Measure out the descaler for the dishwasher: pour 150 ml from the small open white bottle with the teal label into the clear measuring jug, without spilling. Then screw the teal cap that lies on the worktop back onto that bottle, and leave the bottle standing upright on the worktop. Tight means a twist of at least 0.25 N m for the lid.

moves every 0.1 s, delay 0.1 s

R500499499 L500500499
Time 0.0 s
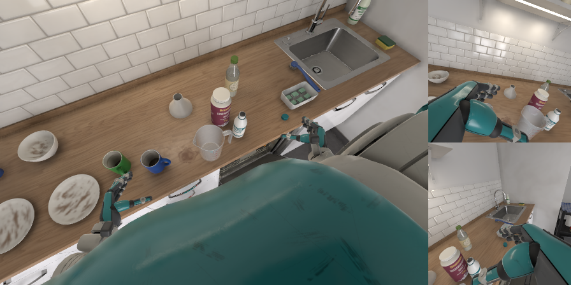C564 R549594304447549569580501561063t510492581i514569582m503570583r492570580l481569568e580537278 L458600270565542563571496430063t510508581i514431582m503430583r492430580l481431568e448570184

Rt500499500i500502500
R499500498t500495498i500507497m500504498r500502499
R499500498t500489494i500513493m500510495r500507496l500504498 L499499498
Rt499486491i500515490m500515491r500511494l499507495
Rt500488490i500513490m500514490r500515490l499511491
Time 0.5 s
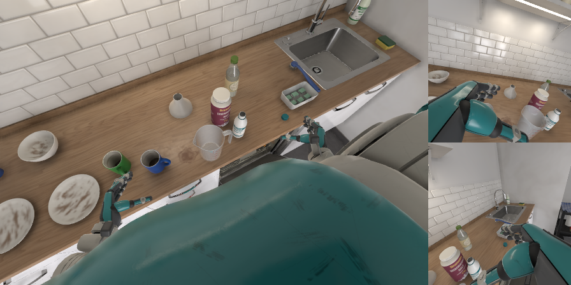C564 R549594304447549569580501561063t510485578i514577579m503576580r492574578l481570567e580537278 L458600270565542563571496430063t510508581i514431582m503430583r492430580l481431568e448570184

Ri500508492l498511489
Rr500507494
Ri500501497l499504495
hold
Rl500502497
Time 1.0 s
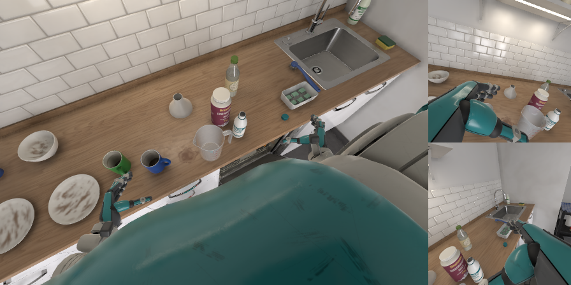C564 R549594304447549569580501561063t510476570i514587570m502588571r492588568l480581557e580537278 L458600270565542563571496430063t510508581i514431582m503430583r492430580l481431568e448570184

R499502499498501502500
R498506500495502505500
R497510501492503508500
R497514501489505511500
R496517500486508514500
R493520500483510518500
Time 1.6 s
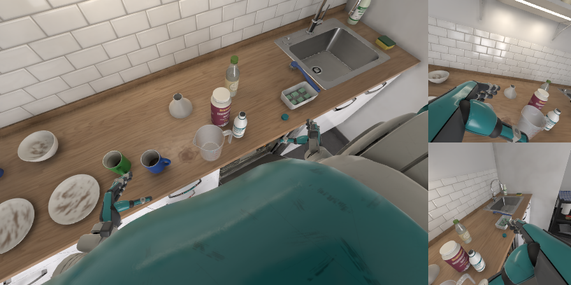C564 R548598304444551566581517556063t510476569i514587570m502588571r492588568l480582556e580537279 L458600270565542563571496430063t510508581i514431582m503430583r492430580l481431568e448570184

R491522499480513522500
R488522498477516526500
R484520497474520530500
R479517497472523534500
R472513497470527538500
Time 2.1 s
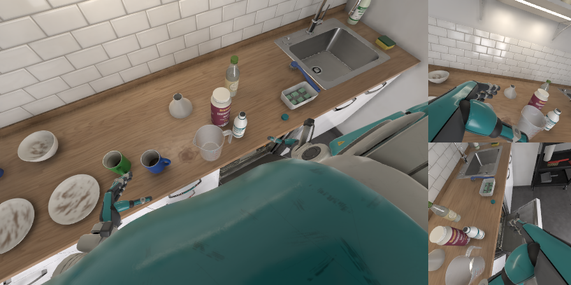C564 R543610304439550562572567518063t510476569i514587570m503588571r492588568l480582555e579539279 L458600270565542563571496430063t510508581i514431582m503430583r492430580l481431568e448570184

R466506499468530542500
R460497501466532545500
R457489505463537549500
R461486510457545551500
R473490514451552547500
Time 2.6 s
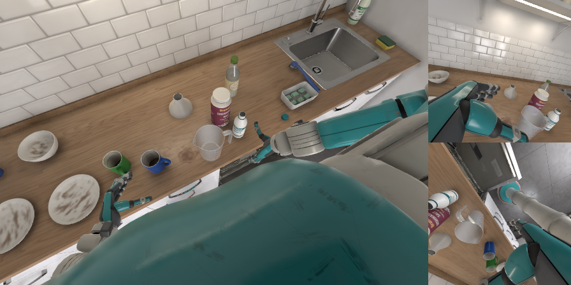C564 R524611305441540570492583445063t510476569i514587570m503588571r492588568l480582555e578541281 L458600270565542563571496430063t510508581i514431582m503430583r492430580l481431568e448570184

R486497516448554541500
R494503517448553537500e495514500 L500500499
R499504518449551536500e495516498
R502502520450548538500e495515497
R504499523454546541500
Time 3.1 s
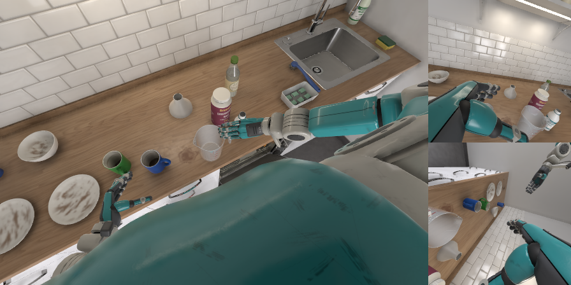C564 R517611315469572562406486469063t510476569i514587570m503588571r492588568l480582555e575548282 L458600270565542563571496430063t510508581i514431582m503430583r492430580l481431568e448570184

R507496525458544543500
R511494527462541544500
R515492528467537545500
R519491527473534545500
R523491524478531543500
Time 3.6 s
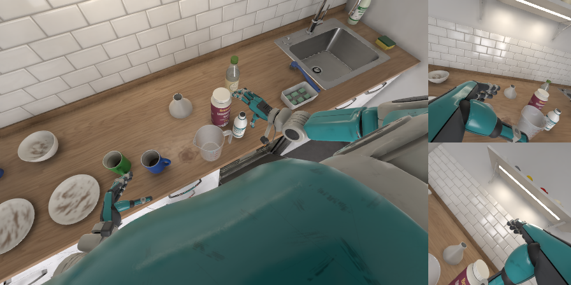C564 R522609329442574534457437565063t510476569i514587570m503588571r492588568l480582555e572555280 L458600270565542563571496430063t510508581i514431582m503430583r492430580l481431568e448570184

R526491521483528541500
R528491517488525538500e495508499
R527492514492521535500e495507500
R525493511495518530500e496507499
R523495507497515525500e496506498
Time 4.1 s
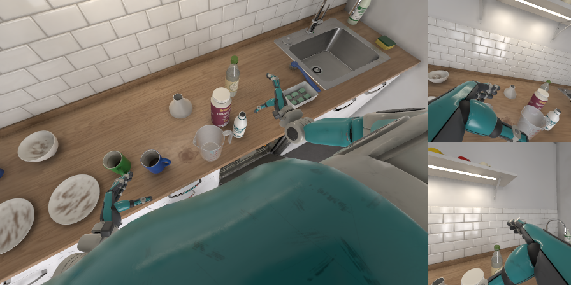C564 R535603341421533552537458583063t510476569i514587570m503588571r492588568l480582555e569560279 L458600270565542563571496430063t510508581i514431582m503430583r492430580l481431568e448570184

R520496504499511520500
R515497501500508515500
R509497500500506510500
R504498499500503505500
hold
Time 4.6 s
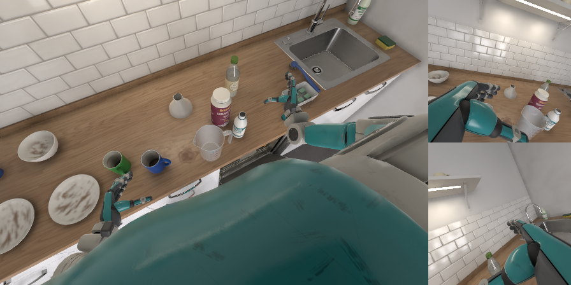C564 R545601344426508567564478574063t510476569i514587570m503588571r492588568l480582555e568562278 L458600270565542563571496430063t510508581i514431582m503430583r492430580l481431568e448570184

hold
hold
hold
R499499498
R499498497
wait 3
R499500498
R499503498e500504499 L500503498e500504500
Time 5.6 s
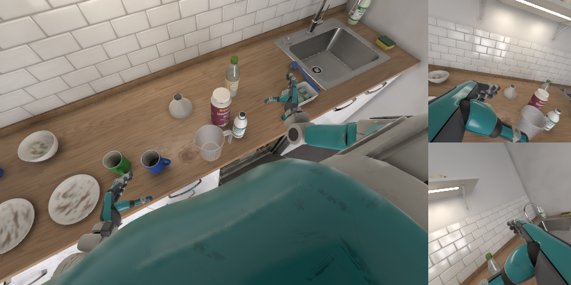C564 R545601344426508567565479573063t510476569i514587570m503588571r492588568l480582555e568562278 L458600270565542563571496430063t510508581i514431582m503430583r492430580l481431568e448570184

R500507498e501509498 L500508498e500508500
R500511498e501514497 L499512498e501513500
R500515499e501518497 L499515498e501516500
R499519499e500522497 L500519498e500520500
R500522498e499525497 L500522499e500522501
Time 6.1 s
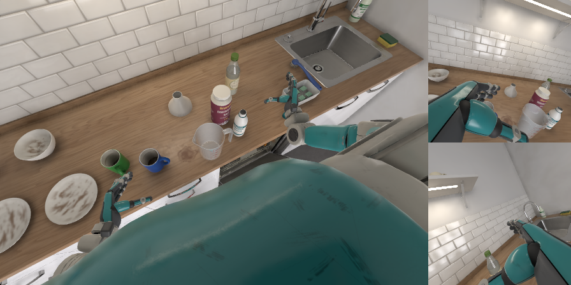C564 R545601343426508567565479573063t510476569i514587570m503588571r492588568l480582555e568563277 L458600270565542563571496430063t510508581i514431582m503430583r492430580l481431568e448570184

R500525498e496528497 L499526499e499522502
R500524499e496526497 L499525498e499521501
R499521499e499523498 L500522498e500521500
R500521498e499523498 L500521498e500521500
R500520498e500522498 L500520498e500521500
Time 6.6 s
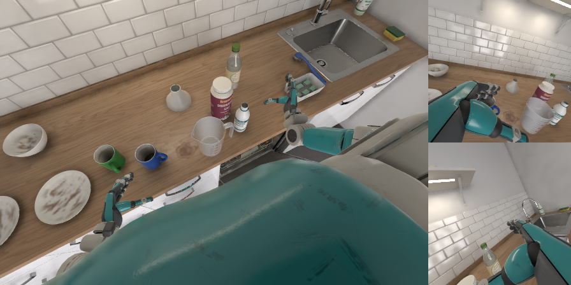C564 R545602344426508567565479573063t510476569i514587570m503588571r492588568l480582555e567565275 L458602270565542563571496430063t510508581i514431582m503430583r492430580l481431568e448570184

R500519498e500522498 L500520498e500521500
R499520499e499522499 L500521498e500521500
R499520499e500522499 L500520499e500521500
R500521498e500522499 L499521499e500522500
R500520498e501522498 L499521498e501521500
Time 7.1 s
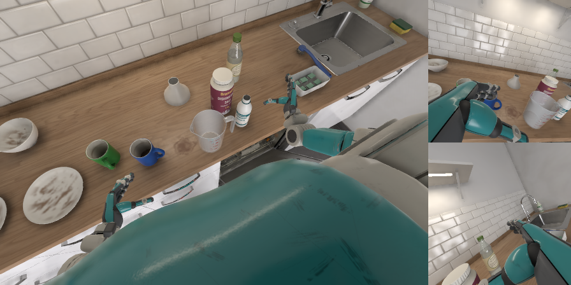C564 R545602343426508567565479573063t510476569i514587570m503588571r492588568l480582555e566566274 L458602269565542563571496430063t510508581i514431582m503430583r492430580l481431568e448570184

R500521498e499523498 L500521498e500521500
R500520498e500522498 L500520498e500521500
R500521499e499522499 L500521499e500522501
R500520499e500522499 L500521499e500521500
R499520499e500522499 L500521499e500521500
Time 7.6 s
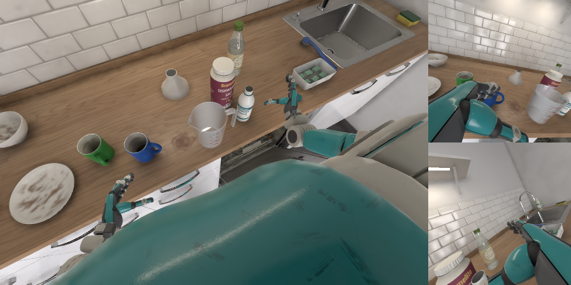C564 R545603343426508567565479573063t510476569i514587570m503588571r492588568l480582555e566567273 L458602269565542563571496430063t510508581i514431582m503430583r492430580l481431568e448570184

R499520498e501522498 L500520498e501521500
R500520498e500522498 L500520498e501521500
R500520498e499522499 L500521498e500521500
R500521499e499522499 L499521499e499521501
R500520499e500522499 L499520499e500521500
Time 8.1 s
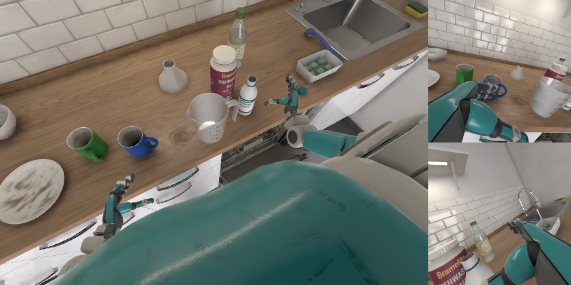C564 R545602343426508567565479573063t510476569i514587570m503588571r492588568l480582555e567567272 L459602269565542563571496430063t510508581i514431582m503430583r492430580l481431568e449570184

R500520499e500522499 L500521499e500521500
R500521499e500522498 L500521498e500521500
R500521498e500523498 L500521498e500521500
R500520498e500523498 L500521499e500521500
R500520499e500522498 L500520499e500521500
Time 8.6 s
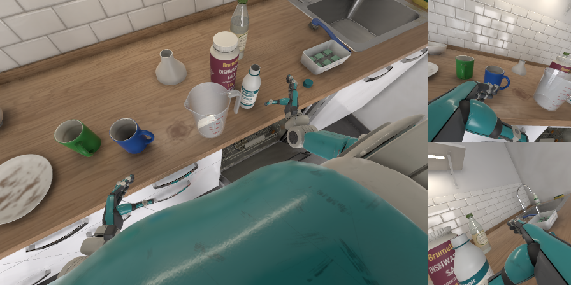C564 R546602342426508567565479573063t510476569i514587570m503588571r492588568l480582555e567568271 L459602268565542563571496430063t510508581i514431582m503430583r492430580l481431568e449570183

R499519499e501522498 L499519499e501521500
R499516499e503521496 L499517498e502521499
R500512499e503517496 L500513498e502518498
R500508498e501512497 L500509499e501512499
R500504498e499507498 Le500505501
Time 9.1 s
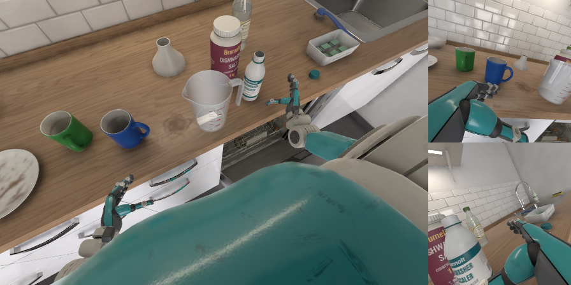C564 R546601342426508567565479573063t510476569i514587570m503588571r492588568l480582555e568568269 L459600268565542563571496430063t510508581i514431582m503430583r492430580l481431568e450569182

hold
hold
R499499500t500500501i500499501m500499501r500499501l500500501
R496501502t500504504i500495504m500495504r500495504l501496505
R492503506t500504504
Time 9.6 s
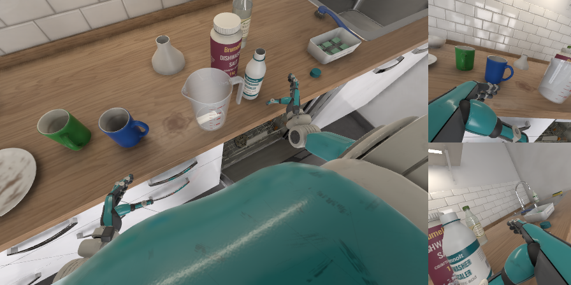C564 R546600342426508567565479573063t510476570i514587570m503588571r492588568l480582555e568568268 L459600268565542563571496430063t510508581i514431582m503430583r492430580l481431568e450569182

R485505513m500495504r500495504l501496504
R480506518t500502502i500496503m500495504r500495504l501496503
R478506519m500495503r500495503
R479505518t500502501i500497503l500499501
R482503515t500503502i500497502
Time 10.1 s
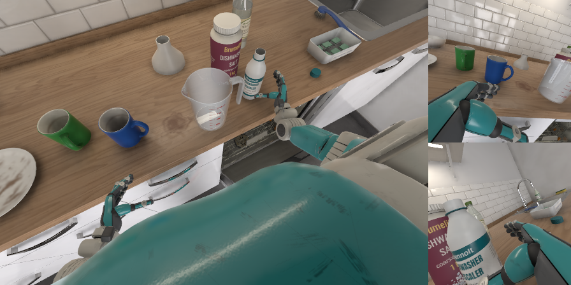C564 R538603349426507567565479573063t510480574i514580575m503580577r492580575l481576562e559572275 L459600268565542563571496430063t510508581i514431582m503430583r492430580l481431568e450569182

R485501512t500503502
R490501508
R494500504t500502501i500497502m500499501
R497500501t500512504i500492503m500495501
Rt500501501i500501500m500501500
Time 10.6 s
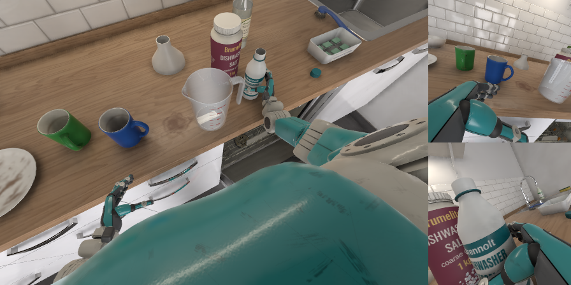C564 R531605356426507567565479573063t510484577i514577578m503578578r492578575l481576562e550573281 L459600268565542563571496430063t510508581i514431582m503430583r492430580l481431568e450569182

R500499499t501498500m500501500
Rt500497500i500499502m500497503r500496503l500495504
Rt500502501i500495503
Rt500504502i500492504m500495503r500496503l500495504
Rt500508503i500492503m500494502r500495503l500496503
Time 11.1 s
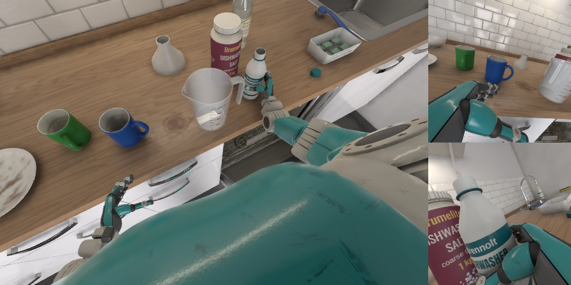C564 R531605356426508567565479573063t510486579i514574580m503574581r492576577l481573565e549573281 L459600268565542563571496430063t510508581i514431582m503430583r492430580l481431568e450569182

Rt500502501m500494501r500495502l500496503
Ri500496501m500495501r500494501l500496503
Ri500499500m500494500r500495500l501496502
Rm500495500r500494500l501497502
Ri500501500m500495500r500494500l500499500
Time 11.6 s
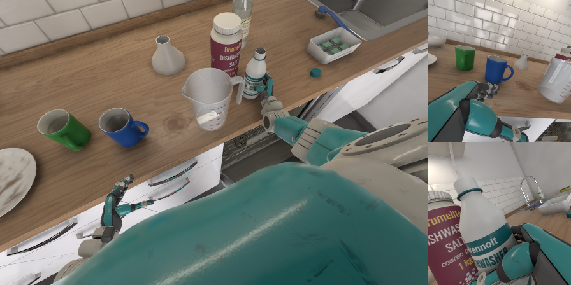C564 R531605356426508567565479573063t510489580i514566583m503566583r492568580l481566569e549573281 L459600268565542563571496430063t510508581i514431582m503430583r492430580l481431568e450569182

Rm500495500r500494500l500499500
Rm500495500r500494500l500495502
Rm500495500r500494500l500495502
Ri500501500m500495500r500494500l500494501
Rm500495500r500495500l500496500
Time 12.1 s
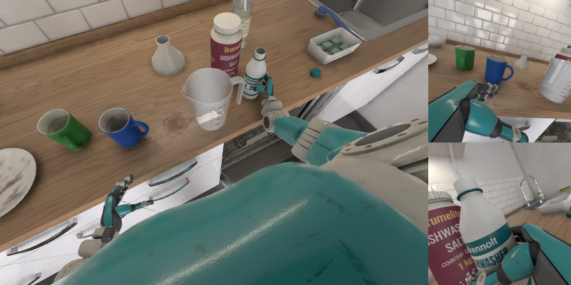C564 R531605356426508567565479573063t510489580i514568583m503558583r492559580l482560572e549573281 L459600268565542563571496430063t510508581i514431582m503430583r492430580l481431568e450569182

Rt500514503i500497501m500499500r500501500l500501500
Rt500531503i500488503m500496500
Rt501544498i500480502m500492498l499504499
Rt502541495i500478502m500486497r500499500
Rt501537495i500478501m500484496r500497500
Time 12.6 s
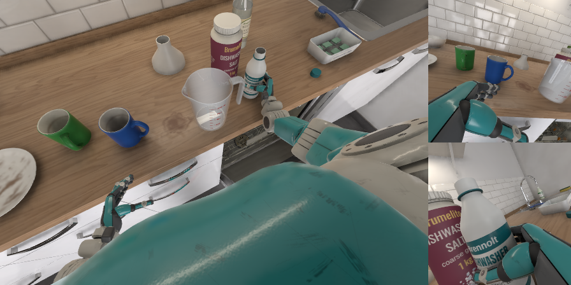C564 R531605356426508567565479574054t510498582i514566583m503559583r492558580l482558572e549573281 L459600268565542563571496430063t510508581i514431582m503430583r492430580l481431568e450569182

Rt501536495i500480501r500491500
Rr500492500
Ri500482501r500495500
hold
hold
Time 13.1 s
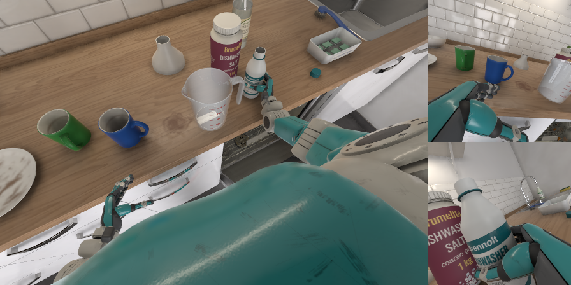C564 R531605356426508567565479573051t510499583i514563584m502558583r491557580l482559572e549573281 L459600268565542563571496430063t510508581i514431582m503430583r492430580l481431568e450569182

R500497498
R502495497
R508492492
R513491486
R519493480
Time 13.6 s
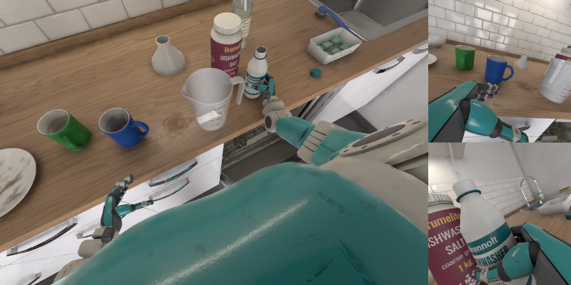C564 R532603355426508567565479573051t509499583i514563584m502558583r491557580l482559572e553573279 L459600268565542563571496430063t510508581i514431582m503430583r492430580l481431568e450569182

R521494479 L500500498
R517496483
R511497488
hold
R501499497
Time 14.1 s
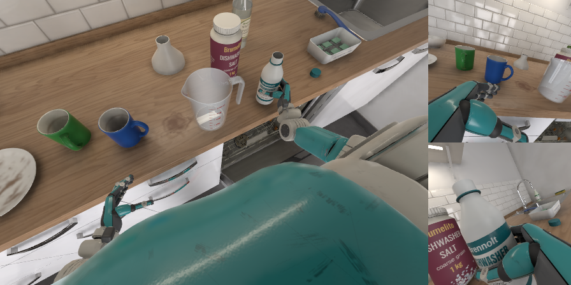C564 R541601346426508567565479573051t509499583i514563584m502558583r491557580l482559572e563571271 L459600268565542563571496430063t510508581i514431582m503430583r492430580l481431568e450569182

hold
hold
hold
Rt502535495i499482501m501484497
hold
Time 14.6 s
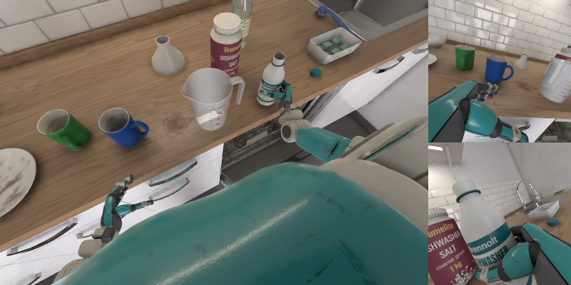C564 R541601346426508567565479573051t509499583i514563584m502558583r491557580l482559572e564570271 L459600268565542563571496430063t510508581i514431582m503430583r492430580l481431568e450569182

R501499499
hold
hold
hold
R501494496500503500500
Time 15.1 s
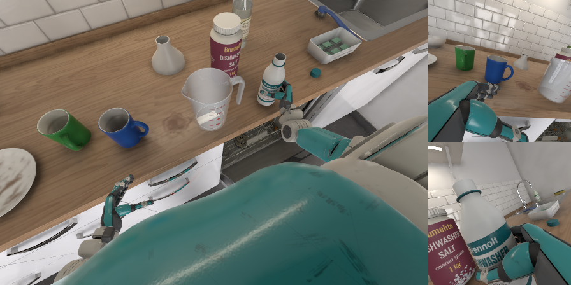C564 R542601346426508567565479573051t509499582i513563584m502558583r491557580l482559572e564570271 L459600268565542563571496430063t510508581i514431582m503430583r492430580l481431568e450569182

R502489492500505501500
R504481485501509501500
R506473480502514502500e511500469
R505466477502518501500e506503463
R502463475501520499500e497507462
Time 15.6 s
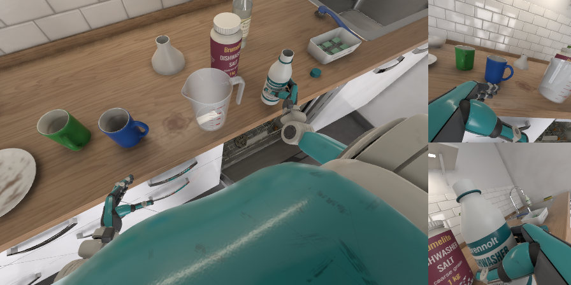C564 R544594341436505577574480564051t509499582i513563584m502558583r491557580l482559572e568570261 L459600268565542563571496430063t510508581i514431582m503430583r492430580l481431568e450569182

R494467476501520495500t503535496i500483501m501485497e490510469
R484474477500518491500
R474484479498514485500
R467492480497510480500
R466497483497507477500
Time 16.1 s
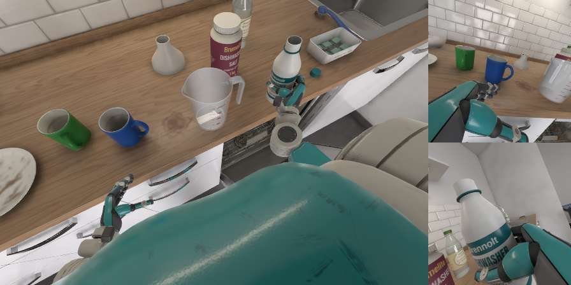C564 R540580330466511593588469536051t509499582i513563584m502558583r491557580l482559572e562575247 L459600268565542563571496430063t510508581i514431582m503430583r492430580l481431568e450569182

R469500485496505476500
R475501489495503475500
R481500492495502476500
R489500496496501479500
R495499499496500483500r500497500
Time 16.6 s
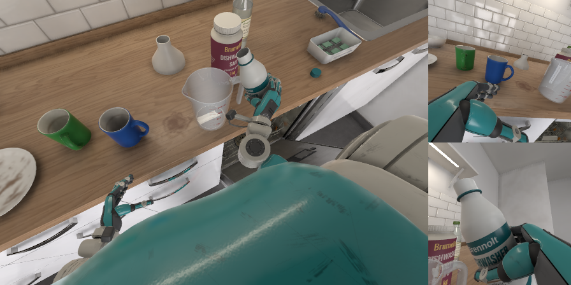C564 R525580323484530594570437533052t510499582i513563584m502558583r491557580l482559572e554580246 L459600268565542563571496430063t510508581i514431582m503430583r492430580l481431568e450569182

R498499500497499489500
R499499499498499493500
hold
hold
hold
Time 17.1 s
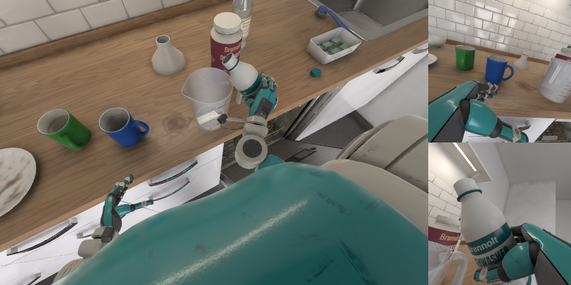C564 R524580323490537592557426536052t510499582i513563584m502558583r491557580l482559572e553580246 L459600268565542563571496430063t510508581i514431582m503430583r492430580l481431568e450569182

R503501499498501491500
R505502499496502483500
R506500499495501480500
R505499499495500481500
R504497498495500482500
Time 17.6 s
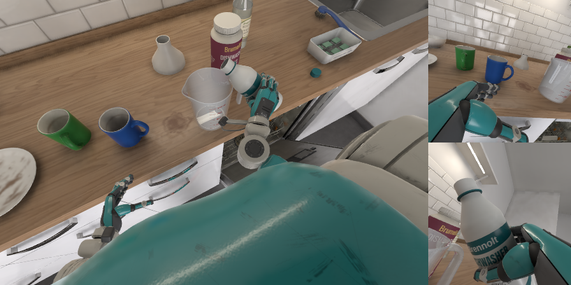C564 R526581323499543590542418539052t510499582i513563584m502558583r491557580l482559572e555579246 L459600268565542563571496430063t510508581i514431582m503430583r492430580l481431568e450569182

R504495498495500482500
R503493498496500482500t502541491i500481500m500487497r501495500l500499500
R502493498496500482500
R502492498496500483500
R501492499496500486500
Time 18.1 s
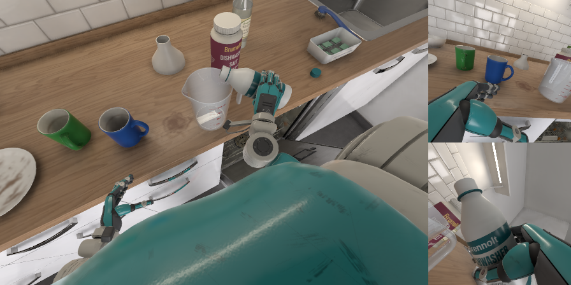C564 R527579323514548586513413547050t511499582i513562584m502558583r492557580l482558572e558577246 L459600268565542563571496430063t510508581i514431582m503430583r492430580l481431568e450569182

R500495499498500491500t502540491l500499500
R500497499499500496500
R500498498499500498500
R500498498500500498500
hold
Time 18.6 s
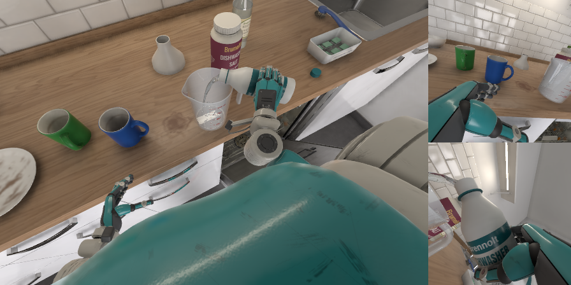C564 R528577323522549584500414551050t511500582i513561583m502558583r492557580l482557572e560577247 L459600268565542563571496430063t510508581i514431582m503430583r492430580l481431568e450569182

R501498499500500499500
R501498499499500499500
R500498499499500499500
R500498499500500498500
hold
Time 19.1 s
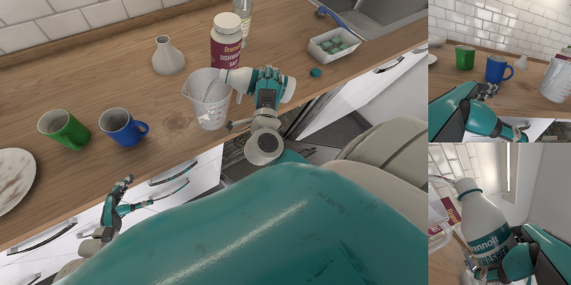C564 R528577323523549584498414551050t511500582i513561583m502558583r492557580l482557572e560577248 L459600268565542563571496430063t510508581i514431582m503430583r492430580l481431568e450569182

R500498499500500499500
R500498498499500499500
R500498498499500498500
hold
R500499499500500499500
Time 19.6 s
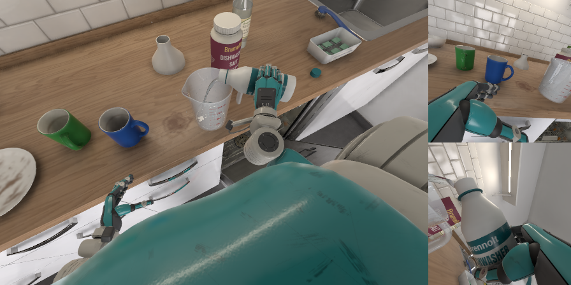C564 R528576323524549583495415552050t511500582i513561583m502558583r492557580l482557572e560577248 L459600268565542563571496430063t510508581i514431582m503430583r492430580l481431568e450569182

R500499499500500499500
R500498499500500498500
hold
R501498499500500499500
R501499499500500499500
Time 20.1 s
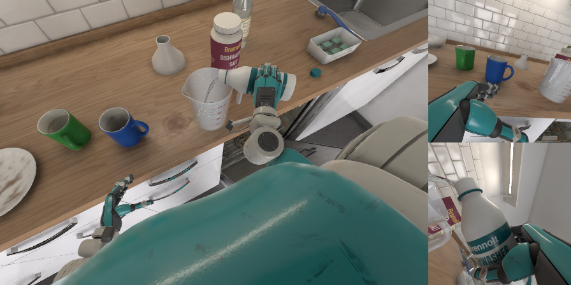C564 R528576323526549583493415552050t511500582i513562583m502558583r492557580l482557572e560577248 L459600268565542563571496430063t510508581i514431582m503430583r492430580l481431568e450569182

R500499499
hold
hold
hold
hold
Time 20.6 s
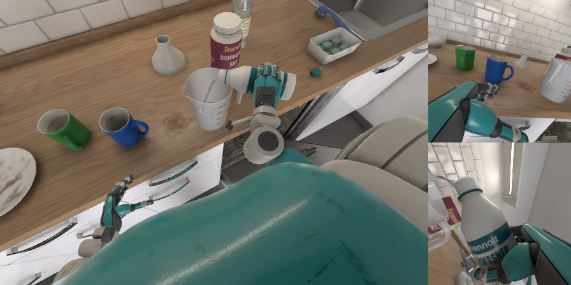C564 R528576323526549583492415552050t511500582i513562583m502558583r492557580l482557572e560577248 L459600268565542563571496430063t510508581i514431582m503430583r492430580l481431568e450569182

hold
hold
hold
hold
hold
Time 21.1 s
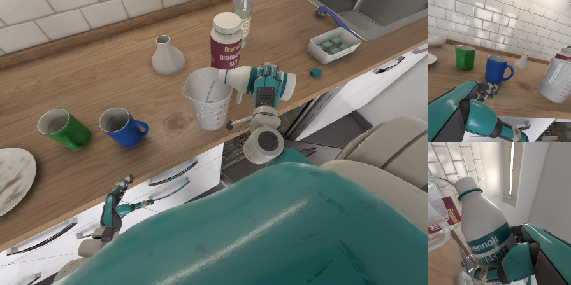C564 R528576323526549583492415552050t511500582i513562583m502558583r492557580l482557572e560577248 L459600268565542563571496430063t510508581i514431582m503430583r492430580l481431568e450569182

hold
hold
hold
hold
hold
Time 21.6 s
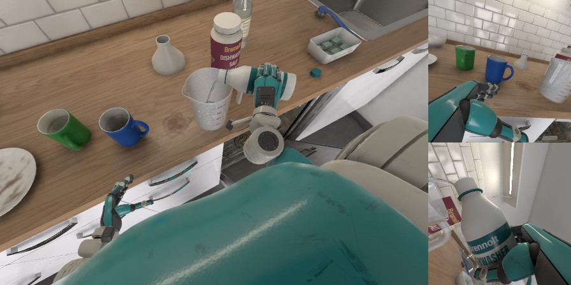C564 R528576323526549583492415552050t511500582i513562583m502558583r492557580l482557572e560577248 L459600268565542563571496430063t510508581i514431582m503430583r492430580l481431568e450569182

hold
hold
hold
hold
hold
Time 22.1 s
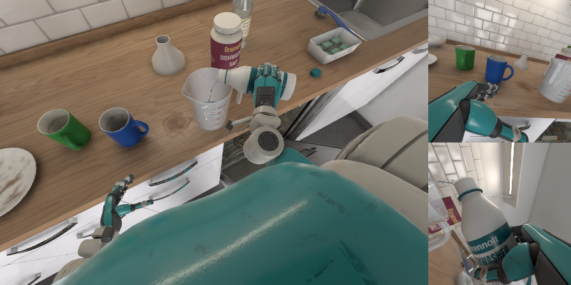C564 R528575323526549583492415552050t511500582i513562583m502558583r492557580l482557572e560577248 L459600268565542563571496430063t510508581i514431582m503430583r492430580l481431568e450569182

hold
hold
hold
hold
hold
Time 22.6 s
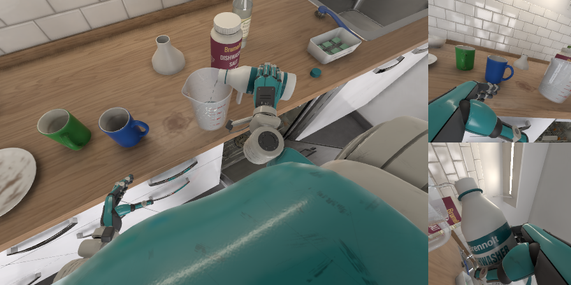C564 R528575323526549583492415552050t511500582i513562583m502558583r492557580l482557572e560577248 L459600268565542563571496430063t510508581i514431582m503430583r492430580l481431568e450569182

hold
hold
hold
hold
R501499498499500498500
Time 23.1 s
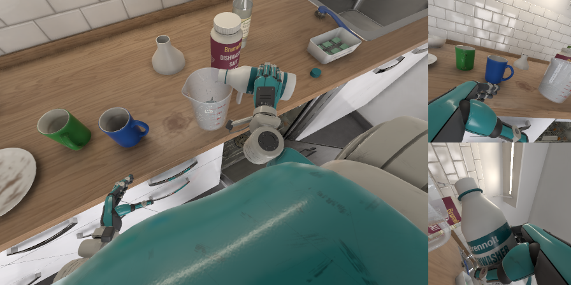C564 R528575323526549583492415552050t511500582i513562583m502558583r492557580l482557572e560577248 L459600268565542563571496430063t510508581i514431582m503430583r492430580l481431568e450569182

R501499497498500496500
R501499498499500496500
R500498499
R500498499500500499500
R500498499500500499500
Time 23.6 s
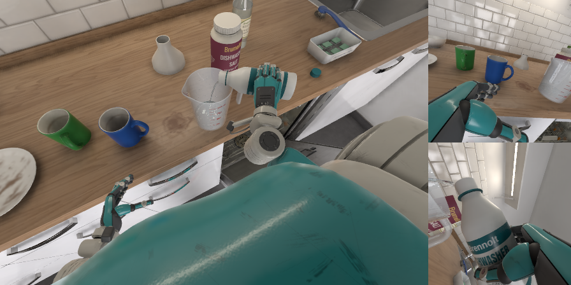C564 R528575323528549583488416553050t511500582i513562583m502558583r492557580l482557572e561576249 L459600268565542563571496430063t510508581i514431582m503430583r492430580l481431568e450569182

R500498499500500499500
R500498499500500499500
R500499499499500499500
hold
R501501498501500503500
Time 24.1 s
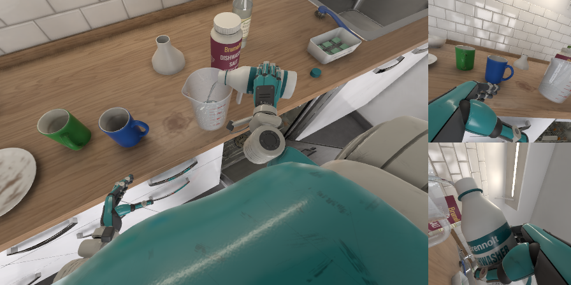C564 R528575323529549582487417554050t511500582i513562583m502558583r492557580l482557572e561576249 L459600268565542563571496430063t510508581i514431582m503430583r492430580l481431568e450569182

R502504498502500507500
R502507498503500511500
R502507499504500515500
R501508499504500517500
R500508499505500518500
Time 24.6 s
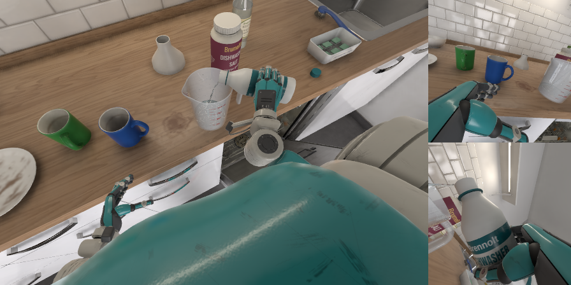C564 R528577323522549584499414551050t511500582i513562583m502558583r492557580l482557572e560577247 L459600268565542563571496430063t510508581i514431582m503430583r492430580l481431568e450569182

R499507499505500518500
R498505500505500518500
R497504500504500519500
R497503500504500518500e495502502
R497502499503500513500
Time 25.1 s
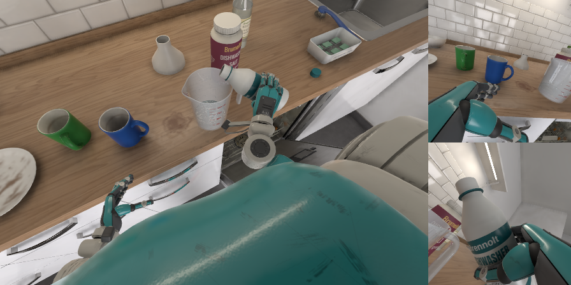C564 R527581323506547588529415543050t511500582i512562583m502558583r492557580l482557572e556578246 L459600268565542563571496430063t510508581i514431582m503430583r492430580l481431568e450569182

R499500499502500509500
R500499499501500505500
hold
hold
hold
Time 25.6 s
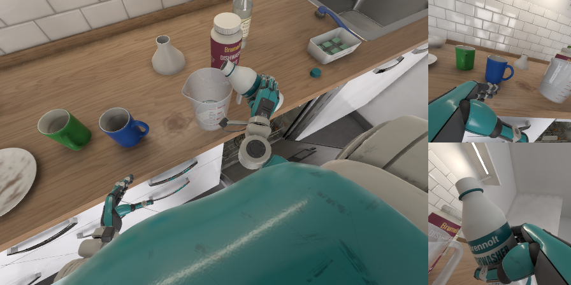C564 R525582323499544590541418540050t511500582i512562583m502558583r492557580l482557572e555579246 L459600268565542563571496430063t510508581i514431582m503430583r492430580l481431568e450569183

R501500499501500503500
R501500499502500507500
R501499499503500512500
R500500497504499517500
R499503493504496522500
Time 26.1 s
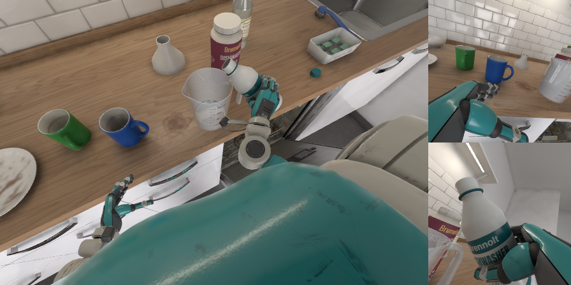C564 R525582323495541591549422538050t511500582i512562583m502558583r492557580l482557572e555579246 L459600268565542563571496430063t510508581i514431582m503430583r492430580l481431568e450569183

R497506487503493523500
R494509479501488523500
R491512473499483522500
R490514470498480521500
R490516469498479520500
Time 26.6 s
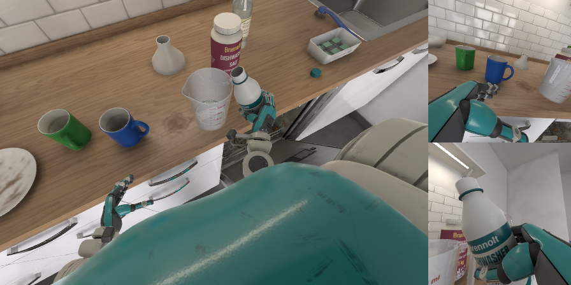C564 R522585315464530588569445547050t511500582i512562583m502558583r492557581l482557572e559576240 L459600268565542563571496430063t510508581i514431582m503430583r492430580l481431568e450569183

R489516469498479520500
R488516470498479520500
R486513473497478517500
R484508477497476514500
R481502483498475510500
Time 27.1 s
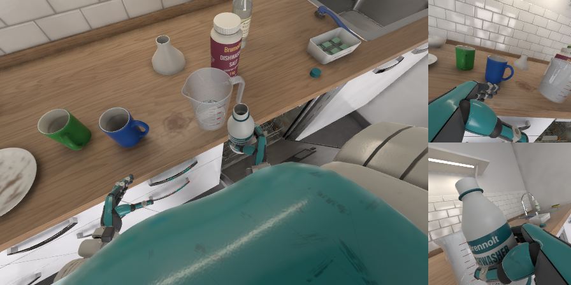C564 R514593299425514565560471575050t511500582i512562583m502558583r492557581l482557572e568570241 L459600268565542563571496430063t510508581i514431582m503430583r492430580l481431568e450569183

R476498490499475505500
R469498497500479502500
R463500502500484501500
R456505507500490500500
R451508510500494500500
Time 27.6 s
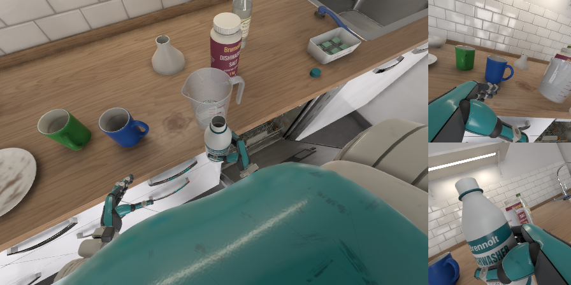C564 R499594294405507530528478593050t511500582i512562583m502558583r492557581l482557572e568571250 L459600268565542563571496430063t510508581i514431582m503430583r492430580l481431568e450569183

R449510511500497500500
R452512511
R460514509500499500500
R470515507
R482514504
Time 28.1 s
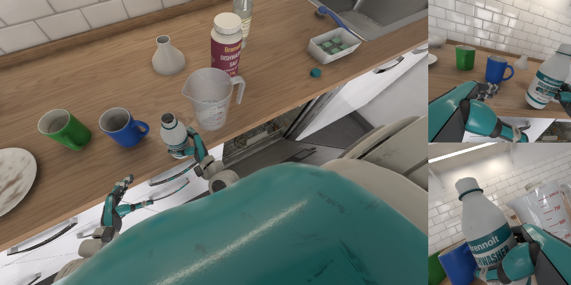C564 R474600299403507524522478595050t511500582i512562583m502558583r492557581l482557572e547582255 L459600268565542563571496430063t510508581i514431582m503430583r492430580l481431568e450569183

R493512502
R499508500
R501504499
R501502499i500480500m501485497l500499500
R501501499500500499500
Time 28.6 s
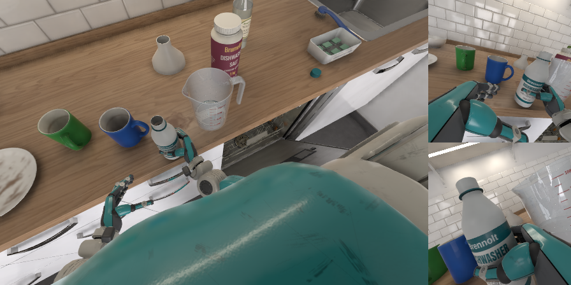C564 R469605301403506524522478595050t513501582i513562583m502558583r492557581l482557572e540583258 L459600268565542563571496430063t510508581i514431582m503430583r492430580l481431568e450569182

hold
hold
R501499499
hold
Rt498539491
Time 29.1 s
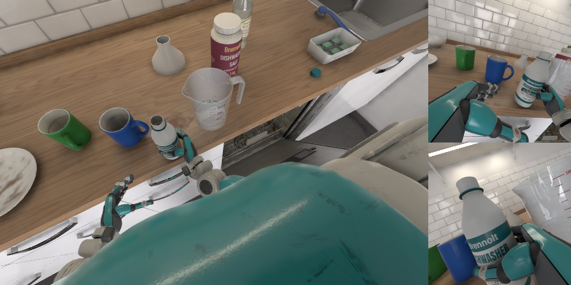C564 R469605301403507524522477595050t513500582i513562583m503558583r492557581l482556572e540583258 L459600268565542563571496430063t510508581i514431582m503430583r492430580l481431568e450569183

R501500499
R501499499
hold
hold
hold
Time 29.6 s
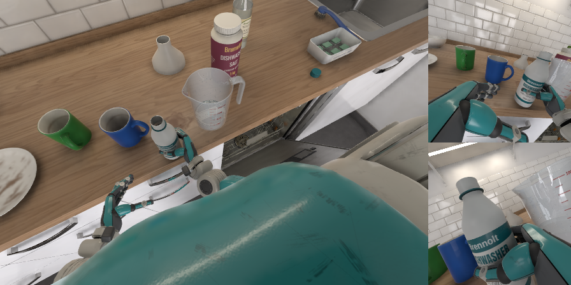C564 R469605301403507524522478595050t512500582i513562583m502558583r492557581l481556572e540583258 L459600268565542563571496430063t510508581i514431582m503430583r492430580l481431568e450569183

Rt499538492i501481500m501486497
Rt498519499i500491501m500493499r500498500
Rt500499500i500501500m500501500r500501500
Rt500498500i499503500m500502500r500503500l500502500
Rt500497500i500504500m500504500r500504500l500504499
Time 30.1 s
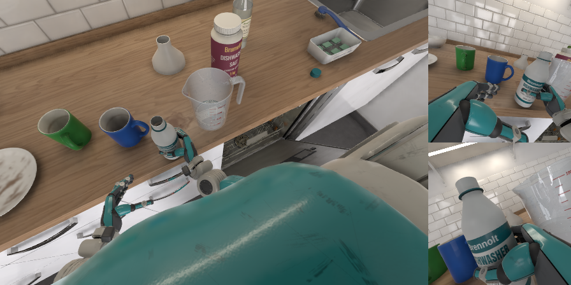C564 R469605301403507524522478595052t512499582i513563583m502559583r492557581l481556572e541583258 L459600268565542563571496430063t510508581i514431582m503430583r492430580l481431568e450569183

R501500499t499493499i500509496m500515498r500516498l500512495
Rt498489496i501512493m500515497r500516497l500513494
Rt498489495i501512492m500511497
Rt499496497i501506495l500507496
Rt500500499i501498501
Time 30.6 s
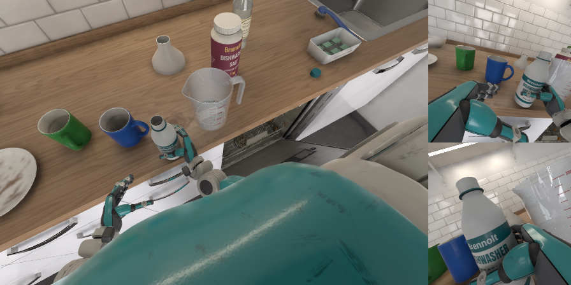C564 R469605300403507524522477595063t510486579i513577578m502574580r492574578l481570567e541583258 L459600268565542563571496430063t510508581i514431582m503430583r492430580l481431568e450569182

Rt500502501
Ri500496503
hold
hold
hold
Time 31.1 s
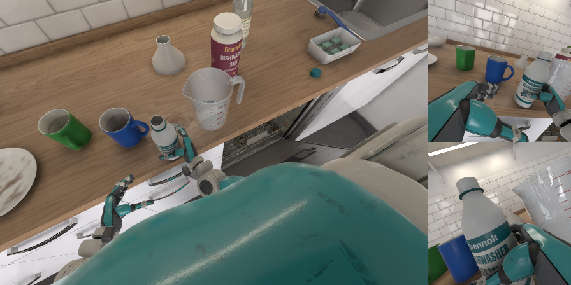C564 R469605300403507524522477595063t510487579i514575579m502575580r492575578l481573564e541583258 L459600268565542563571496430063t510508581i514431582m503430583r492430580l481431568e450569183

R503499499 L502500498
R506498499 L503500496
R510494497 L505499493
R516489496 L507499489
R521483495 L508499486
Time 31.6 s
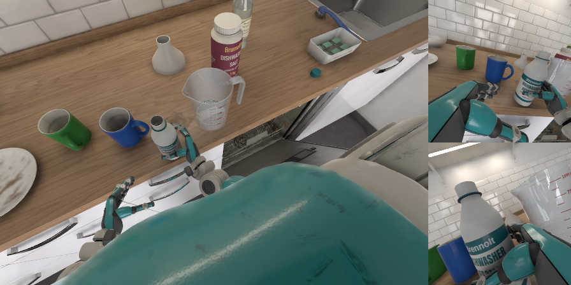C564 R471604300403507524522478595063t510487579i514575579m502575580r492575578l481573564e543583257 L460600266565542563571496430063t510508581i514431582m503430583r492430580l481431568e451569181

R525478494 L508499486
R525473494 L507500488
R523468495 L505500492
R515462498 L503500495
R505457500e503496477
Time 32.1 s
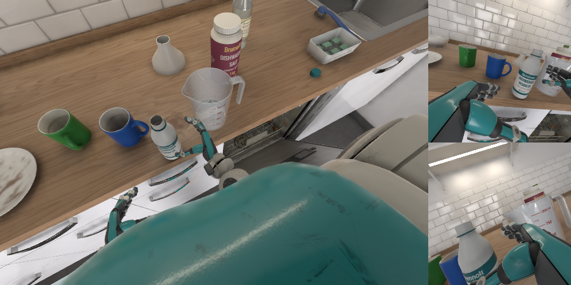C564 R482592298403508524522478595063t510487579i514575579m502575580r492575578l481573564e556579251 L463600260565542563571496430063t510508581i514431582m503430583r492430580l481431568e452565177

R498455502e491501476
R495456503501500501500e496502499
R494462503e504501522
R495474502 L501499501
R498485502
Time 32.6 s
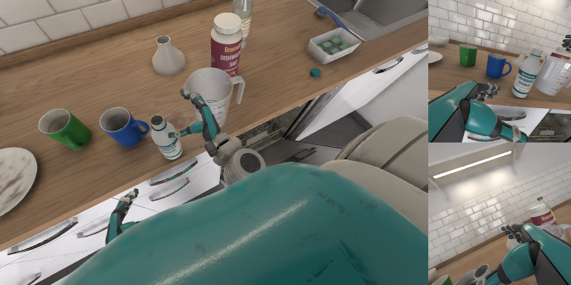C564 R482569299403506524522477595063t510487579i514575579m502575580r492575578l481573564e557578248 L463600260565542563571496430063t510508581i514431582m503430583r492430580l481431568e452564177

hold
R500498499
hold
hold
hold
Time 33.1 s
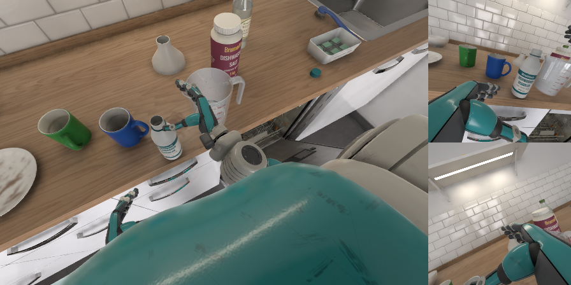C564 R481565299403507524522477595063t510487579i514575579m502575580r492575578l481573564e558578252 L463600260565542563571496430063t510508581i514431582m503430583r492430580l481431568e452565177

hold
R501501500 L501500499
hold
R501500500
hold
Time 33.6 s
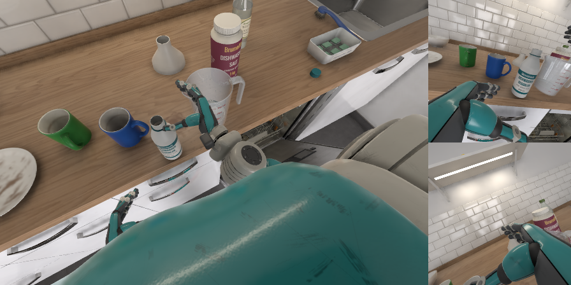C564 R481566299403507524522477595063t510487579i514575579m502575580r492575578l481573564e558578252 L464600260565542563571496430063t510508581i514431582m503430583r492430580l481431568e452564177

hold
hold
R501499501501500500500
R502497507505501499500
R503495515511502498500
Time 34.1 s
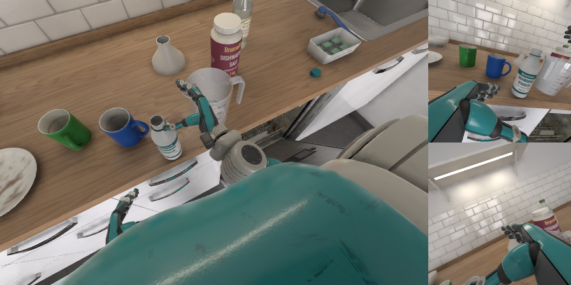C564 R481566300403507524522477595063t510487579i514575579m502575580r492575578l481573564e558578252 L464600260565542563571496430063t510508581i514431582m503430583r492430580l481431568e452564177

R504493524517502496500e497501516
R505490532522503494500e497500522
R507488540525504491500
R511486548526505487500
R517485556526507482500e494495532
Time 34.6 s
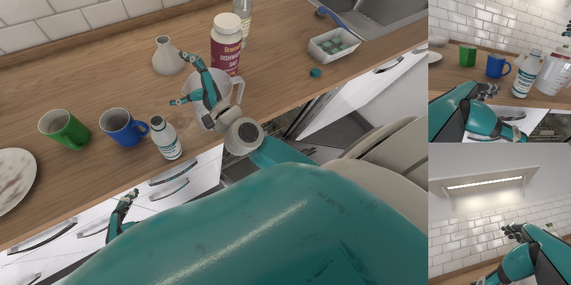C564 R484562314405507531522445581063t510487579i514575579m502575580r492575578l481573564e556578261 L464600260565542563571496430063t510508581i514431582m503430583r492430580l481431568e452564177

R525483565523511479500e494492534
R536481573517516477500 L501499499
R552479578510522477500e494485535
R570477579502528480500e494482533
R588476575493535485500e494479532
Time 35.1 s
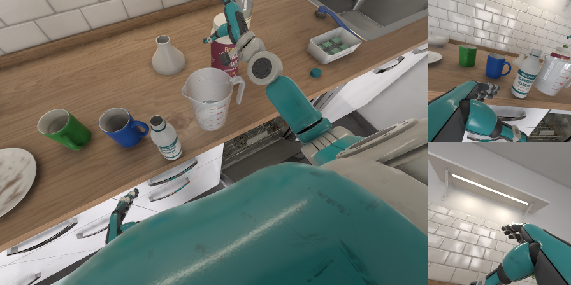C564 R500552350422527556509415552063t510487579i514575579m502575580r492575578l481573564e553573279 L464600260565542563571496430063t510508581i514431582m503430583r492430580l481431568e452564176

R602477563486539494500e494476530
R611483546481541503500e495475526
R611491527479542511500e497474523
R604502510478540518500e498474520
R590512496478537523500e499474517
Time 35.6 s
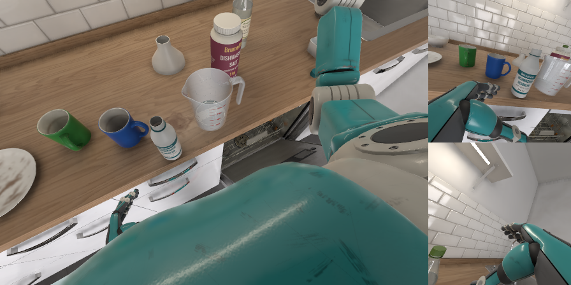C564 R554544381473552581542431558063t510487579i514575579m502575580r492575578l481573564e552560293 L464600259565542563571496430063t510508581i514431582m503430583r492430580l481431568e452564176

R572519487479533525500e500476513
R554522482482529525500e501478510
R537523480484524523500e502482507
R524520481487519519500e502485506
R514516485490514515500e502488504
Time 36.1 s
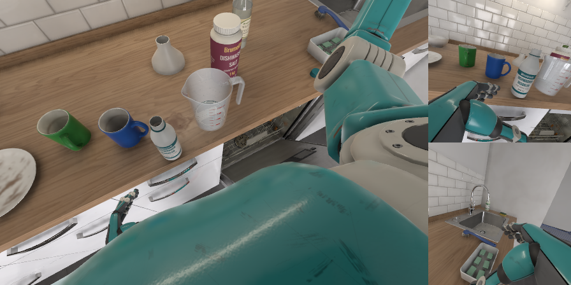C564 R590555375488572569591481536063t510487579i514575579m502575580r492575578l481573564e552548299 L464600259565542563571496430063t510508581i514431582m503430583r492430580l481431568e452564176

R507511489493509510500e501491503
R503506493496505505500
hold
hold
R500498498500500500500
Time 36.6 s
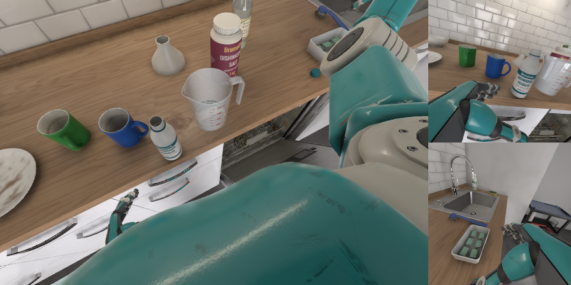C564 R594560371486577562597500522063t510487579i514575579m502575580r492575578l481573564e553545300 L464600259565542563571496430063t510508581i514431582m503430583r492430580l481431568e452564176

hold
R499499498
R499502498e500504500 L500503499e500504501
R499508498e500509500 L500509499e500509501
R500513498e500515500 L499514498e500515500
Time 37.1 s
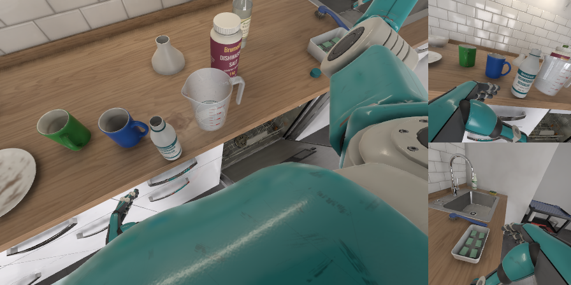C564 R594560371486577562597500522063t510487579i514575579m502575580r492575578l481573564e553545300 L464600260565542563571496430063t510508581i514431582m503430583r492430580l481431568e452564176

R499518498e500520501 L499518498e500520500
R499522498e500524500 L500523499e499522501
R499527498e500525499 L500528499e498523504
R500524498e500523500 L500525498e498522503
R500521498e500521501 L499521498e499521501
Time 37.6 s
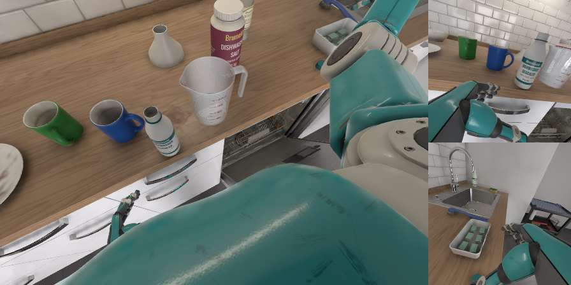C564 R595562370486577562597500522063t510487579i514575579m502575580r492575578l481573564e553546300 L464601259565542563571496430063t510508581i514431582m503430583r492430580l481431568e452564176

R499519498e500521501 L499520499e500521501
R499518498e500521501 L500520499e500520501
R499518498e500520501 L500519498e500519500
R500519498e500520501 L500519498e500519501
R499519498e500520501 L499519499e500520501
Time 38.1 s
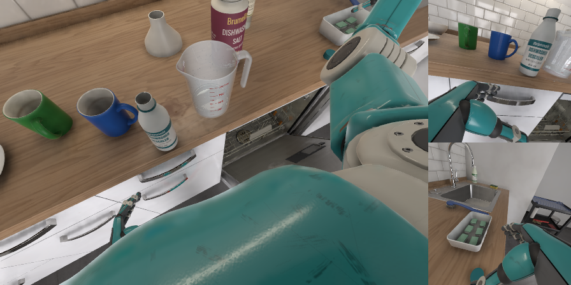C564 R595562369486577562597500522063t510487579i514575579m502575580r492575578l481573564e554547299 L465602258565542563571496430063t510508581i514431582m503430583r492430580l481431568e452564176

R499518498e500520501 L499519499e500520501
R499518498e500520501 L500519499e499520501
R500517498e500520501 L500519498e500519501
R500518498e500520501 L500519498e500519501
R499517498e499519502 L499518499e500519500
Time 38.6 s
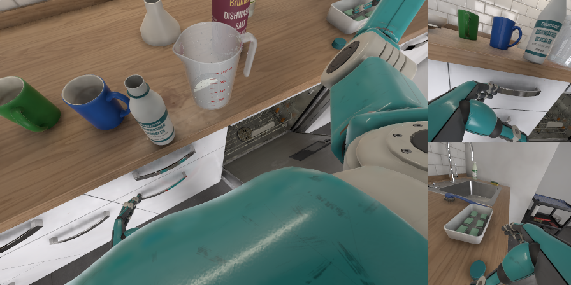C564 R596562368486577562597500522063t510487579i514575579m502575580r492575578l481573564e554548298 L465602257565542563571496430063t510508581i514431582m503430583r492430580l481431568e452564175

R499518498e499520502 L499518499e499519501
R499518498e500520501 L500519499e499519501
R499518498e500519501 L500519499e499519501
R500516498e500519502 L500517499e500518501
R500516498e500519502 L499516499e500518500
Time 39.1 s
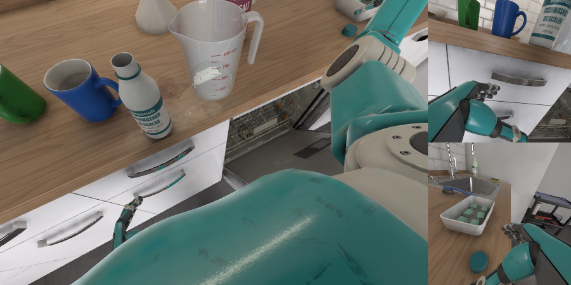C564 R596562367486577562597500522063t510487579i514575579m502575580r492575578l481573564e554548298 L466602256565542563571496430063t510508581i514431582m503430583r492430580l481431568e452563174

R500513498e500518502 L499514499e501517499
R499507498e500513502 L500509498e501513498
hold
hold
hold
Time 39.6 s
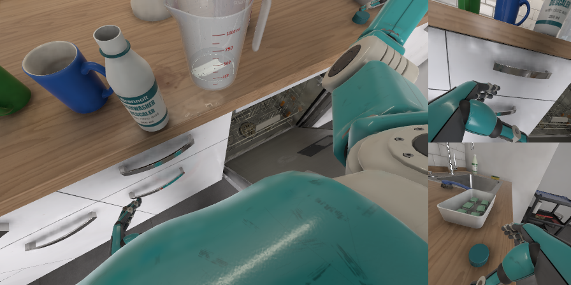C564 R597560366486577562597500522063t510487579i514575579m502575580r492575578l481573564e555548297 L466599255565542563571496430063t510508581i514431582m503430583r492430580l481431568e453562172

hold
R500500499l500501499
Ri500499500m500499500
Rt500501501i501498502m501499501r500493502
Rt500503502i501497503m501497502r500470498l501484506
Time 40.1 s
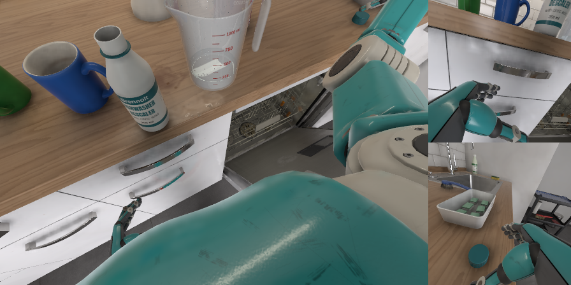C564 R597560366486577562597500522063t510487579i514575579m502575580r492575578l482573564e555548297 L466600255565542563571496430063t510508581i514431582m503430583r492430580l481431568e453562172

Rt500505502i502496502m501496502r501454481l503461500
Ri501496502m501496502r502461468l504454482
Rt500503501m501497501r502481471l503469471
Rr501496485l501490475
Rl501499490
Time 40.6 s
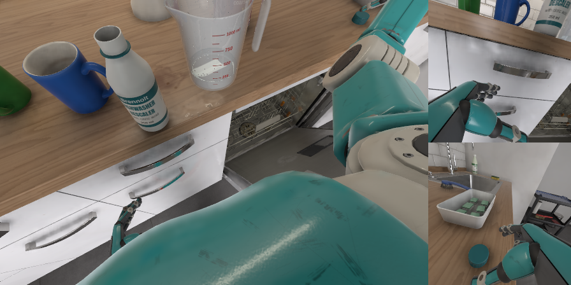C564 R597560366486577562597500522063t510492581i516570582m504571582r493527551l486526552e555548297 L466600255565542563571496430063t510508581i514431582m503430583r492430580l481431568e453562172

Rt500501500i500498500m500498500r500500496l501501495
R498501500t500508501i500495501m500494500
R497504503i500494500
R497508506500499500500t500507500i500494500m500494500
R496511508t500504500i500495500m500495500
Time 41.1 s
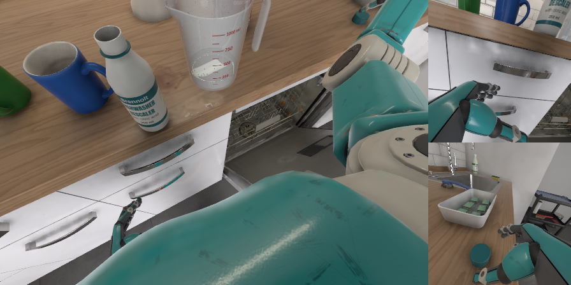C564 R597561367486577562597500523057t510498582i516565583m504565582r494527544l486526539e555548298 L466600255565542563571496430063t510508581i514431582m503430583r492430580l481431568e453562173

R496512507t500505500
R497511505t500513500i500494501m500493500r500500498l500500499 L499500499
R499508502t499500500i500499500m500499500r499500500l500500501
R499505500t500497500r499500500l500500501
R499503499r500500501
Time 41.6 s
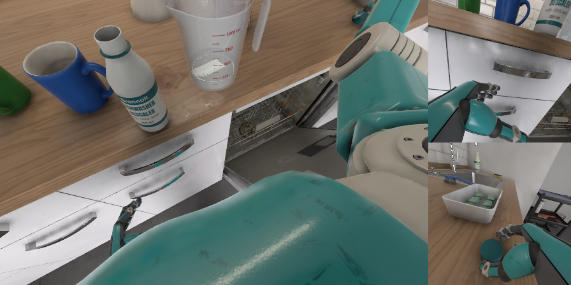C564 R595567371485577562597500523039t510508582i515558583m504558582r493527543l486526539e556544298 L466600255565542563571496430063t510508581i514431582m503430583r492430580l481431568e453562173

hold
hold
Rt500501500i500499500m500499500
Rt500505500i500495500m500495500
hold
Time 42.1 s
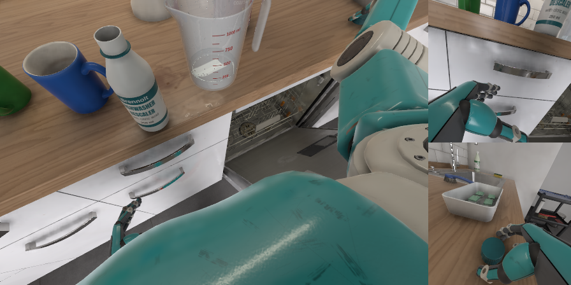C564 R595568371485577562597500523047t510502582i516559583m504560582r493527544l486526540e556544298 L466600255565542563571496430063t510508581i514431582m503430583r492430580l481431568e453562173

Rt500505500i500495500m500495500
Rt500505500i500495500m500495500
Ri500495500m500495500
Rt500504500i500495500m500495500
Rt500504500i500495500m500495500
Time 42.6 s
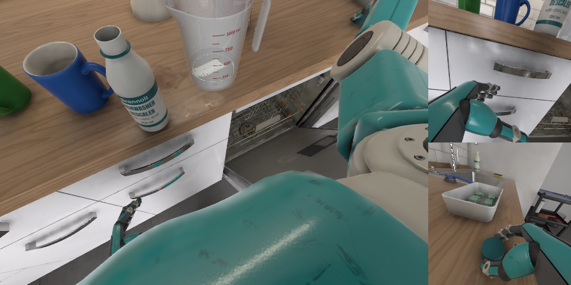C564 R595568371485577562597500523032t510510582i516552583m504552582r494527544l486526540e556544298 L466600255565542563571496430063t510508581i514431582m503430583r492430580l481431568e453562173

Rt500499500i500499500m500495500
Rt500505499i500498499m500498499
Rt501515497i499494499m500495498r500500498l500500498
Rt502523494i499490498m499493497
Rt502522494m499491497
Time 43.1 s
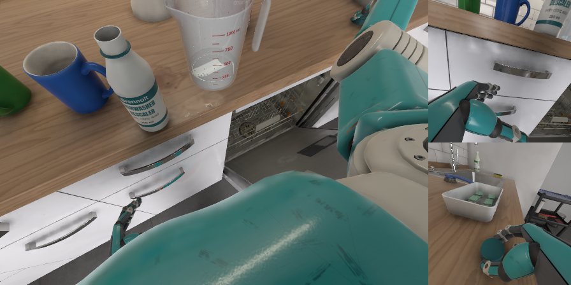C564 R595568371485577562597500523029t510510582i516549582m504549582r494527544l486526539e556544298 L466600255565542563571496430063t510508581i514431582m503430583r492430580l481431568e453562173

Rt502522494i499487497m500489497r500500498l501500498
Rm500489497
Rt501521494r500500498
Rt501522494r500500498l500500498
hold
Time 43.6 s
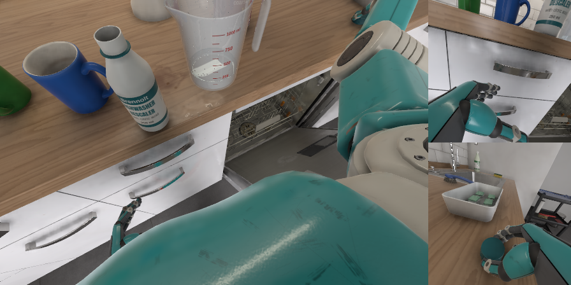C564 R595568371485577562597500523027t510511582i516549583m504549582r494526541l486526536e556544298 L466600255565542563571496430063t510508581i514431582m503430583r492430580l481431568e453562173

hold
R500495498
R500489497500501500500t502522493r500501499l500501499
R500481494t502519495i499490498m500492498
R501476491t502516496i499492498m500493498r500501499
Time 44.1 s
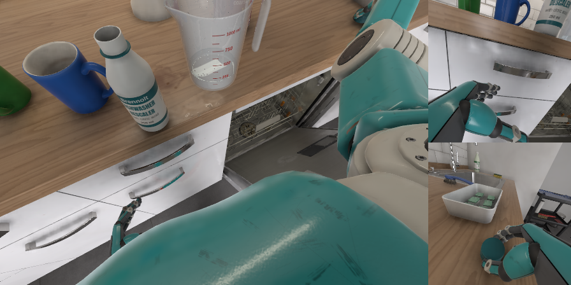C564 R596566371485577562597500523027t509511582i516548583m504549582r494527539l486526535e556544298 L466600255565542563571496430063t510508581i514431582m503430583r492430580l481431568e453562173

R501477490r500501499
R501482491
R500489494t502516497
hold
hold
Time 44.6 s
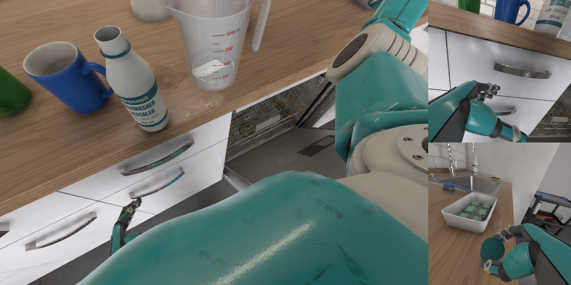C564 R596557368486577562597500522028t510511582i516549583m504549583r494528537l486527534e555545299 L466600255565542563571496430063t510508581i514431582m503430583r492430580l481431568e453562173

hold
R500499498
hold
R499498497
hold
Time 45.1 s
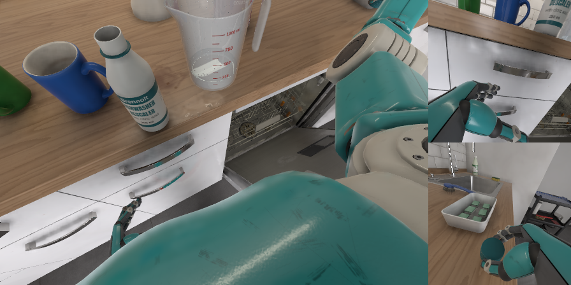C564 R596557367486577562597500522028t510511582i516549583m504549582r494528537l486527534e555545298 L466600255565542563571496430063t510508581i514431582m503430583r492430580l481431568e453562173

hold
hold
R499498498 L500498499
R499494498e500496500 L500495499e501497500
R500489498e500489500 L500490499e500492500
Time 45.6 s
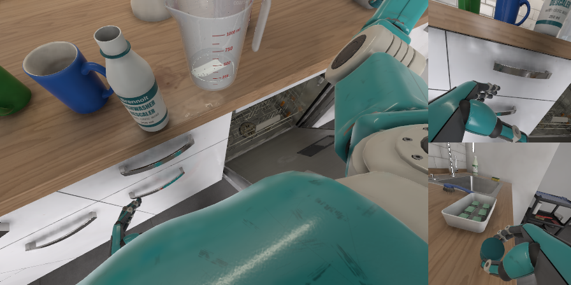C564 R596556367486577562597500522028t510511582i516549583m504549582r494528537l486527534e555545298 L466599255565542563571496430063t510508581i514431582m503430583r492430580l481431568e453562172

R500483498t503517496e500483499 L500484499e500486500
R499479498e500479499 L500479499e501482500
R499475498e501476499 L499476499e502480499
R500474498e501475499 L499475498e502480498
R500476498501500500500e501477499 L500477498e502481499
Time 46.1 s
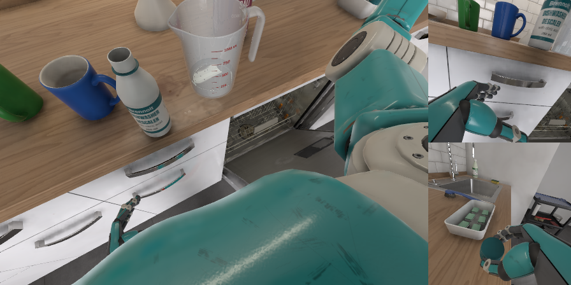C564 R595555368486577562597500522028t511511582i516549583m504549582r494528537l486527534e554544299 L466598256565542563571496430063t510508581i514431582m503430583r492430580l481431568e453562173

R500478498t500516496e500477499 L500479499e502482500
R499479498e500477499 L500480499e501482501
R499478498e501476499 L499479499e500481501
R499477498e501475499 L499478499e500480500
R500477498e501475499 L500478499e501480500
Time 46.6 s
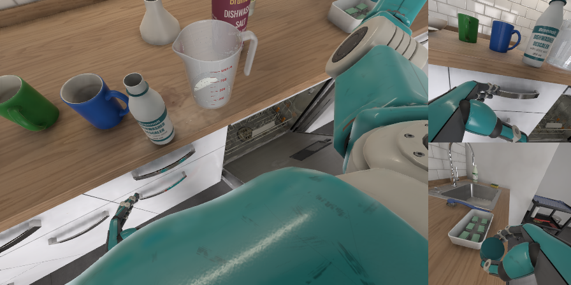C564 R595555369486577562597500522028t511511582i516549583m504549582r494528537l486527534e554543300 L465598257565542563571496430063t510508581i514431582m503430583r492430580l481431568e453562174

R499477498e501475499 L500478499e501480500
R499477498e501475499 L500477499e501480500
R499477498e501475499 L499477498e501479500
R500476498e501474500 L499477498e501479500
R500476498500500500500e501474500 L500478498e500480500
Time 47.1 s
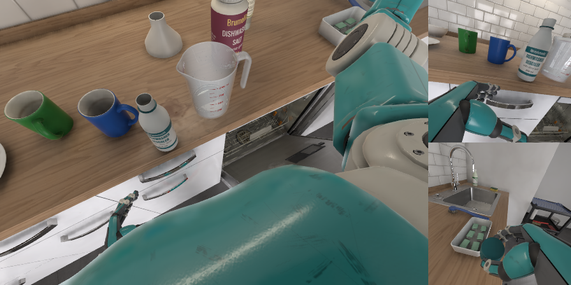C564 R594555370486577562597500522028t510511582i516549583m504549582r494528537l486527534e554543300 L464598258565542563571496430063t510508581i514431582m503430583r492430580l481431568e453563174

R499478498e501476499 L500479499e500481500
R499479498e501477499 L499478499e501481500
R499478498e501477499 L499479499e501481500
R499478498e501477499 L500479498e500480500
R499478498e501476499 L500478498e500480500
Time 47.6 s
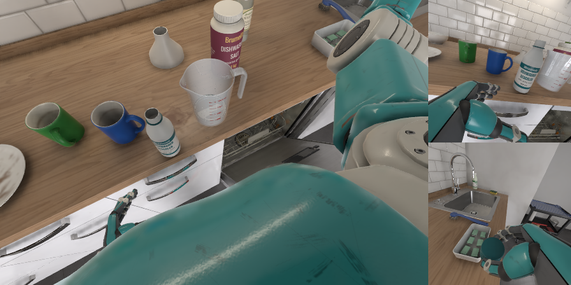C564 R594555371486577562597500522028t510511582i516549583m504549582r494528537l486527534e554542301 L464598259565542563571496430063t510508581i514431582m503430583r492430580l481431568e453564175

R499479498e501477499 L500480499e500480501
R499483498e500478499 L499484499e498481503
R499489498e500484499 L499489498e497487502
R499494498 L500495498
L500498499
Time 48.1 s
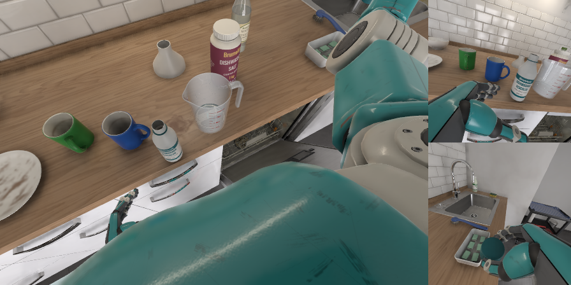C564 R593557372485577562597500522028t510511582i516549583m504549582r494528537l486527534e554542301 L463600260565542563571496430063t510508581i514431582m503430583r492430580l481431568e452564176

hold
hold
hold
Lt500501500i500498500
Lt500506498i500493497m500495498r500498499
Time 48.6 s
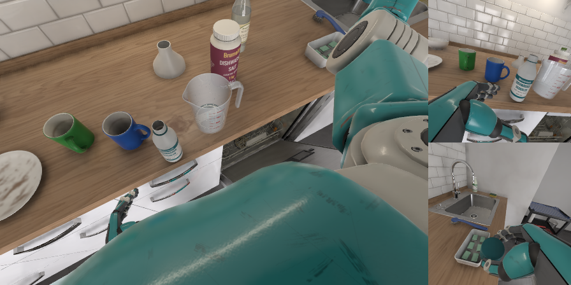C564 R593556372486577562597500522028t510511582i516549583m504549582r494528537l486527534e554542301 L463600260565542563571496430063t510508581i514431582m503430583r492430580l481431568e452564176

Lt499512493i500487492m500489494r500492496l500496497
Lt500515490i500485490m500486491r500489494l499491493
Lt499512491i500488491m500487491r500485490l498487488
Li500494494m500491493l498489490
Li500495495r500494495
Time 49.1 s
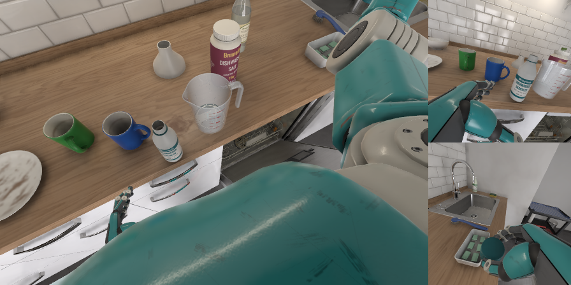C564 R593556372486577562597500522028t510511582i516549583m504549582r494528537l486527534e554542301 L463600260565542563571496430063t510522573i514417575m503417575r492419574l481424562e452564176

Li500497496r500497497
Lt500500499i500497496l500498497
Li500498497
Li500498497
Lt501500500i500498497
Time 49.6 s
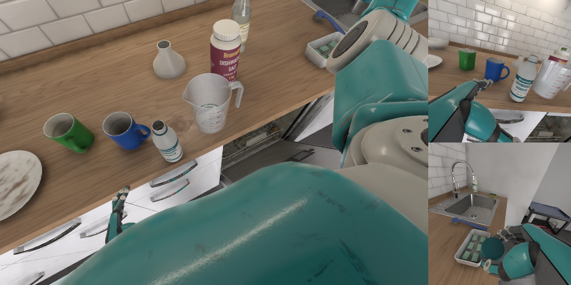C564 R593556372486577562597500522028t510511582i516549583m504549582r494528537l486527534e554542301 L463600260565542563571496430063t509525570i514414573m502412571r492412568l480418556e452564176

Li500498497
Li500498497
Li501498497
Li501498497
Li500498497
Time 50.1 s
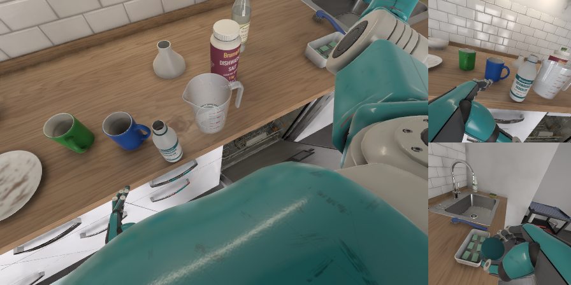C564 R593556372486577562597500522028t510511582i516549583m504549582r494528537l486527534e554542301 L463600260565542563571496430063t510525570i513414573m502412571r492411568l480418555e452564176

Li500498497
Li500498497
Li500499497
hold
hold
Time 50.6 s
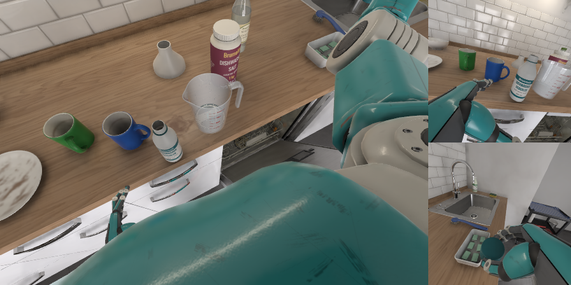C564 R593556372486577562597500522028t510511582i516549583m504549582r494528537l486527534e554542301 L463600260565542563571496430063t510525570i514413572m502412571r492411568l480417555e452564176

R496499497500496500500
R491498496500492500500
R484498495500485500500t500516497
R478498494501479501500
R472498492501473501500
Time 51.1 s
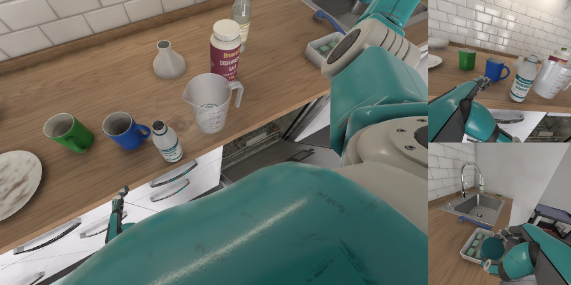C564 R590556371478577560594500534028t510511582i516549583m504549582r494528537l486527534e553545300 L463600260565542563571496430063t510525570i514413570m502412571r492411568l480417555e452564176

R468498491501469501500
R466498492501467501500
R466497492501466501500t502519495i499491498m500492497
R466497492501467501500t502521494i499490498m499491497
R466498491501467501500t502523493i499489497m499490496
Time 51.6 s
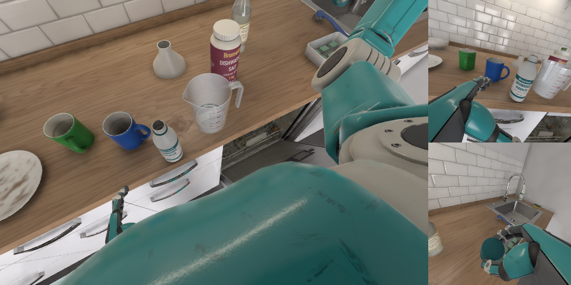C564 R572556368448575540562501579028t509511582i516549582m504549582r494528537l486527534e552550299 L464600260565542563571496430063t510525570i514413570m502412571r492411568l480417555e452564176

R464499489501467501500t502519495i499490498m499491497
R463499485500467501500t502516496i499491498m500492498
R461500481500467501500t502519495i499490498m500491497
R460501477500467501500t502521494i499489498m500490497
R459502475500467501500t502522494i499488498
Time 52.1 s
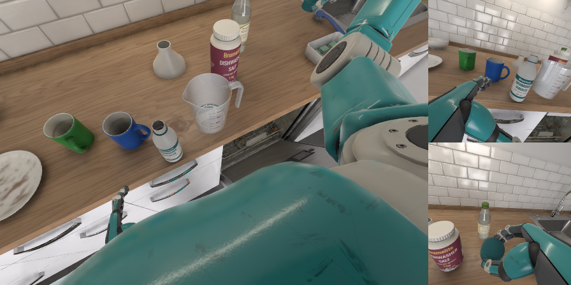C564 R553555361433574503505500600028t510511582i516549583m504549582r494528537l486527534e550549300 L463600260565542563571496430063t510525570i514413570m502412571r492411568l480417555e452564176

R458502474499467501500i498488497
R458502473499467501500e492506500
R458502473500467501500e496506498 L499500499501500500500t500498502i500505504m500505504r500505504l501504505
R459503473500467501500e496505498 L499500501503501499500t500496504
R458504472499467501500e495504499 L498501505507501498500m500505504r500505504l501504505
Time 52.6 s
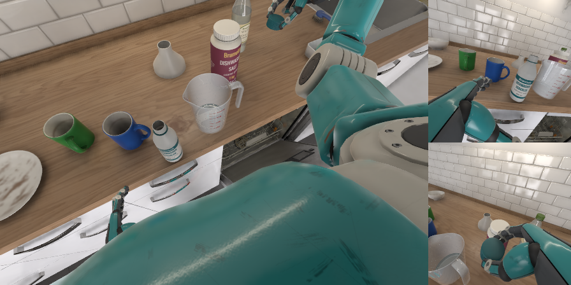C564 R531557347442573464447500585027t510511582i515549583m504549582r494528537l486527534e546552300 L464600260565542564571496430063t510524570i514414570m502413571r492412569l480418556e452564176

R457505472499467500500e494503500 L495504510513502496500i500504503m500505503r500505504
R457506471501468500500e491503501 L492506515518502495500t500498501
R457509470502468501500e488503501 L490507521521502495500t500498501i500502502
R457511469502468501500e485503501 L491506525522501494500t500498502i500499500m500499500r500501500
R458512468502468501500e482501502 L493503529519499495500t500492504i500504502m500503501
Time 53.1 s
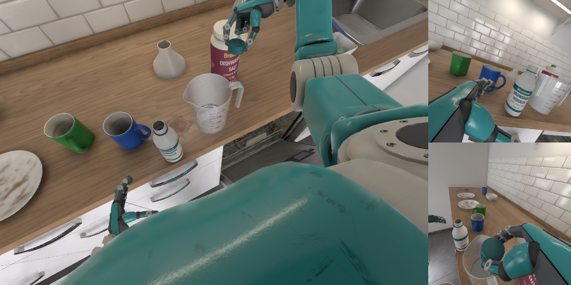C564 R510561331473574438408500539027t510511582i515549583m504549582r494528537l486527534e542555300 L461602267569520569569509428063t510520574i514420575m503420576r492420575l481422561e440569188

R459513467503468502500e479499503 L496500531513497496500t500500501i500501500m500500501
R460514467503468502500e476496503 L498498530507494497500t500493502i500505502m500503501
R459514467503468501500e471493504 L498498526502493498500t500502499i500499500m500499500
R459513466503467501500e465490503 L498498519500494498500
R460513466503468501500e460487500 L499498512500496499500
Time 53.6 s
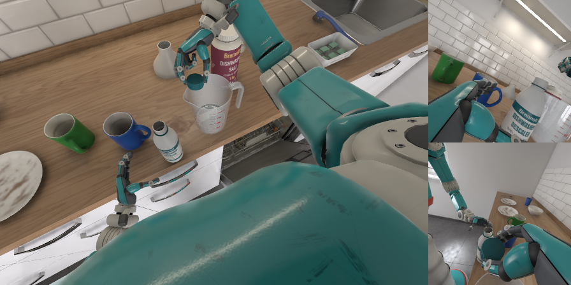C564 R488568315511577437402497480027t510511582i515549583m504549582r494528537l486527534e530554301 L458602283565500576575518436063t510514578i513423577m503421577r492420574l481422561e443577203

R464512469503472501500e458485497 Lt500502499
R469511473503476501500e460485493
R478507480502482500500e466485492 L501500499
R488504487501489500500
R496501494501495501500
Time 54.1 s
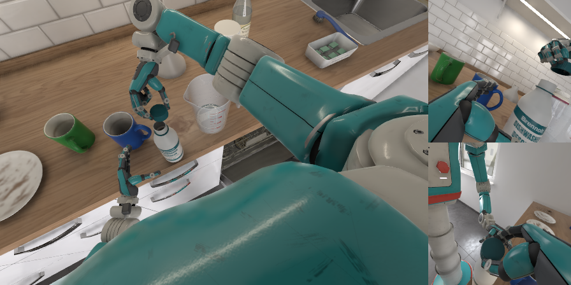C564 R471574301538579452423498436027t510511582i515549583m504549582r494528537l486527534e511547299 L458602287562500578577518439063t510517576i514421576m503420577r492420574l481422561e446579205

R501500497
hold
hold
L501499499
hold
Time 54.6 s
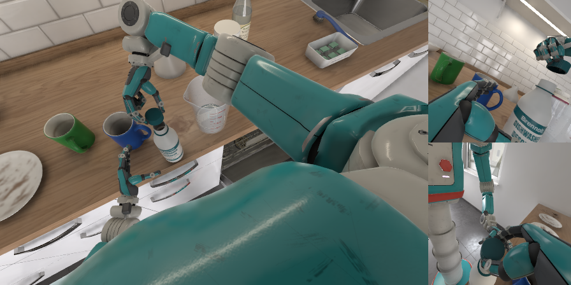C564 R469575300539580455426498433027t510511582i515549583m504549582r494528537l486527534e509547298 L458602287562500578577518439063t510517576i514421576m503420577r492420574l481422561e445579205

R503499498
R504499498
hold
hold
hold
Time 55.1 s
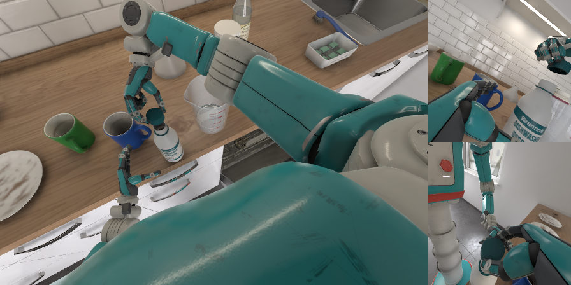C564 R470575300539580455426498433027t510511582i515549583m504549582r494528537l486527534e510547298 L458602287562500578577518439063t510517576i514421576m503420577r492420574l481422561e445579205

R502501498 L504500503
R502502498 L508501507
R503504499 L514503512
R503506499 L518505517499499500500t500498501i500502501m500502501r500502502l500502502
R503507499 L519505519t500494503i500504502
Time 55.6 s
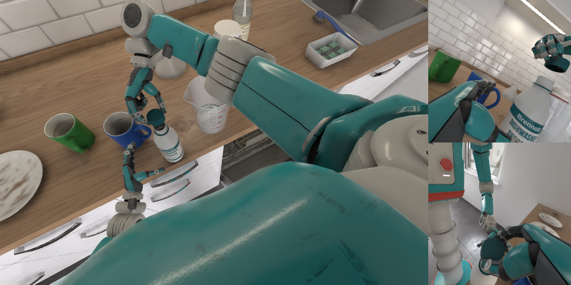C564 R470576300539580455426498433027t510511582i515549583m504549582r494528537l486527534e510547298 L461602290562500578577518439063t510517576i514421576m503420577r492420574l481422561e448580208

R503506498 L518504518t500499501i500501501
R503504498 L515502516t500493503i500503502m500502501r500501500
R502503498 L512501513t500502499i500499499m500500501
R502501498 L508501509m500499500
L505500505m500499500
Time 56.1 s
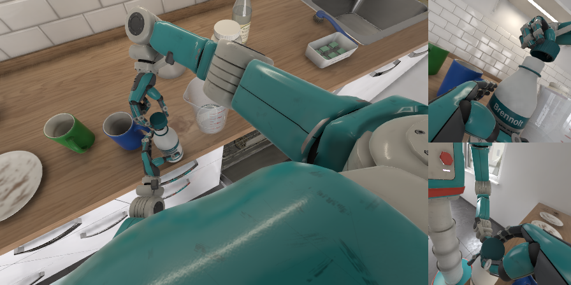C564 R470579300539580455426498433027t510511582i515549583m504549582r494528537l486527534e509548297 L469605299562500579578517439063t510512579i513424578m503423579r492422576l481424562e455583216

L503499502i500499500
hold
hold
Lt500497502i500505503m500506503r500504503l500504503
Lt500495502i500506503
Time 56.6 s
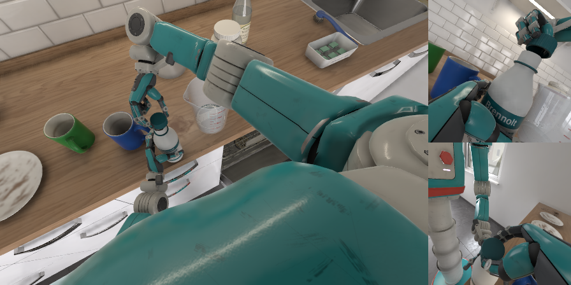C564 R470579300539580455426498433027t510511582i515549583m504549582r494528537l486527534e509548297 L471605301562500579578517439063t510516577i513422577m503422579r492422576l481424562e456583218

Li500506503m500506503r500504503l500504503
Lt500497502i500505503m500506502r500506503l501506504
Lm500505501r500506502
Li500504502m500505501r500506501
Lt500493502i500505501m500506500r500505500l500503502
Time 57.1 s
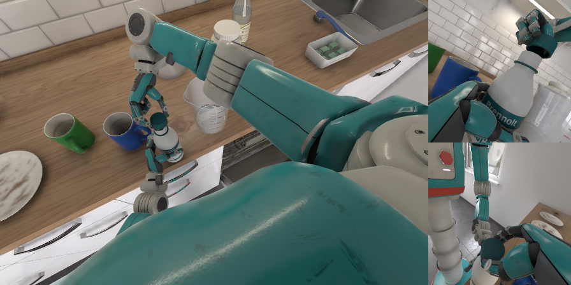C564 R470579300539580455426498433027t510511582i515549583m504549582r494528537l486527534e509548297 L471605301562500579578517439063t510511580i513430582m503431582r492430580l482432568e456583218

Lm500505500r500505500l500504502
Li500505500m500505500r500505500
Lt500502499i501500500m500505500r500505500l500504502
Lt500503499m500505500r500505500l500504502
Lm500505500r500505500l500504502
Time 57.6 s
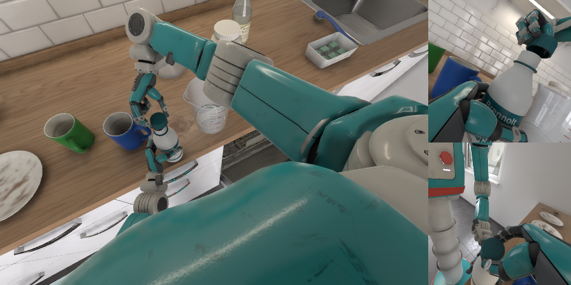C564 R470579300539580455426498433027t510511582i515549583m504549582r494528537l486527534e509548297 L471605301562500579578517439059t510506581i514435583m503438583r492438580l482437570e456583218

Lt500502500m500505500r500505500l500505501
Lm500505500r500505500l500505500
Lt501481503i499511502r500501500l500501500
Lt502457499i499522501m500509499r500499500
L501500499t504444488i499530497m500514497r500507499
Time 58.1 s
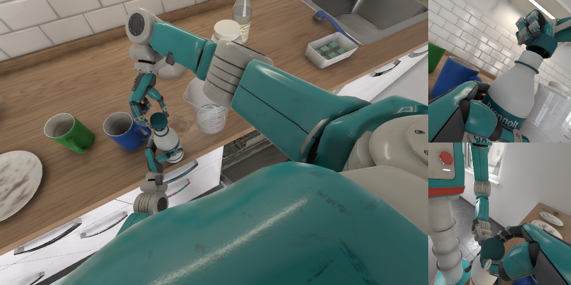C564 R470579300539580455426498433027t510511582i515549583m504549582r494528537l486527534e509548297 L471605301562500579578517439060t510509581i514436583m503443583r492443580l482444572e456583218

Lt503450487i500529496m500517495r500511499
L501501499t503450486i500531493m501522493r501512499l500504500
L501502499r501512499
L501502499t501450486i499529494
Ll500503500
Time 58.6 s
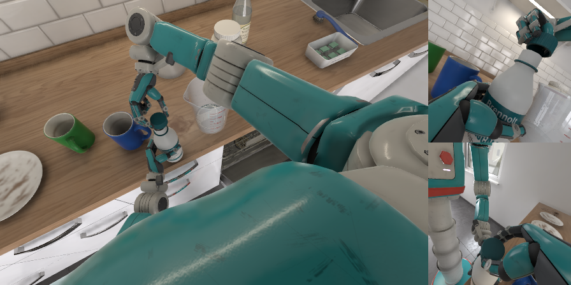C564 R470579300539580455426498433027t510511582i515549583m504549582r494528537l486527534e509548297 L471605301562500579578517439048t512500583i515441583m504443583r492444580l482445572e456583219

hold
hold
R501500497501500501500 L501501499500500500500
R500502497 Lt499449485m499520494l501503500
R499502497501500501500
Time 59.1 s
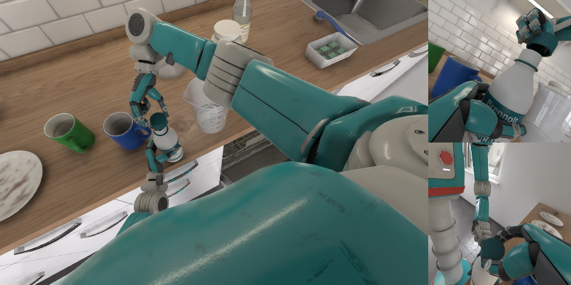C564 R470579300539581455426498433027t510511582i515549583m504549582r494528537l486527534e509548297 L471605301562500579578518439048t513500582i515441583m504444583r492444580l482445572e456583219

R499502497502500501500e500497501 Lt498450485r500511498
R500501497
hold
Lt497450486
hold
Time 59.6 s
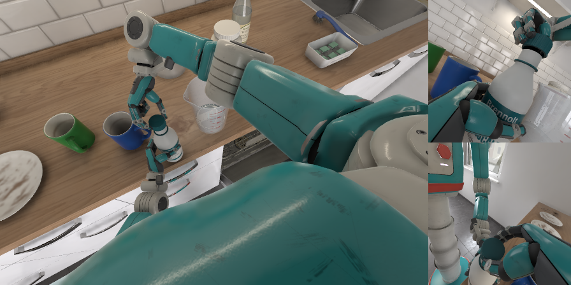C564 R469581300538582457426498433027t510511582i515549583m504549582r494528537l486527534e509548298 L471605301562500579577518439048t512500582i515441583m503444583r492444580l482445572e456583219

hold
R501501498499500501500
R501503498
R501504499 Lt496450485
R501503499
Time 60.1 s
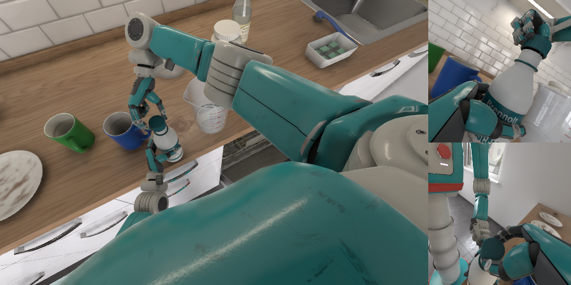C564 R469581300537582456426497433027t510511582i515549583m504549582r494528537l486527534e509548297 L471605301562500579578518439048t512500582i514441583m503444583r492444580l482445572e456583219

R502503498
R502503498
R502502498
R501502498 L500502498
R501502499
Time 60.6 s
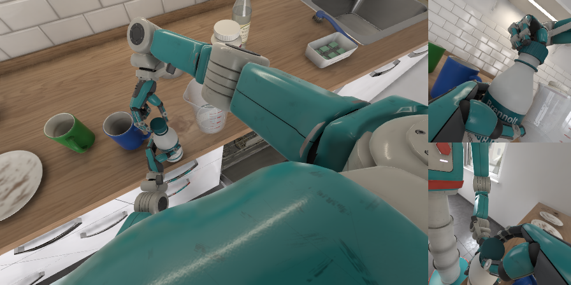C564 R469583300537582456426497433027t510511582i515549583m504549582r494528537l486527534e508548297 L471605301562500579578518439048t512500582i514441583m503444583r492444580l482445572e456583219

R501501499
R501500498
hold
hold
R502500498500508500500
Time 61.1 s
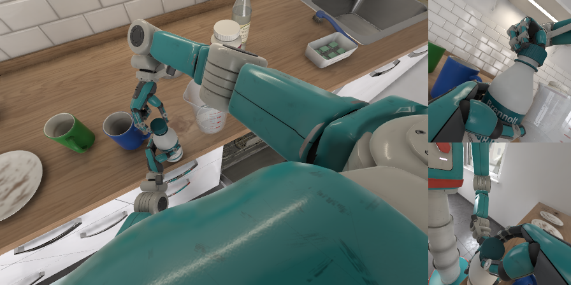C564 R469584300537582456426497433027t510511582i515549583m504548582r494528537l486527534e507548296 L470605301562500579578518439048t512500582i514441583m502444583r492444580l482445572e455583219

R502500499500518500500
R504500500500532500500
R504500499500542500500
R504500499500543501500
R504500499500539501500
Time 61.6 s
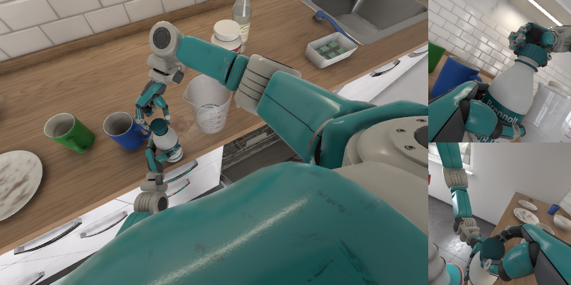C564 R469584300517582445405498468027t510511582i515549583m504548582r494528537l486527534e524556299 L470605301562500579578518439048t512500582i515441583m502444583r492444580l482445572e455583219

R503500498500536500500
R503501498500535500500e534503494
R503501498500535500500
R502501497500534500500
R502501497500534501500 L500502499
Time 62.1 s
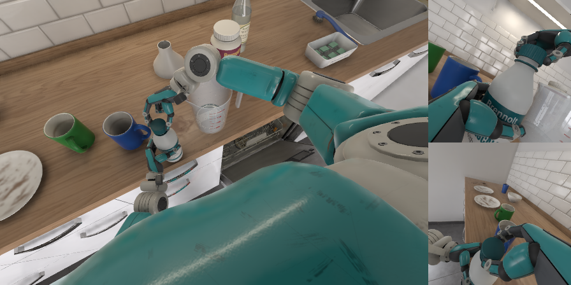C564 R470584300479582447406498535027t510512582i515549583m504549582r494528537l486527534e544560296 L470605301562500579577518439048t511500582i515441583m502444583r492444580l482445572e455583219

R502501497500534501500
R501501496500535500500
R501501496500535500500
R501501497500535500500
R500501497500535500500
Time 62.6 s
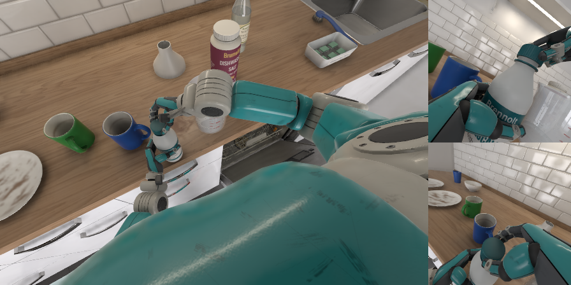C564 R470584300451582469444497583027t509512582i515549583m504549582r494528537l486527534e550566289 L470605301562500579577518439048t511500582i515442583m502444583r492444580l482445572e455583219

R500501497500536500500
R500501497500536500500
R500501496500536500500
R500501496500535499500
R499501496500535499500
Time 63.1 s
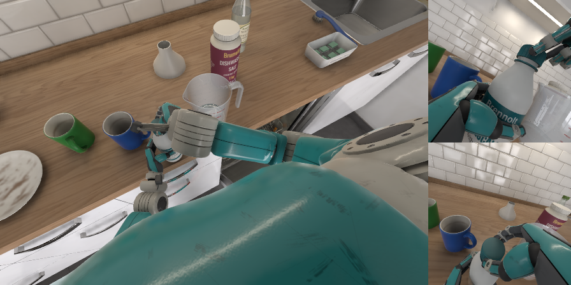C564 R470584300442581504504498600027t509512582i515549583m504549582r494528537l486527534e538578277 L470605301562500579578517439048t512500582i514442583m502444583r492444580l482445572e455583220

R499500497500533499500
R500500497500521499500
hold
Rt501518495i500489498m500491498
Rt501516496i500490498m500492498
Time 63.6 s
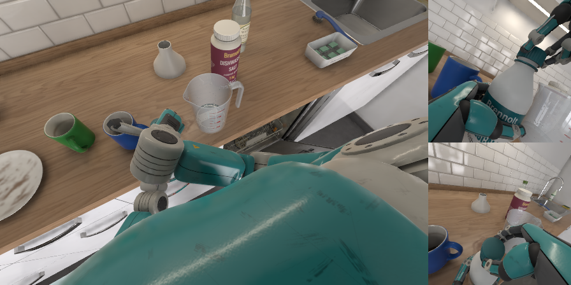C564 R470584300449582528546498589027t509512582i515549583m504549582r494528537l486527534e526581270 L470605301562500579578517439048t512500582i514442583m502444583r492444580l482445572e455583220

R500500499t501513497i500492498m500494498
Rt500504499i499497499m500497499
Rt500499500i499501500m500501500
Rt500497500i499503500m500503500
Rt500495500i499504500m500504500
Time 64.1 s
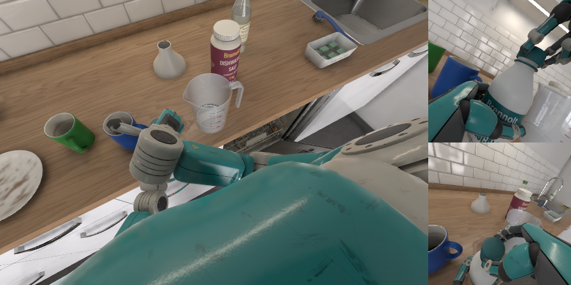C564 R470585300450582528546498589030t509511582i515551583m504551583r494528537l486527534e526581270 L470605301562500579578517439048t512500582i514442583m502444583r492444580l482445572e455583220

Rt500492500i500507500m500507500r500499502l500499502
Rt500495500i501504500m500505500r500499504
Rm500502500l500499504 Lt496449485i499527495m502519494r501511499l500503501
R501500500500499500500
R501501501499492500500t501501500r500500503l500500503e509498507
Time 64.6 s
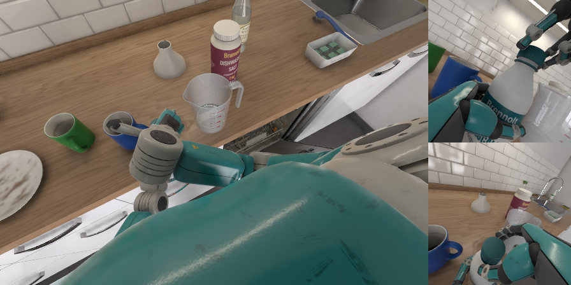C564 R470585300450582528546498589043t509504582i516557583m504557583r494527541l486526536e526581270 L470605301562500579578517439048t512500582i515442583m503444583r492444580l482445572e455583220

R501502502498482500500r500500501l500500501
R501501503498468499500r500500502l500500501
R501500503499457497500
R501499502500451497500e537480531
R500499502500450497500
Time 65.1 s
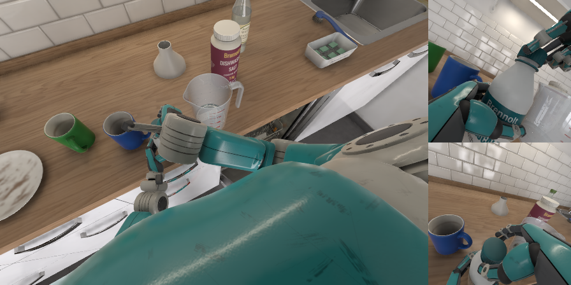C564 R470585301445583503504499600042t510505582i516557583m504557583r494527543l486526539e537578277 L470605301562500579578517439048t512500582i515442583m505444583r493444580l482445572e455583220

R499500501500450497500
R498500501500450498500
R497499501501451498500 Lt497449485m499518495r500510499l501504500
R497498500501451499500
R497498499500450499500
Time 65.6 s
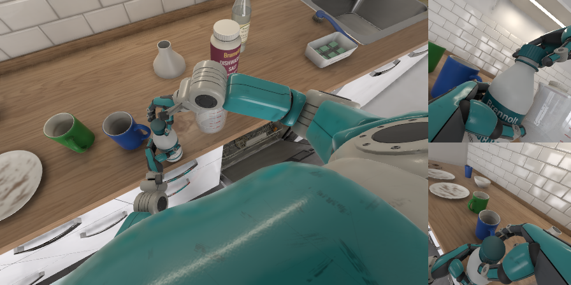C564 R469585301468586461423500564042t510505582i516557583m504557583r494527544l486526539e547564293 L470605301562500579578517439048t512500582i515442583m505444583r493444580l483445572e455583219

R496499498500451500500t500502500
R497498497500459501500t500512499i499495500m500495499r500500499
R498498497500470501500t500505500i500496500m500495500r499500500
R499499497500484501500t499500500i500495500m500495500
Rt500499500i500495500m500495500
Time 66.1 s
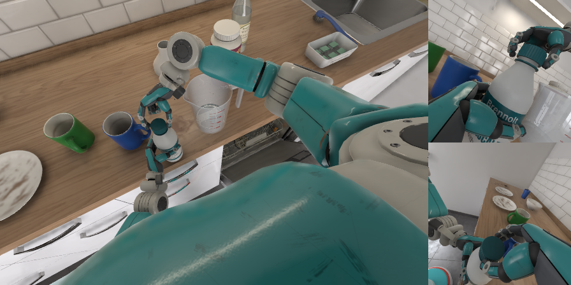C564 R469585300504587450400500493034t510509582i515553583m504553582r494527543l486526539e533558299 L470605301562500579578517439048t512500582i515441583m504444583r493444580l483445572e455583219

R500500498500499500500i500495500m500495500
Ri500495500m500495500
Ri500495500m500495500r501500500
Ri500494500m501500500
Rt500516498i499493498m500494498r500500499
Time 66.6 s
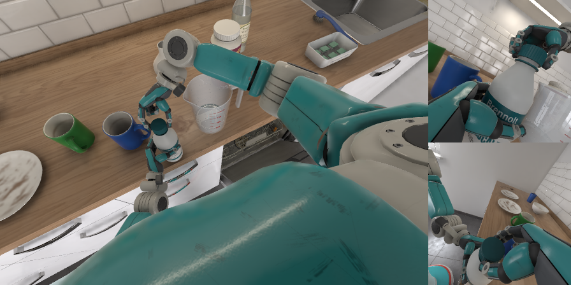C564 R469585300506587450401500488030t510507582i516548583m504547583r493527544l486526539e532558299 L470605301562500579578517439048t512500582i515442583m504444583r493444580l483445572e455583219

Rt502530492i498487496m499488495r500500498l501500498
Rt504539483i498482492m499482491
R501499499i498481492r500500498
Rt505538482i498479492m499481491r500500498l500500498
Rm498480490
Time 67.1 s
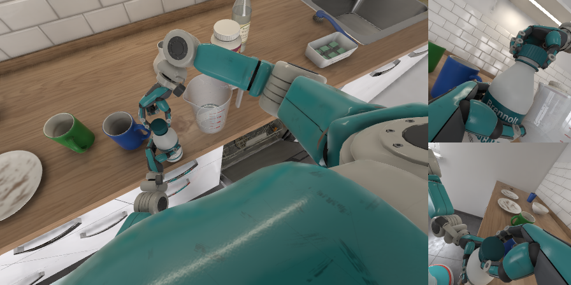C564 R469585300506587450401500488026t510510582i517546583m505547583r494527542l486526537e532558299 L470605301562500579578517439048t512500582i515442583m504444583r493444580l483445572e455583219

Rr500500498
hold
Rt508538482i491481492r500500498l500500498
hold
R499500499t509538481i491480491l500501499
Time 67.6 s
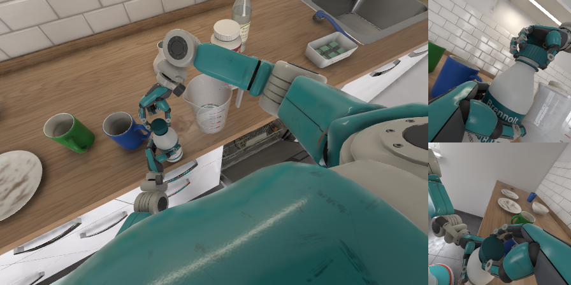C564 R469585300506587450401500488025t508511582i522545583m505547583r494527539l486526535e532558299 L470605301562500579578517439048t512500582i515441583m504444583r493444580l483445572e455583219

R498500499
hold
hold
R501500499500514500500
R502500500500528500500
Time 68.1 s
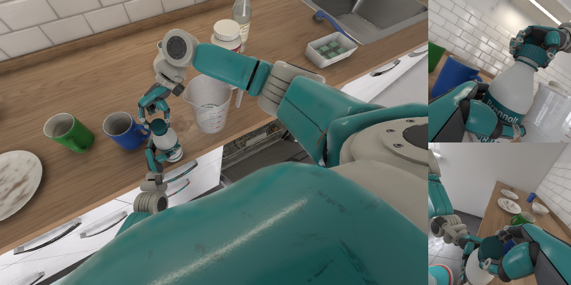C564 R468585300506587450401500488026t512510582i518546583m504546583r494527538l486527534e531558299 L470605301562500579578517439048t512500582i515441583m504444583r493444580l483445572e455583219

R503500499500534500500m499482491r500501499l500501499
R503500499500534500500
R503500498500534500500
R502499497500534499500
R502499497500534500500
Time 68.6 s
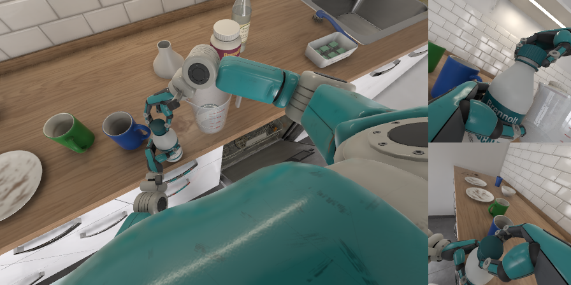C564 R469585301478587455410500544026t513509582i518545583m506545583r494528537l486528534e545560296 L470605301562500579578517439048t512500582i515442583m504444583r493444580l483445572e455583219

R502500497500534500500
R502500497500534500500
R501499497501535500500
R501499497501535500500
R501499497500533500500
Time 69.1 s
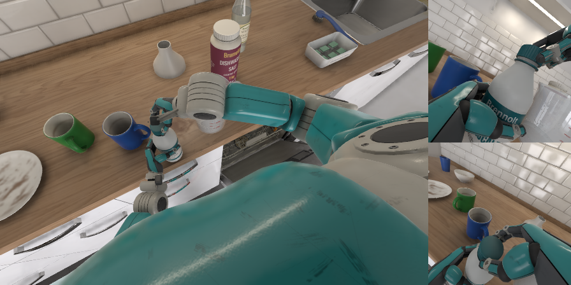C564 R470585301457587476452500588026t512510582i518545583m506545583r494528537l486528533e546567289 L470605301562500579578517439048t512500582i515441583m504444583r493444580l483445572e455583219

R501499498500521500500
hold
R500499500501502500500
hold
R500499499
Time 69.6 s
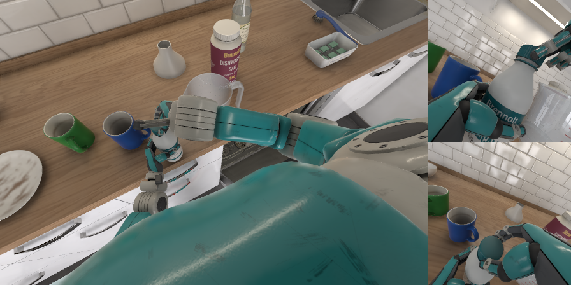C564 R470585301451587491481500598026t512510582i518545583m506545583r494528537l486528533e542572285 L470605301562500579578517439048t512500582i515441583m504444583r493444580l483445572e455583219

R500499499500501500500
R500499498500507500500
R500499498500513500500t507539480i495478490r499501500
R500499498500516500500
R500499498501516499500
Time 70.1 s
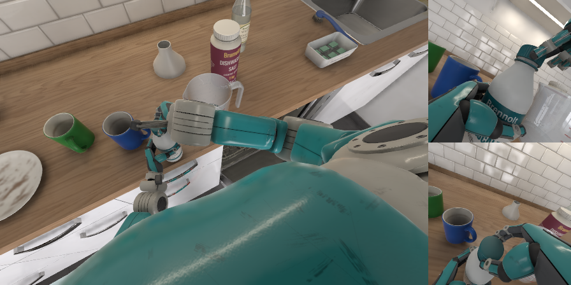C564 R470585300450586495491500600026t511510582i517546583m506546583r494528537l486528533e540574284 L470605301562500579578517439048t512500582i515441583m504444583r493444581l483445572e455583219

R500499498501510499500i498479491
hold
R501499499500502500500
Ri495478490
hold
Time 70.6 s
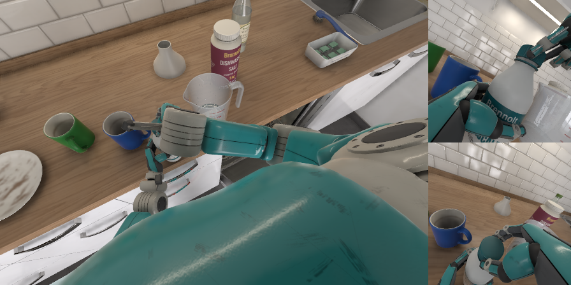C564 R470585300450587503506500600026t511510582i519545583m507546583r493528537l485528533e536575282 L470605301562500579577517439048t512500582i515441583m504444583r493444581l483445572e455583219

hold
R500499499500507500500i497479491
R500499498500513500500
R500499497501516500500
R500499498501516500500t510539480i494478490m496480489
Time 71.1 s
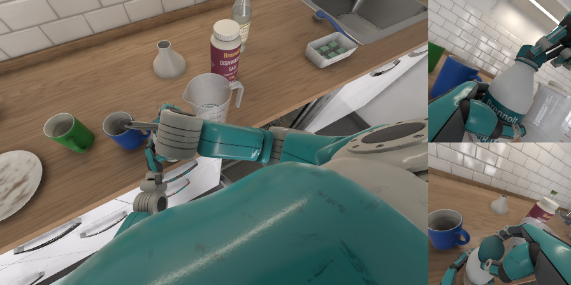C564 R470585300451587506514501599026t509510582i519545583m507546583r493528537l485528533e534576280 L470605301562500578577517439048t512500582i515441583m504444583r493444581l483445572e455583219

R500500498501511500500
hold
hold
Rt512538480i498479491
R501500499500502499500
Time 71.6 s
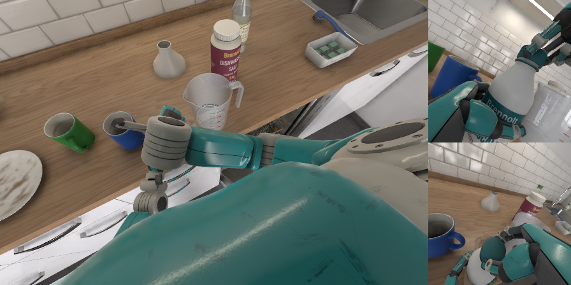C564 R470585300452587514528500596026t509510582i515546583m503547583r493528537l485528533e530578278 L470605301562500578577517439048t512501582i515442583m504444583r493444581l483445572e455583220

R501500499500507499500
R501501498500512500500i501480492
R501501498499510500500
R501501498499505500500
hold
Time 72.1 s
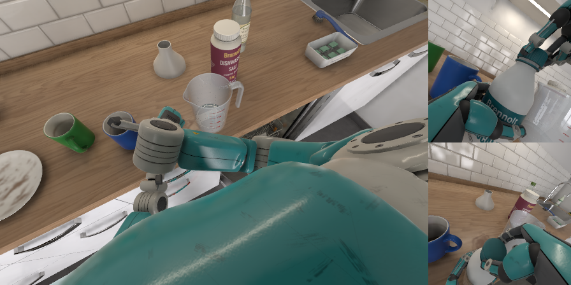C564 R470585300454587519538499592026t510510582i510546583m503546583r493528537l485528533e527578277 L471605301562500578577517438048t512501582i515442583m505444583r493444581l483445572e455583220

hold
R501499499500500500500
hold
R500500499t510538480
hold
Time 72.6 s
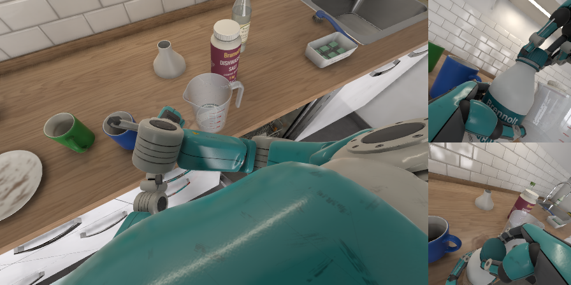C564 R470585300454587520538499593026t510510582i512546583m503546583r493528537l485528533e527578277 L471605301562500578577517438048t512501582i515442583m505444583r493444581l483445572e455583219

R501499499500500500500
hold
hold
Rt509538481
Rt507529490i502485495m501486494
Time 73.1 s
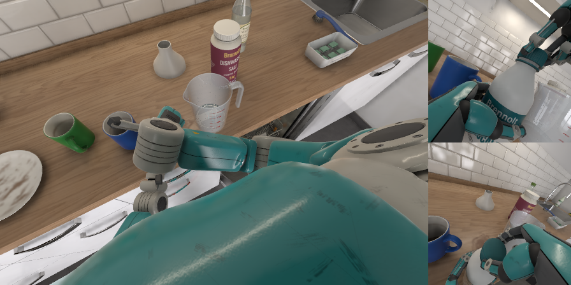C564 R470585300454587519537499593026t510510582i512546583m503546583r493528537l485528533e527578277 L471605301562500578577517438048t512501582i515442583m505444583r493444581l483445572e455583219

Rt502509499i501496499m500495499
Rt500499500i499501500m500501500
Rt501497500i498503500m499503500
Rt502495499i499505500m499505499
Rt502491499i500513499m500512499r500500502l500500501
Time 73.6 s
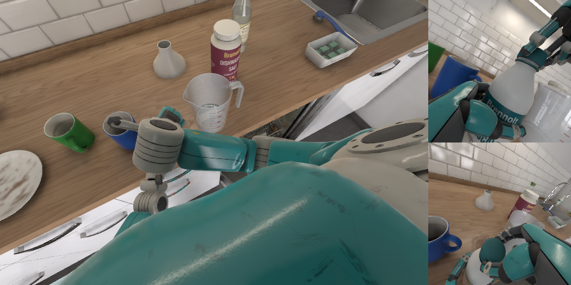C564 R470585300454587519538499593031t509507582i513548583m503549583r493528537l485528533e527578277 L470605301562500578577517439048t512501582i515442583m505444583r493444581l483445572e455583219

Rt501494500i501510500m501509500r500499504l500499503
Rt500498501i502505500m501505500r500499503
Rt499502501i502500500m501500500r501498503l501499504
R501498499500498500500t499503500r501499502l500500502
R501494499499494500500i501499500r500499502l500500501 Lt497463495i499519498m499513497r500507499l500503500
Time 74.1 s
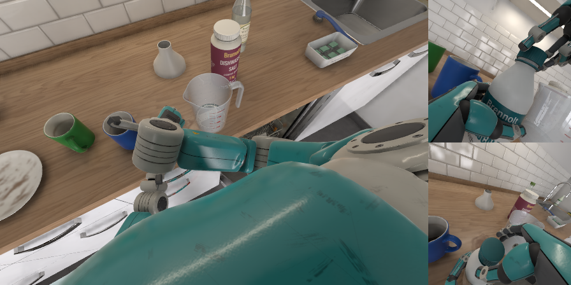C564 R470585300454587520538499593047t510501582i514559583m503558583r493527541l485527537e527578277 L470605301562500579578517439048t512501582i515442583m504444583r493444581l483445572e455583219

R502489499499487500500r500500502l500499502 Lt498489501i500506501m500504500r500502500l500501500
R503486499500480500500 Lt500501500i500499500m500499500r500499500l500499500
R506484498500476500500 L501500499t499503500i500497500m501497500r500497500l500497500
R509484497500474500500 L501499499t498504500i500496500m500494500r500494500l500494500
R510484497500473501500e526488515 L501498498t497511495i499484494m500480495r500481496l499482492
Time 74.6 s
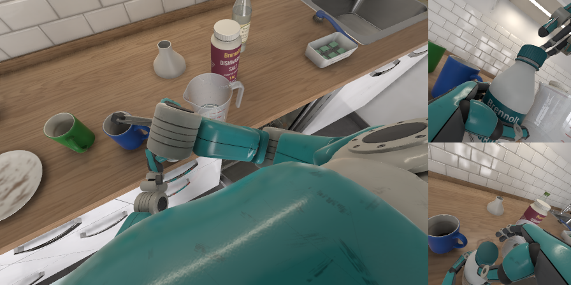C564 R472579300451587506512500599044t510504582i515558583m504558583r494526544l486526540e532576281 L470605301562501579578517439055t514505582i516438583m504441583r493442581l483444572e456583219

R510485496500473501500e527486515 Lt496516490i498482492m499479493r499483496l500485493
R510486496500474500500 Lt497514491m498486495r499487495l500490494
R508487496500477500500 Lt498504498i499496498m498496498l500496497
R506490496500483500500 L498499497t500496503i500502501m499501500l499497498
R504494497500489500500 L496498494l499497498
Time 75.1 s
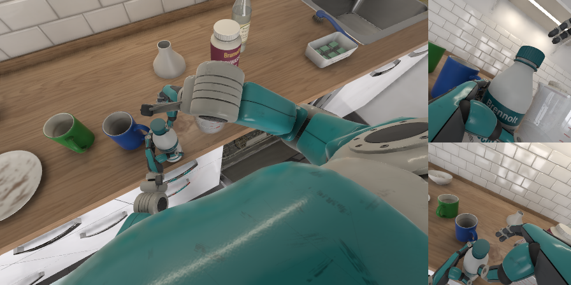C564 R476572298453587483465500594044t510503582i515558583m504558583r494526544l486526540e545569287 L470605301562500579578517439063t510521574i514419576m503421578r492423576l483427564e455583218

L491497487
R500499498 L487496481
R499499498500500500500 L483495477
L480494473
R500500499 L478493470
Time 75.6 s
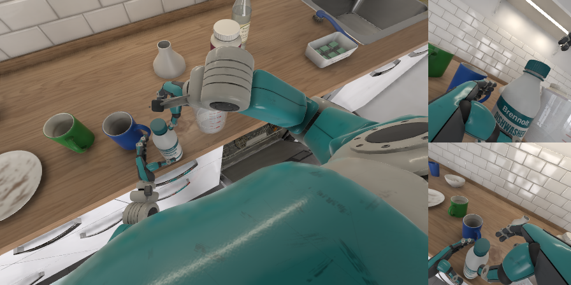C564 R477570297455587478456500590044t510503582i515558583m504558583r494526544l486526540e547567288 L465603294562500579578517439063t510516577i514422577m503422578r492422575l482424562e451582211

L478493471
L483494478
L490496485
L496498492
hold
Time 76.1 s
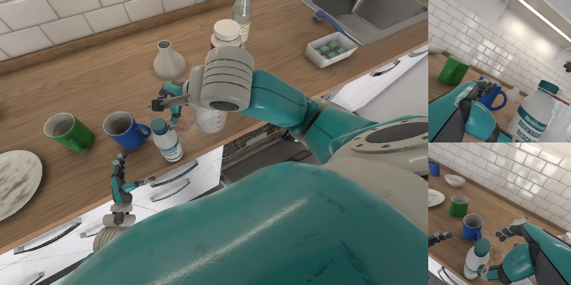C564 R477570297455587478456500590044t510503582i515558583m504558583r494526544l486526540e548567289 L455601282562501579578517439063t510516577i514422577m503422578r492422575l482424562e443577201

hold
hold
hold
hold
R501500499
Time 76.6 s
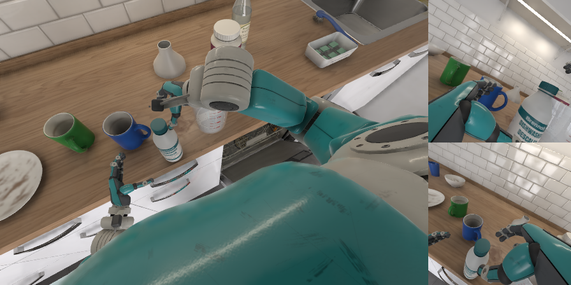C564 R477570297455587478456500590044t510503582i515558583m504558583r494526544l486526540e547567289 L455600281562500579578517439063t510516577i514422577m503422578r492422575l482424562e443576200

hold
R501500499
hold
hold
hold
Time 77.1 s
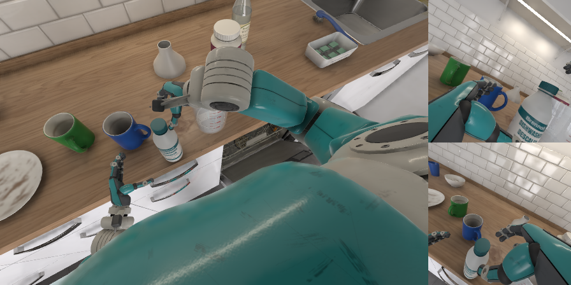C564 R478570297455587478456500590044t510503582i515558583m504558583r494526544l486526540e548568288 L455601281562500579578517439063t510516577i514422577m503422578r492422575l482424562e443576200

hold
hold
hold
hold
hold
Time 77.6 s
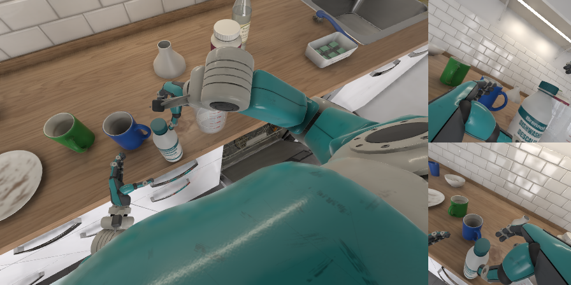C564 R478570297455587478456500590044t510503582i515558583m504558583r494526544l486526540e548568288 L455601281562500579578517439063t510516577i514422577m503422578r492422575l482424562e443576200

hold
hold
hold
hold
hold
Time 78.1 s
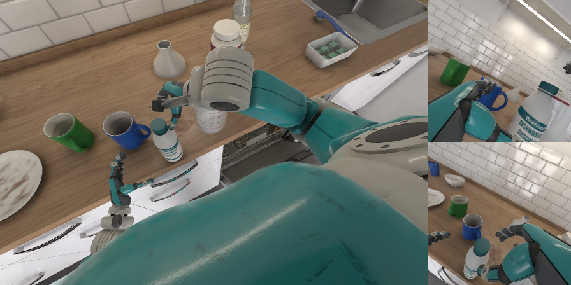C564 R478570297455587478456500590044t510503582i515558583m504558583r494526544l486526540e548568288 L455601281562500579578517439063t510516577i514422577m503422578r492422575l482424562e443576200

hold
hold
hold
hold
hold
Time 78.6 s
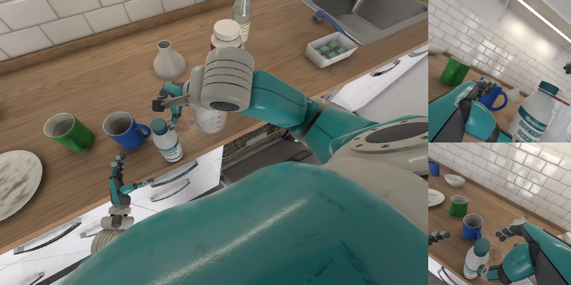C564 R478570297455587478456500590044t510503582i515558583m504558583r494526544l486526540e548568288 L455601281562500579578517439063t510516577i514422577m503422578r492422575l482424562e443576200

done
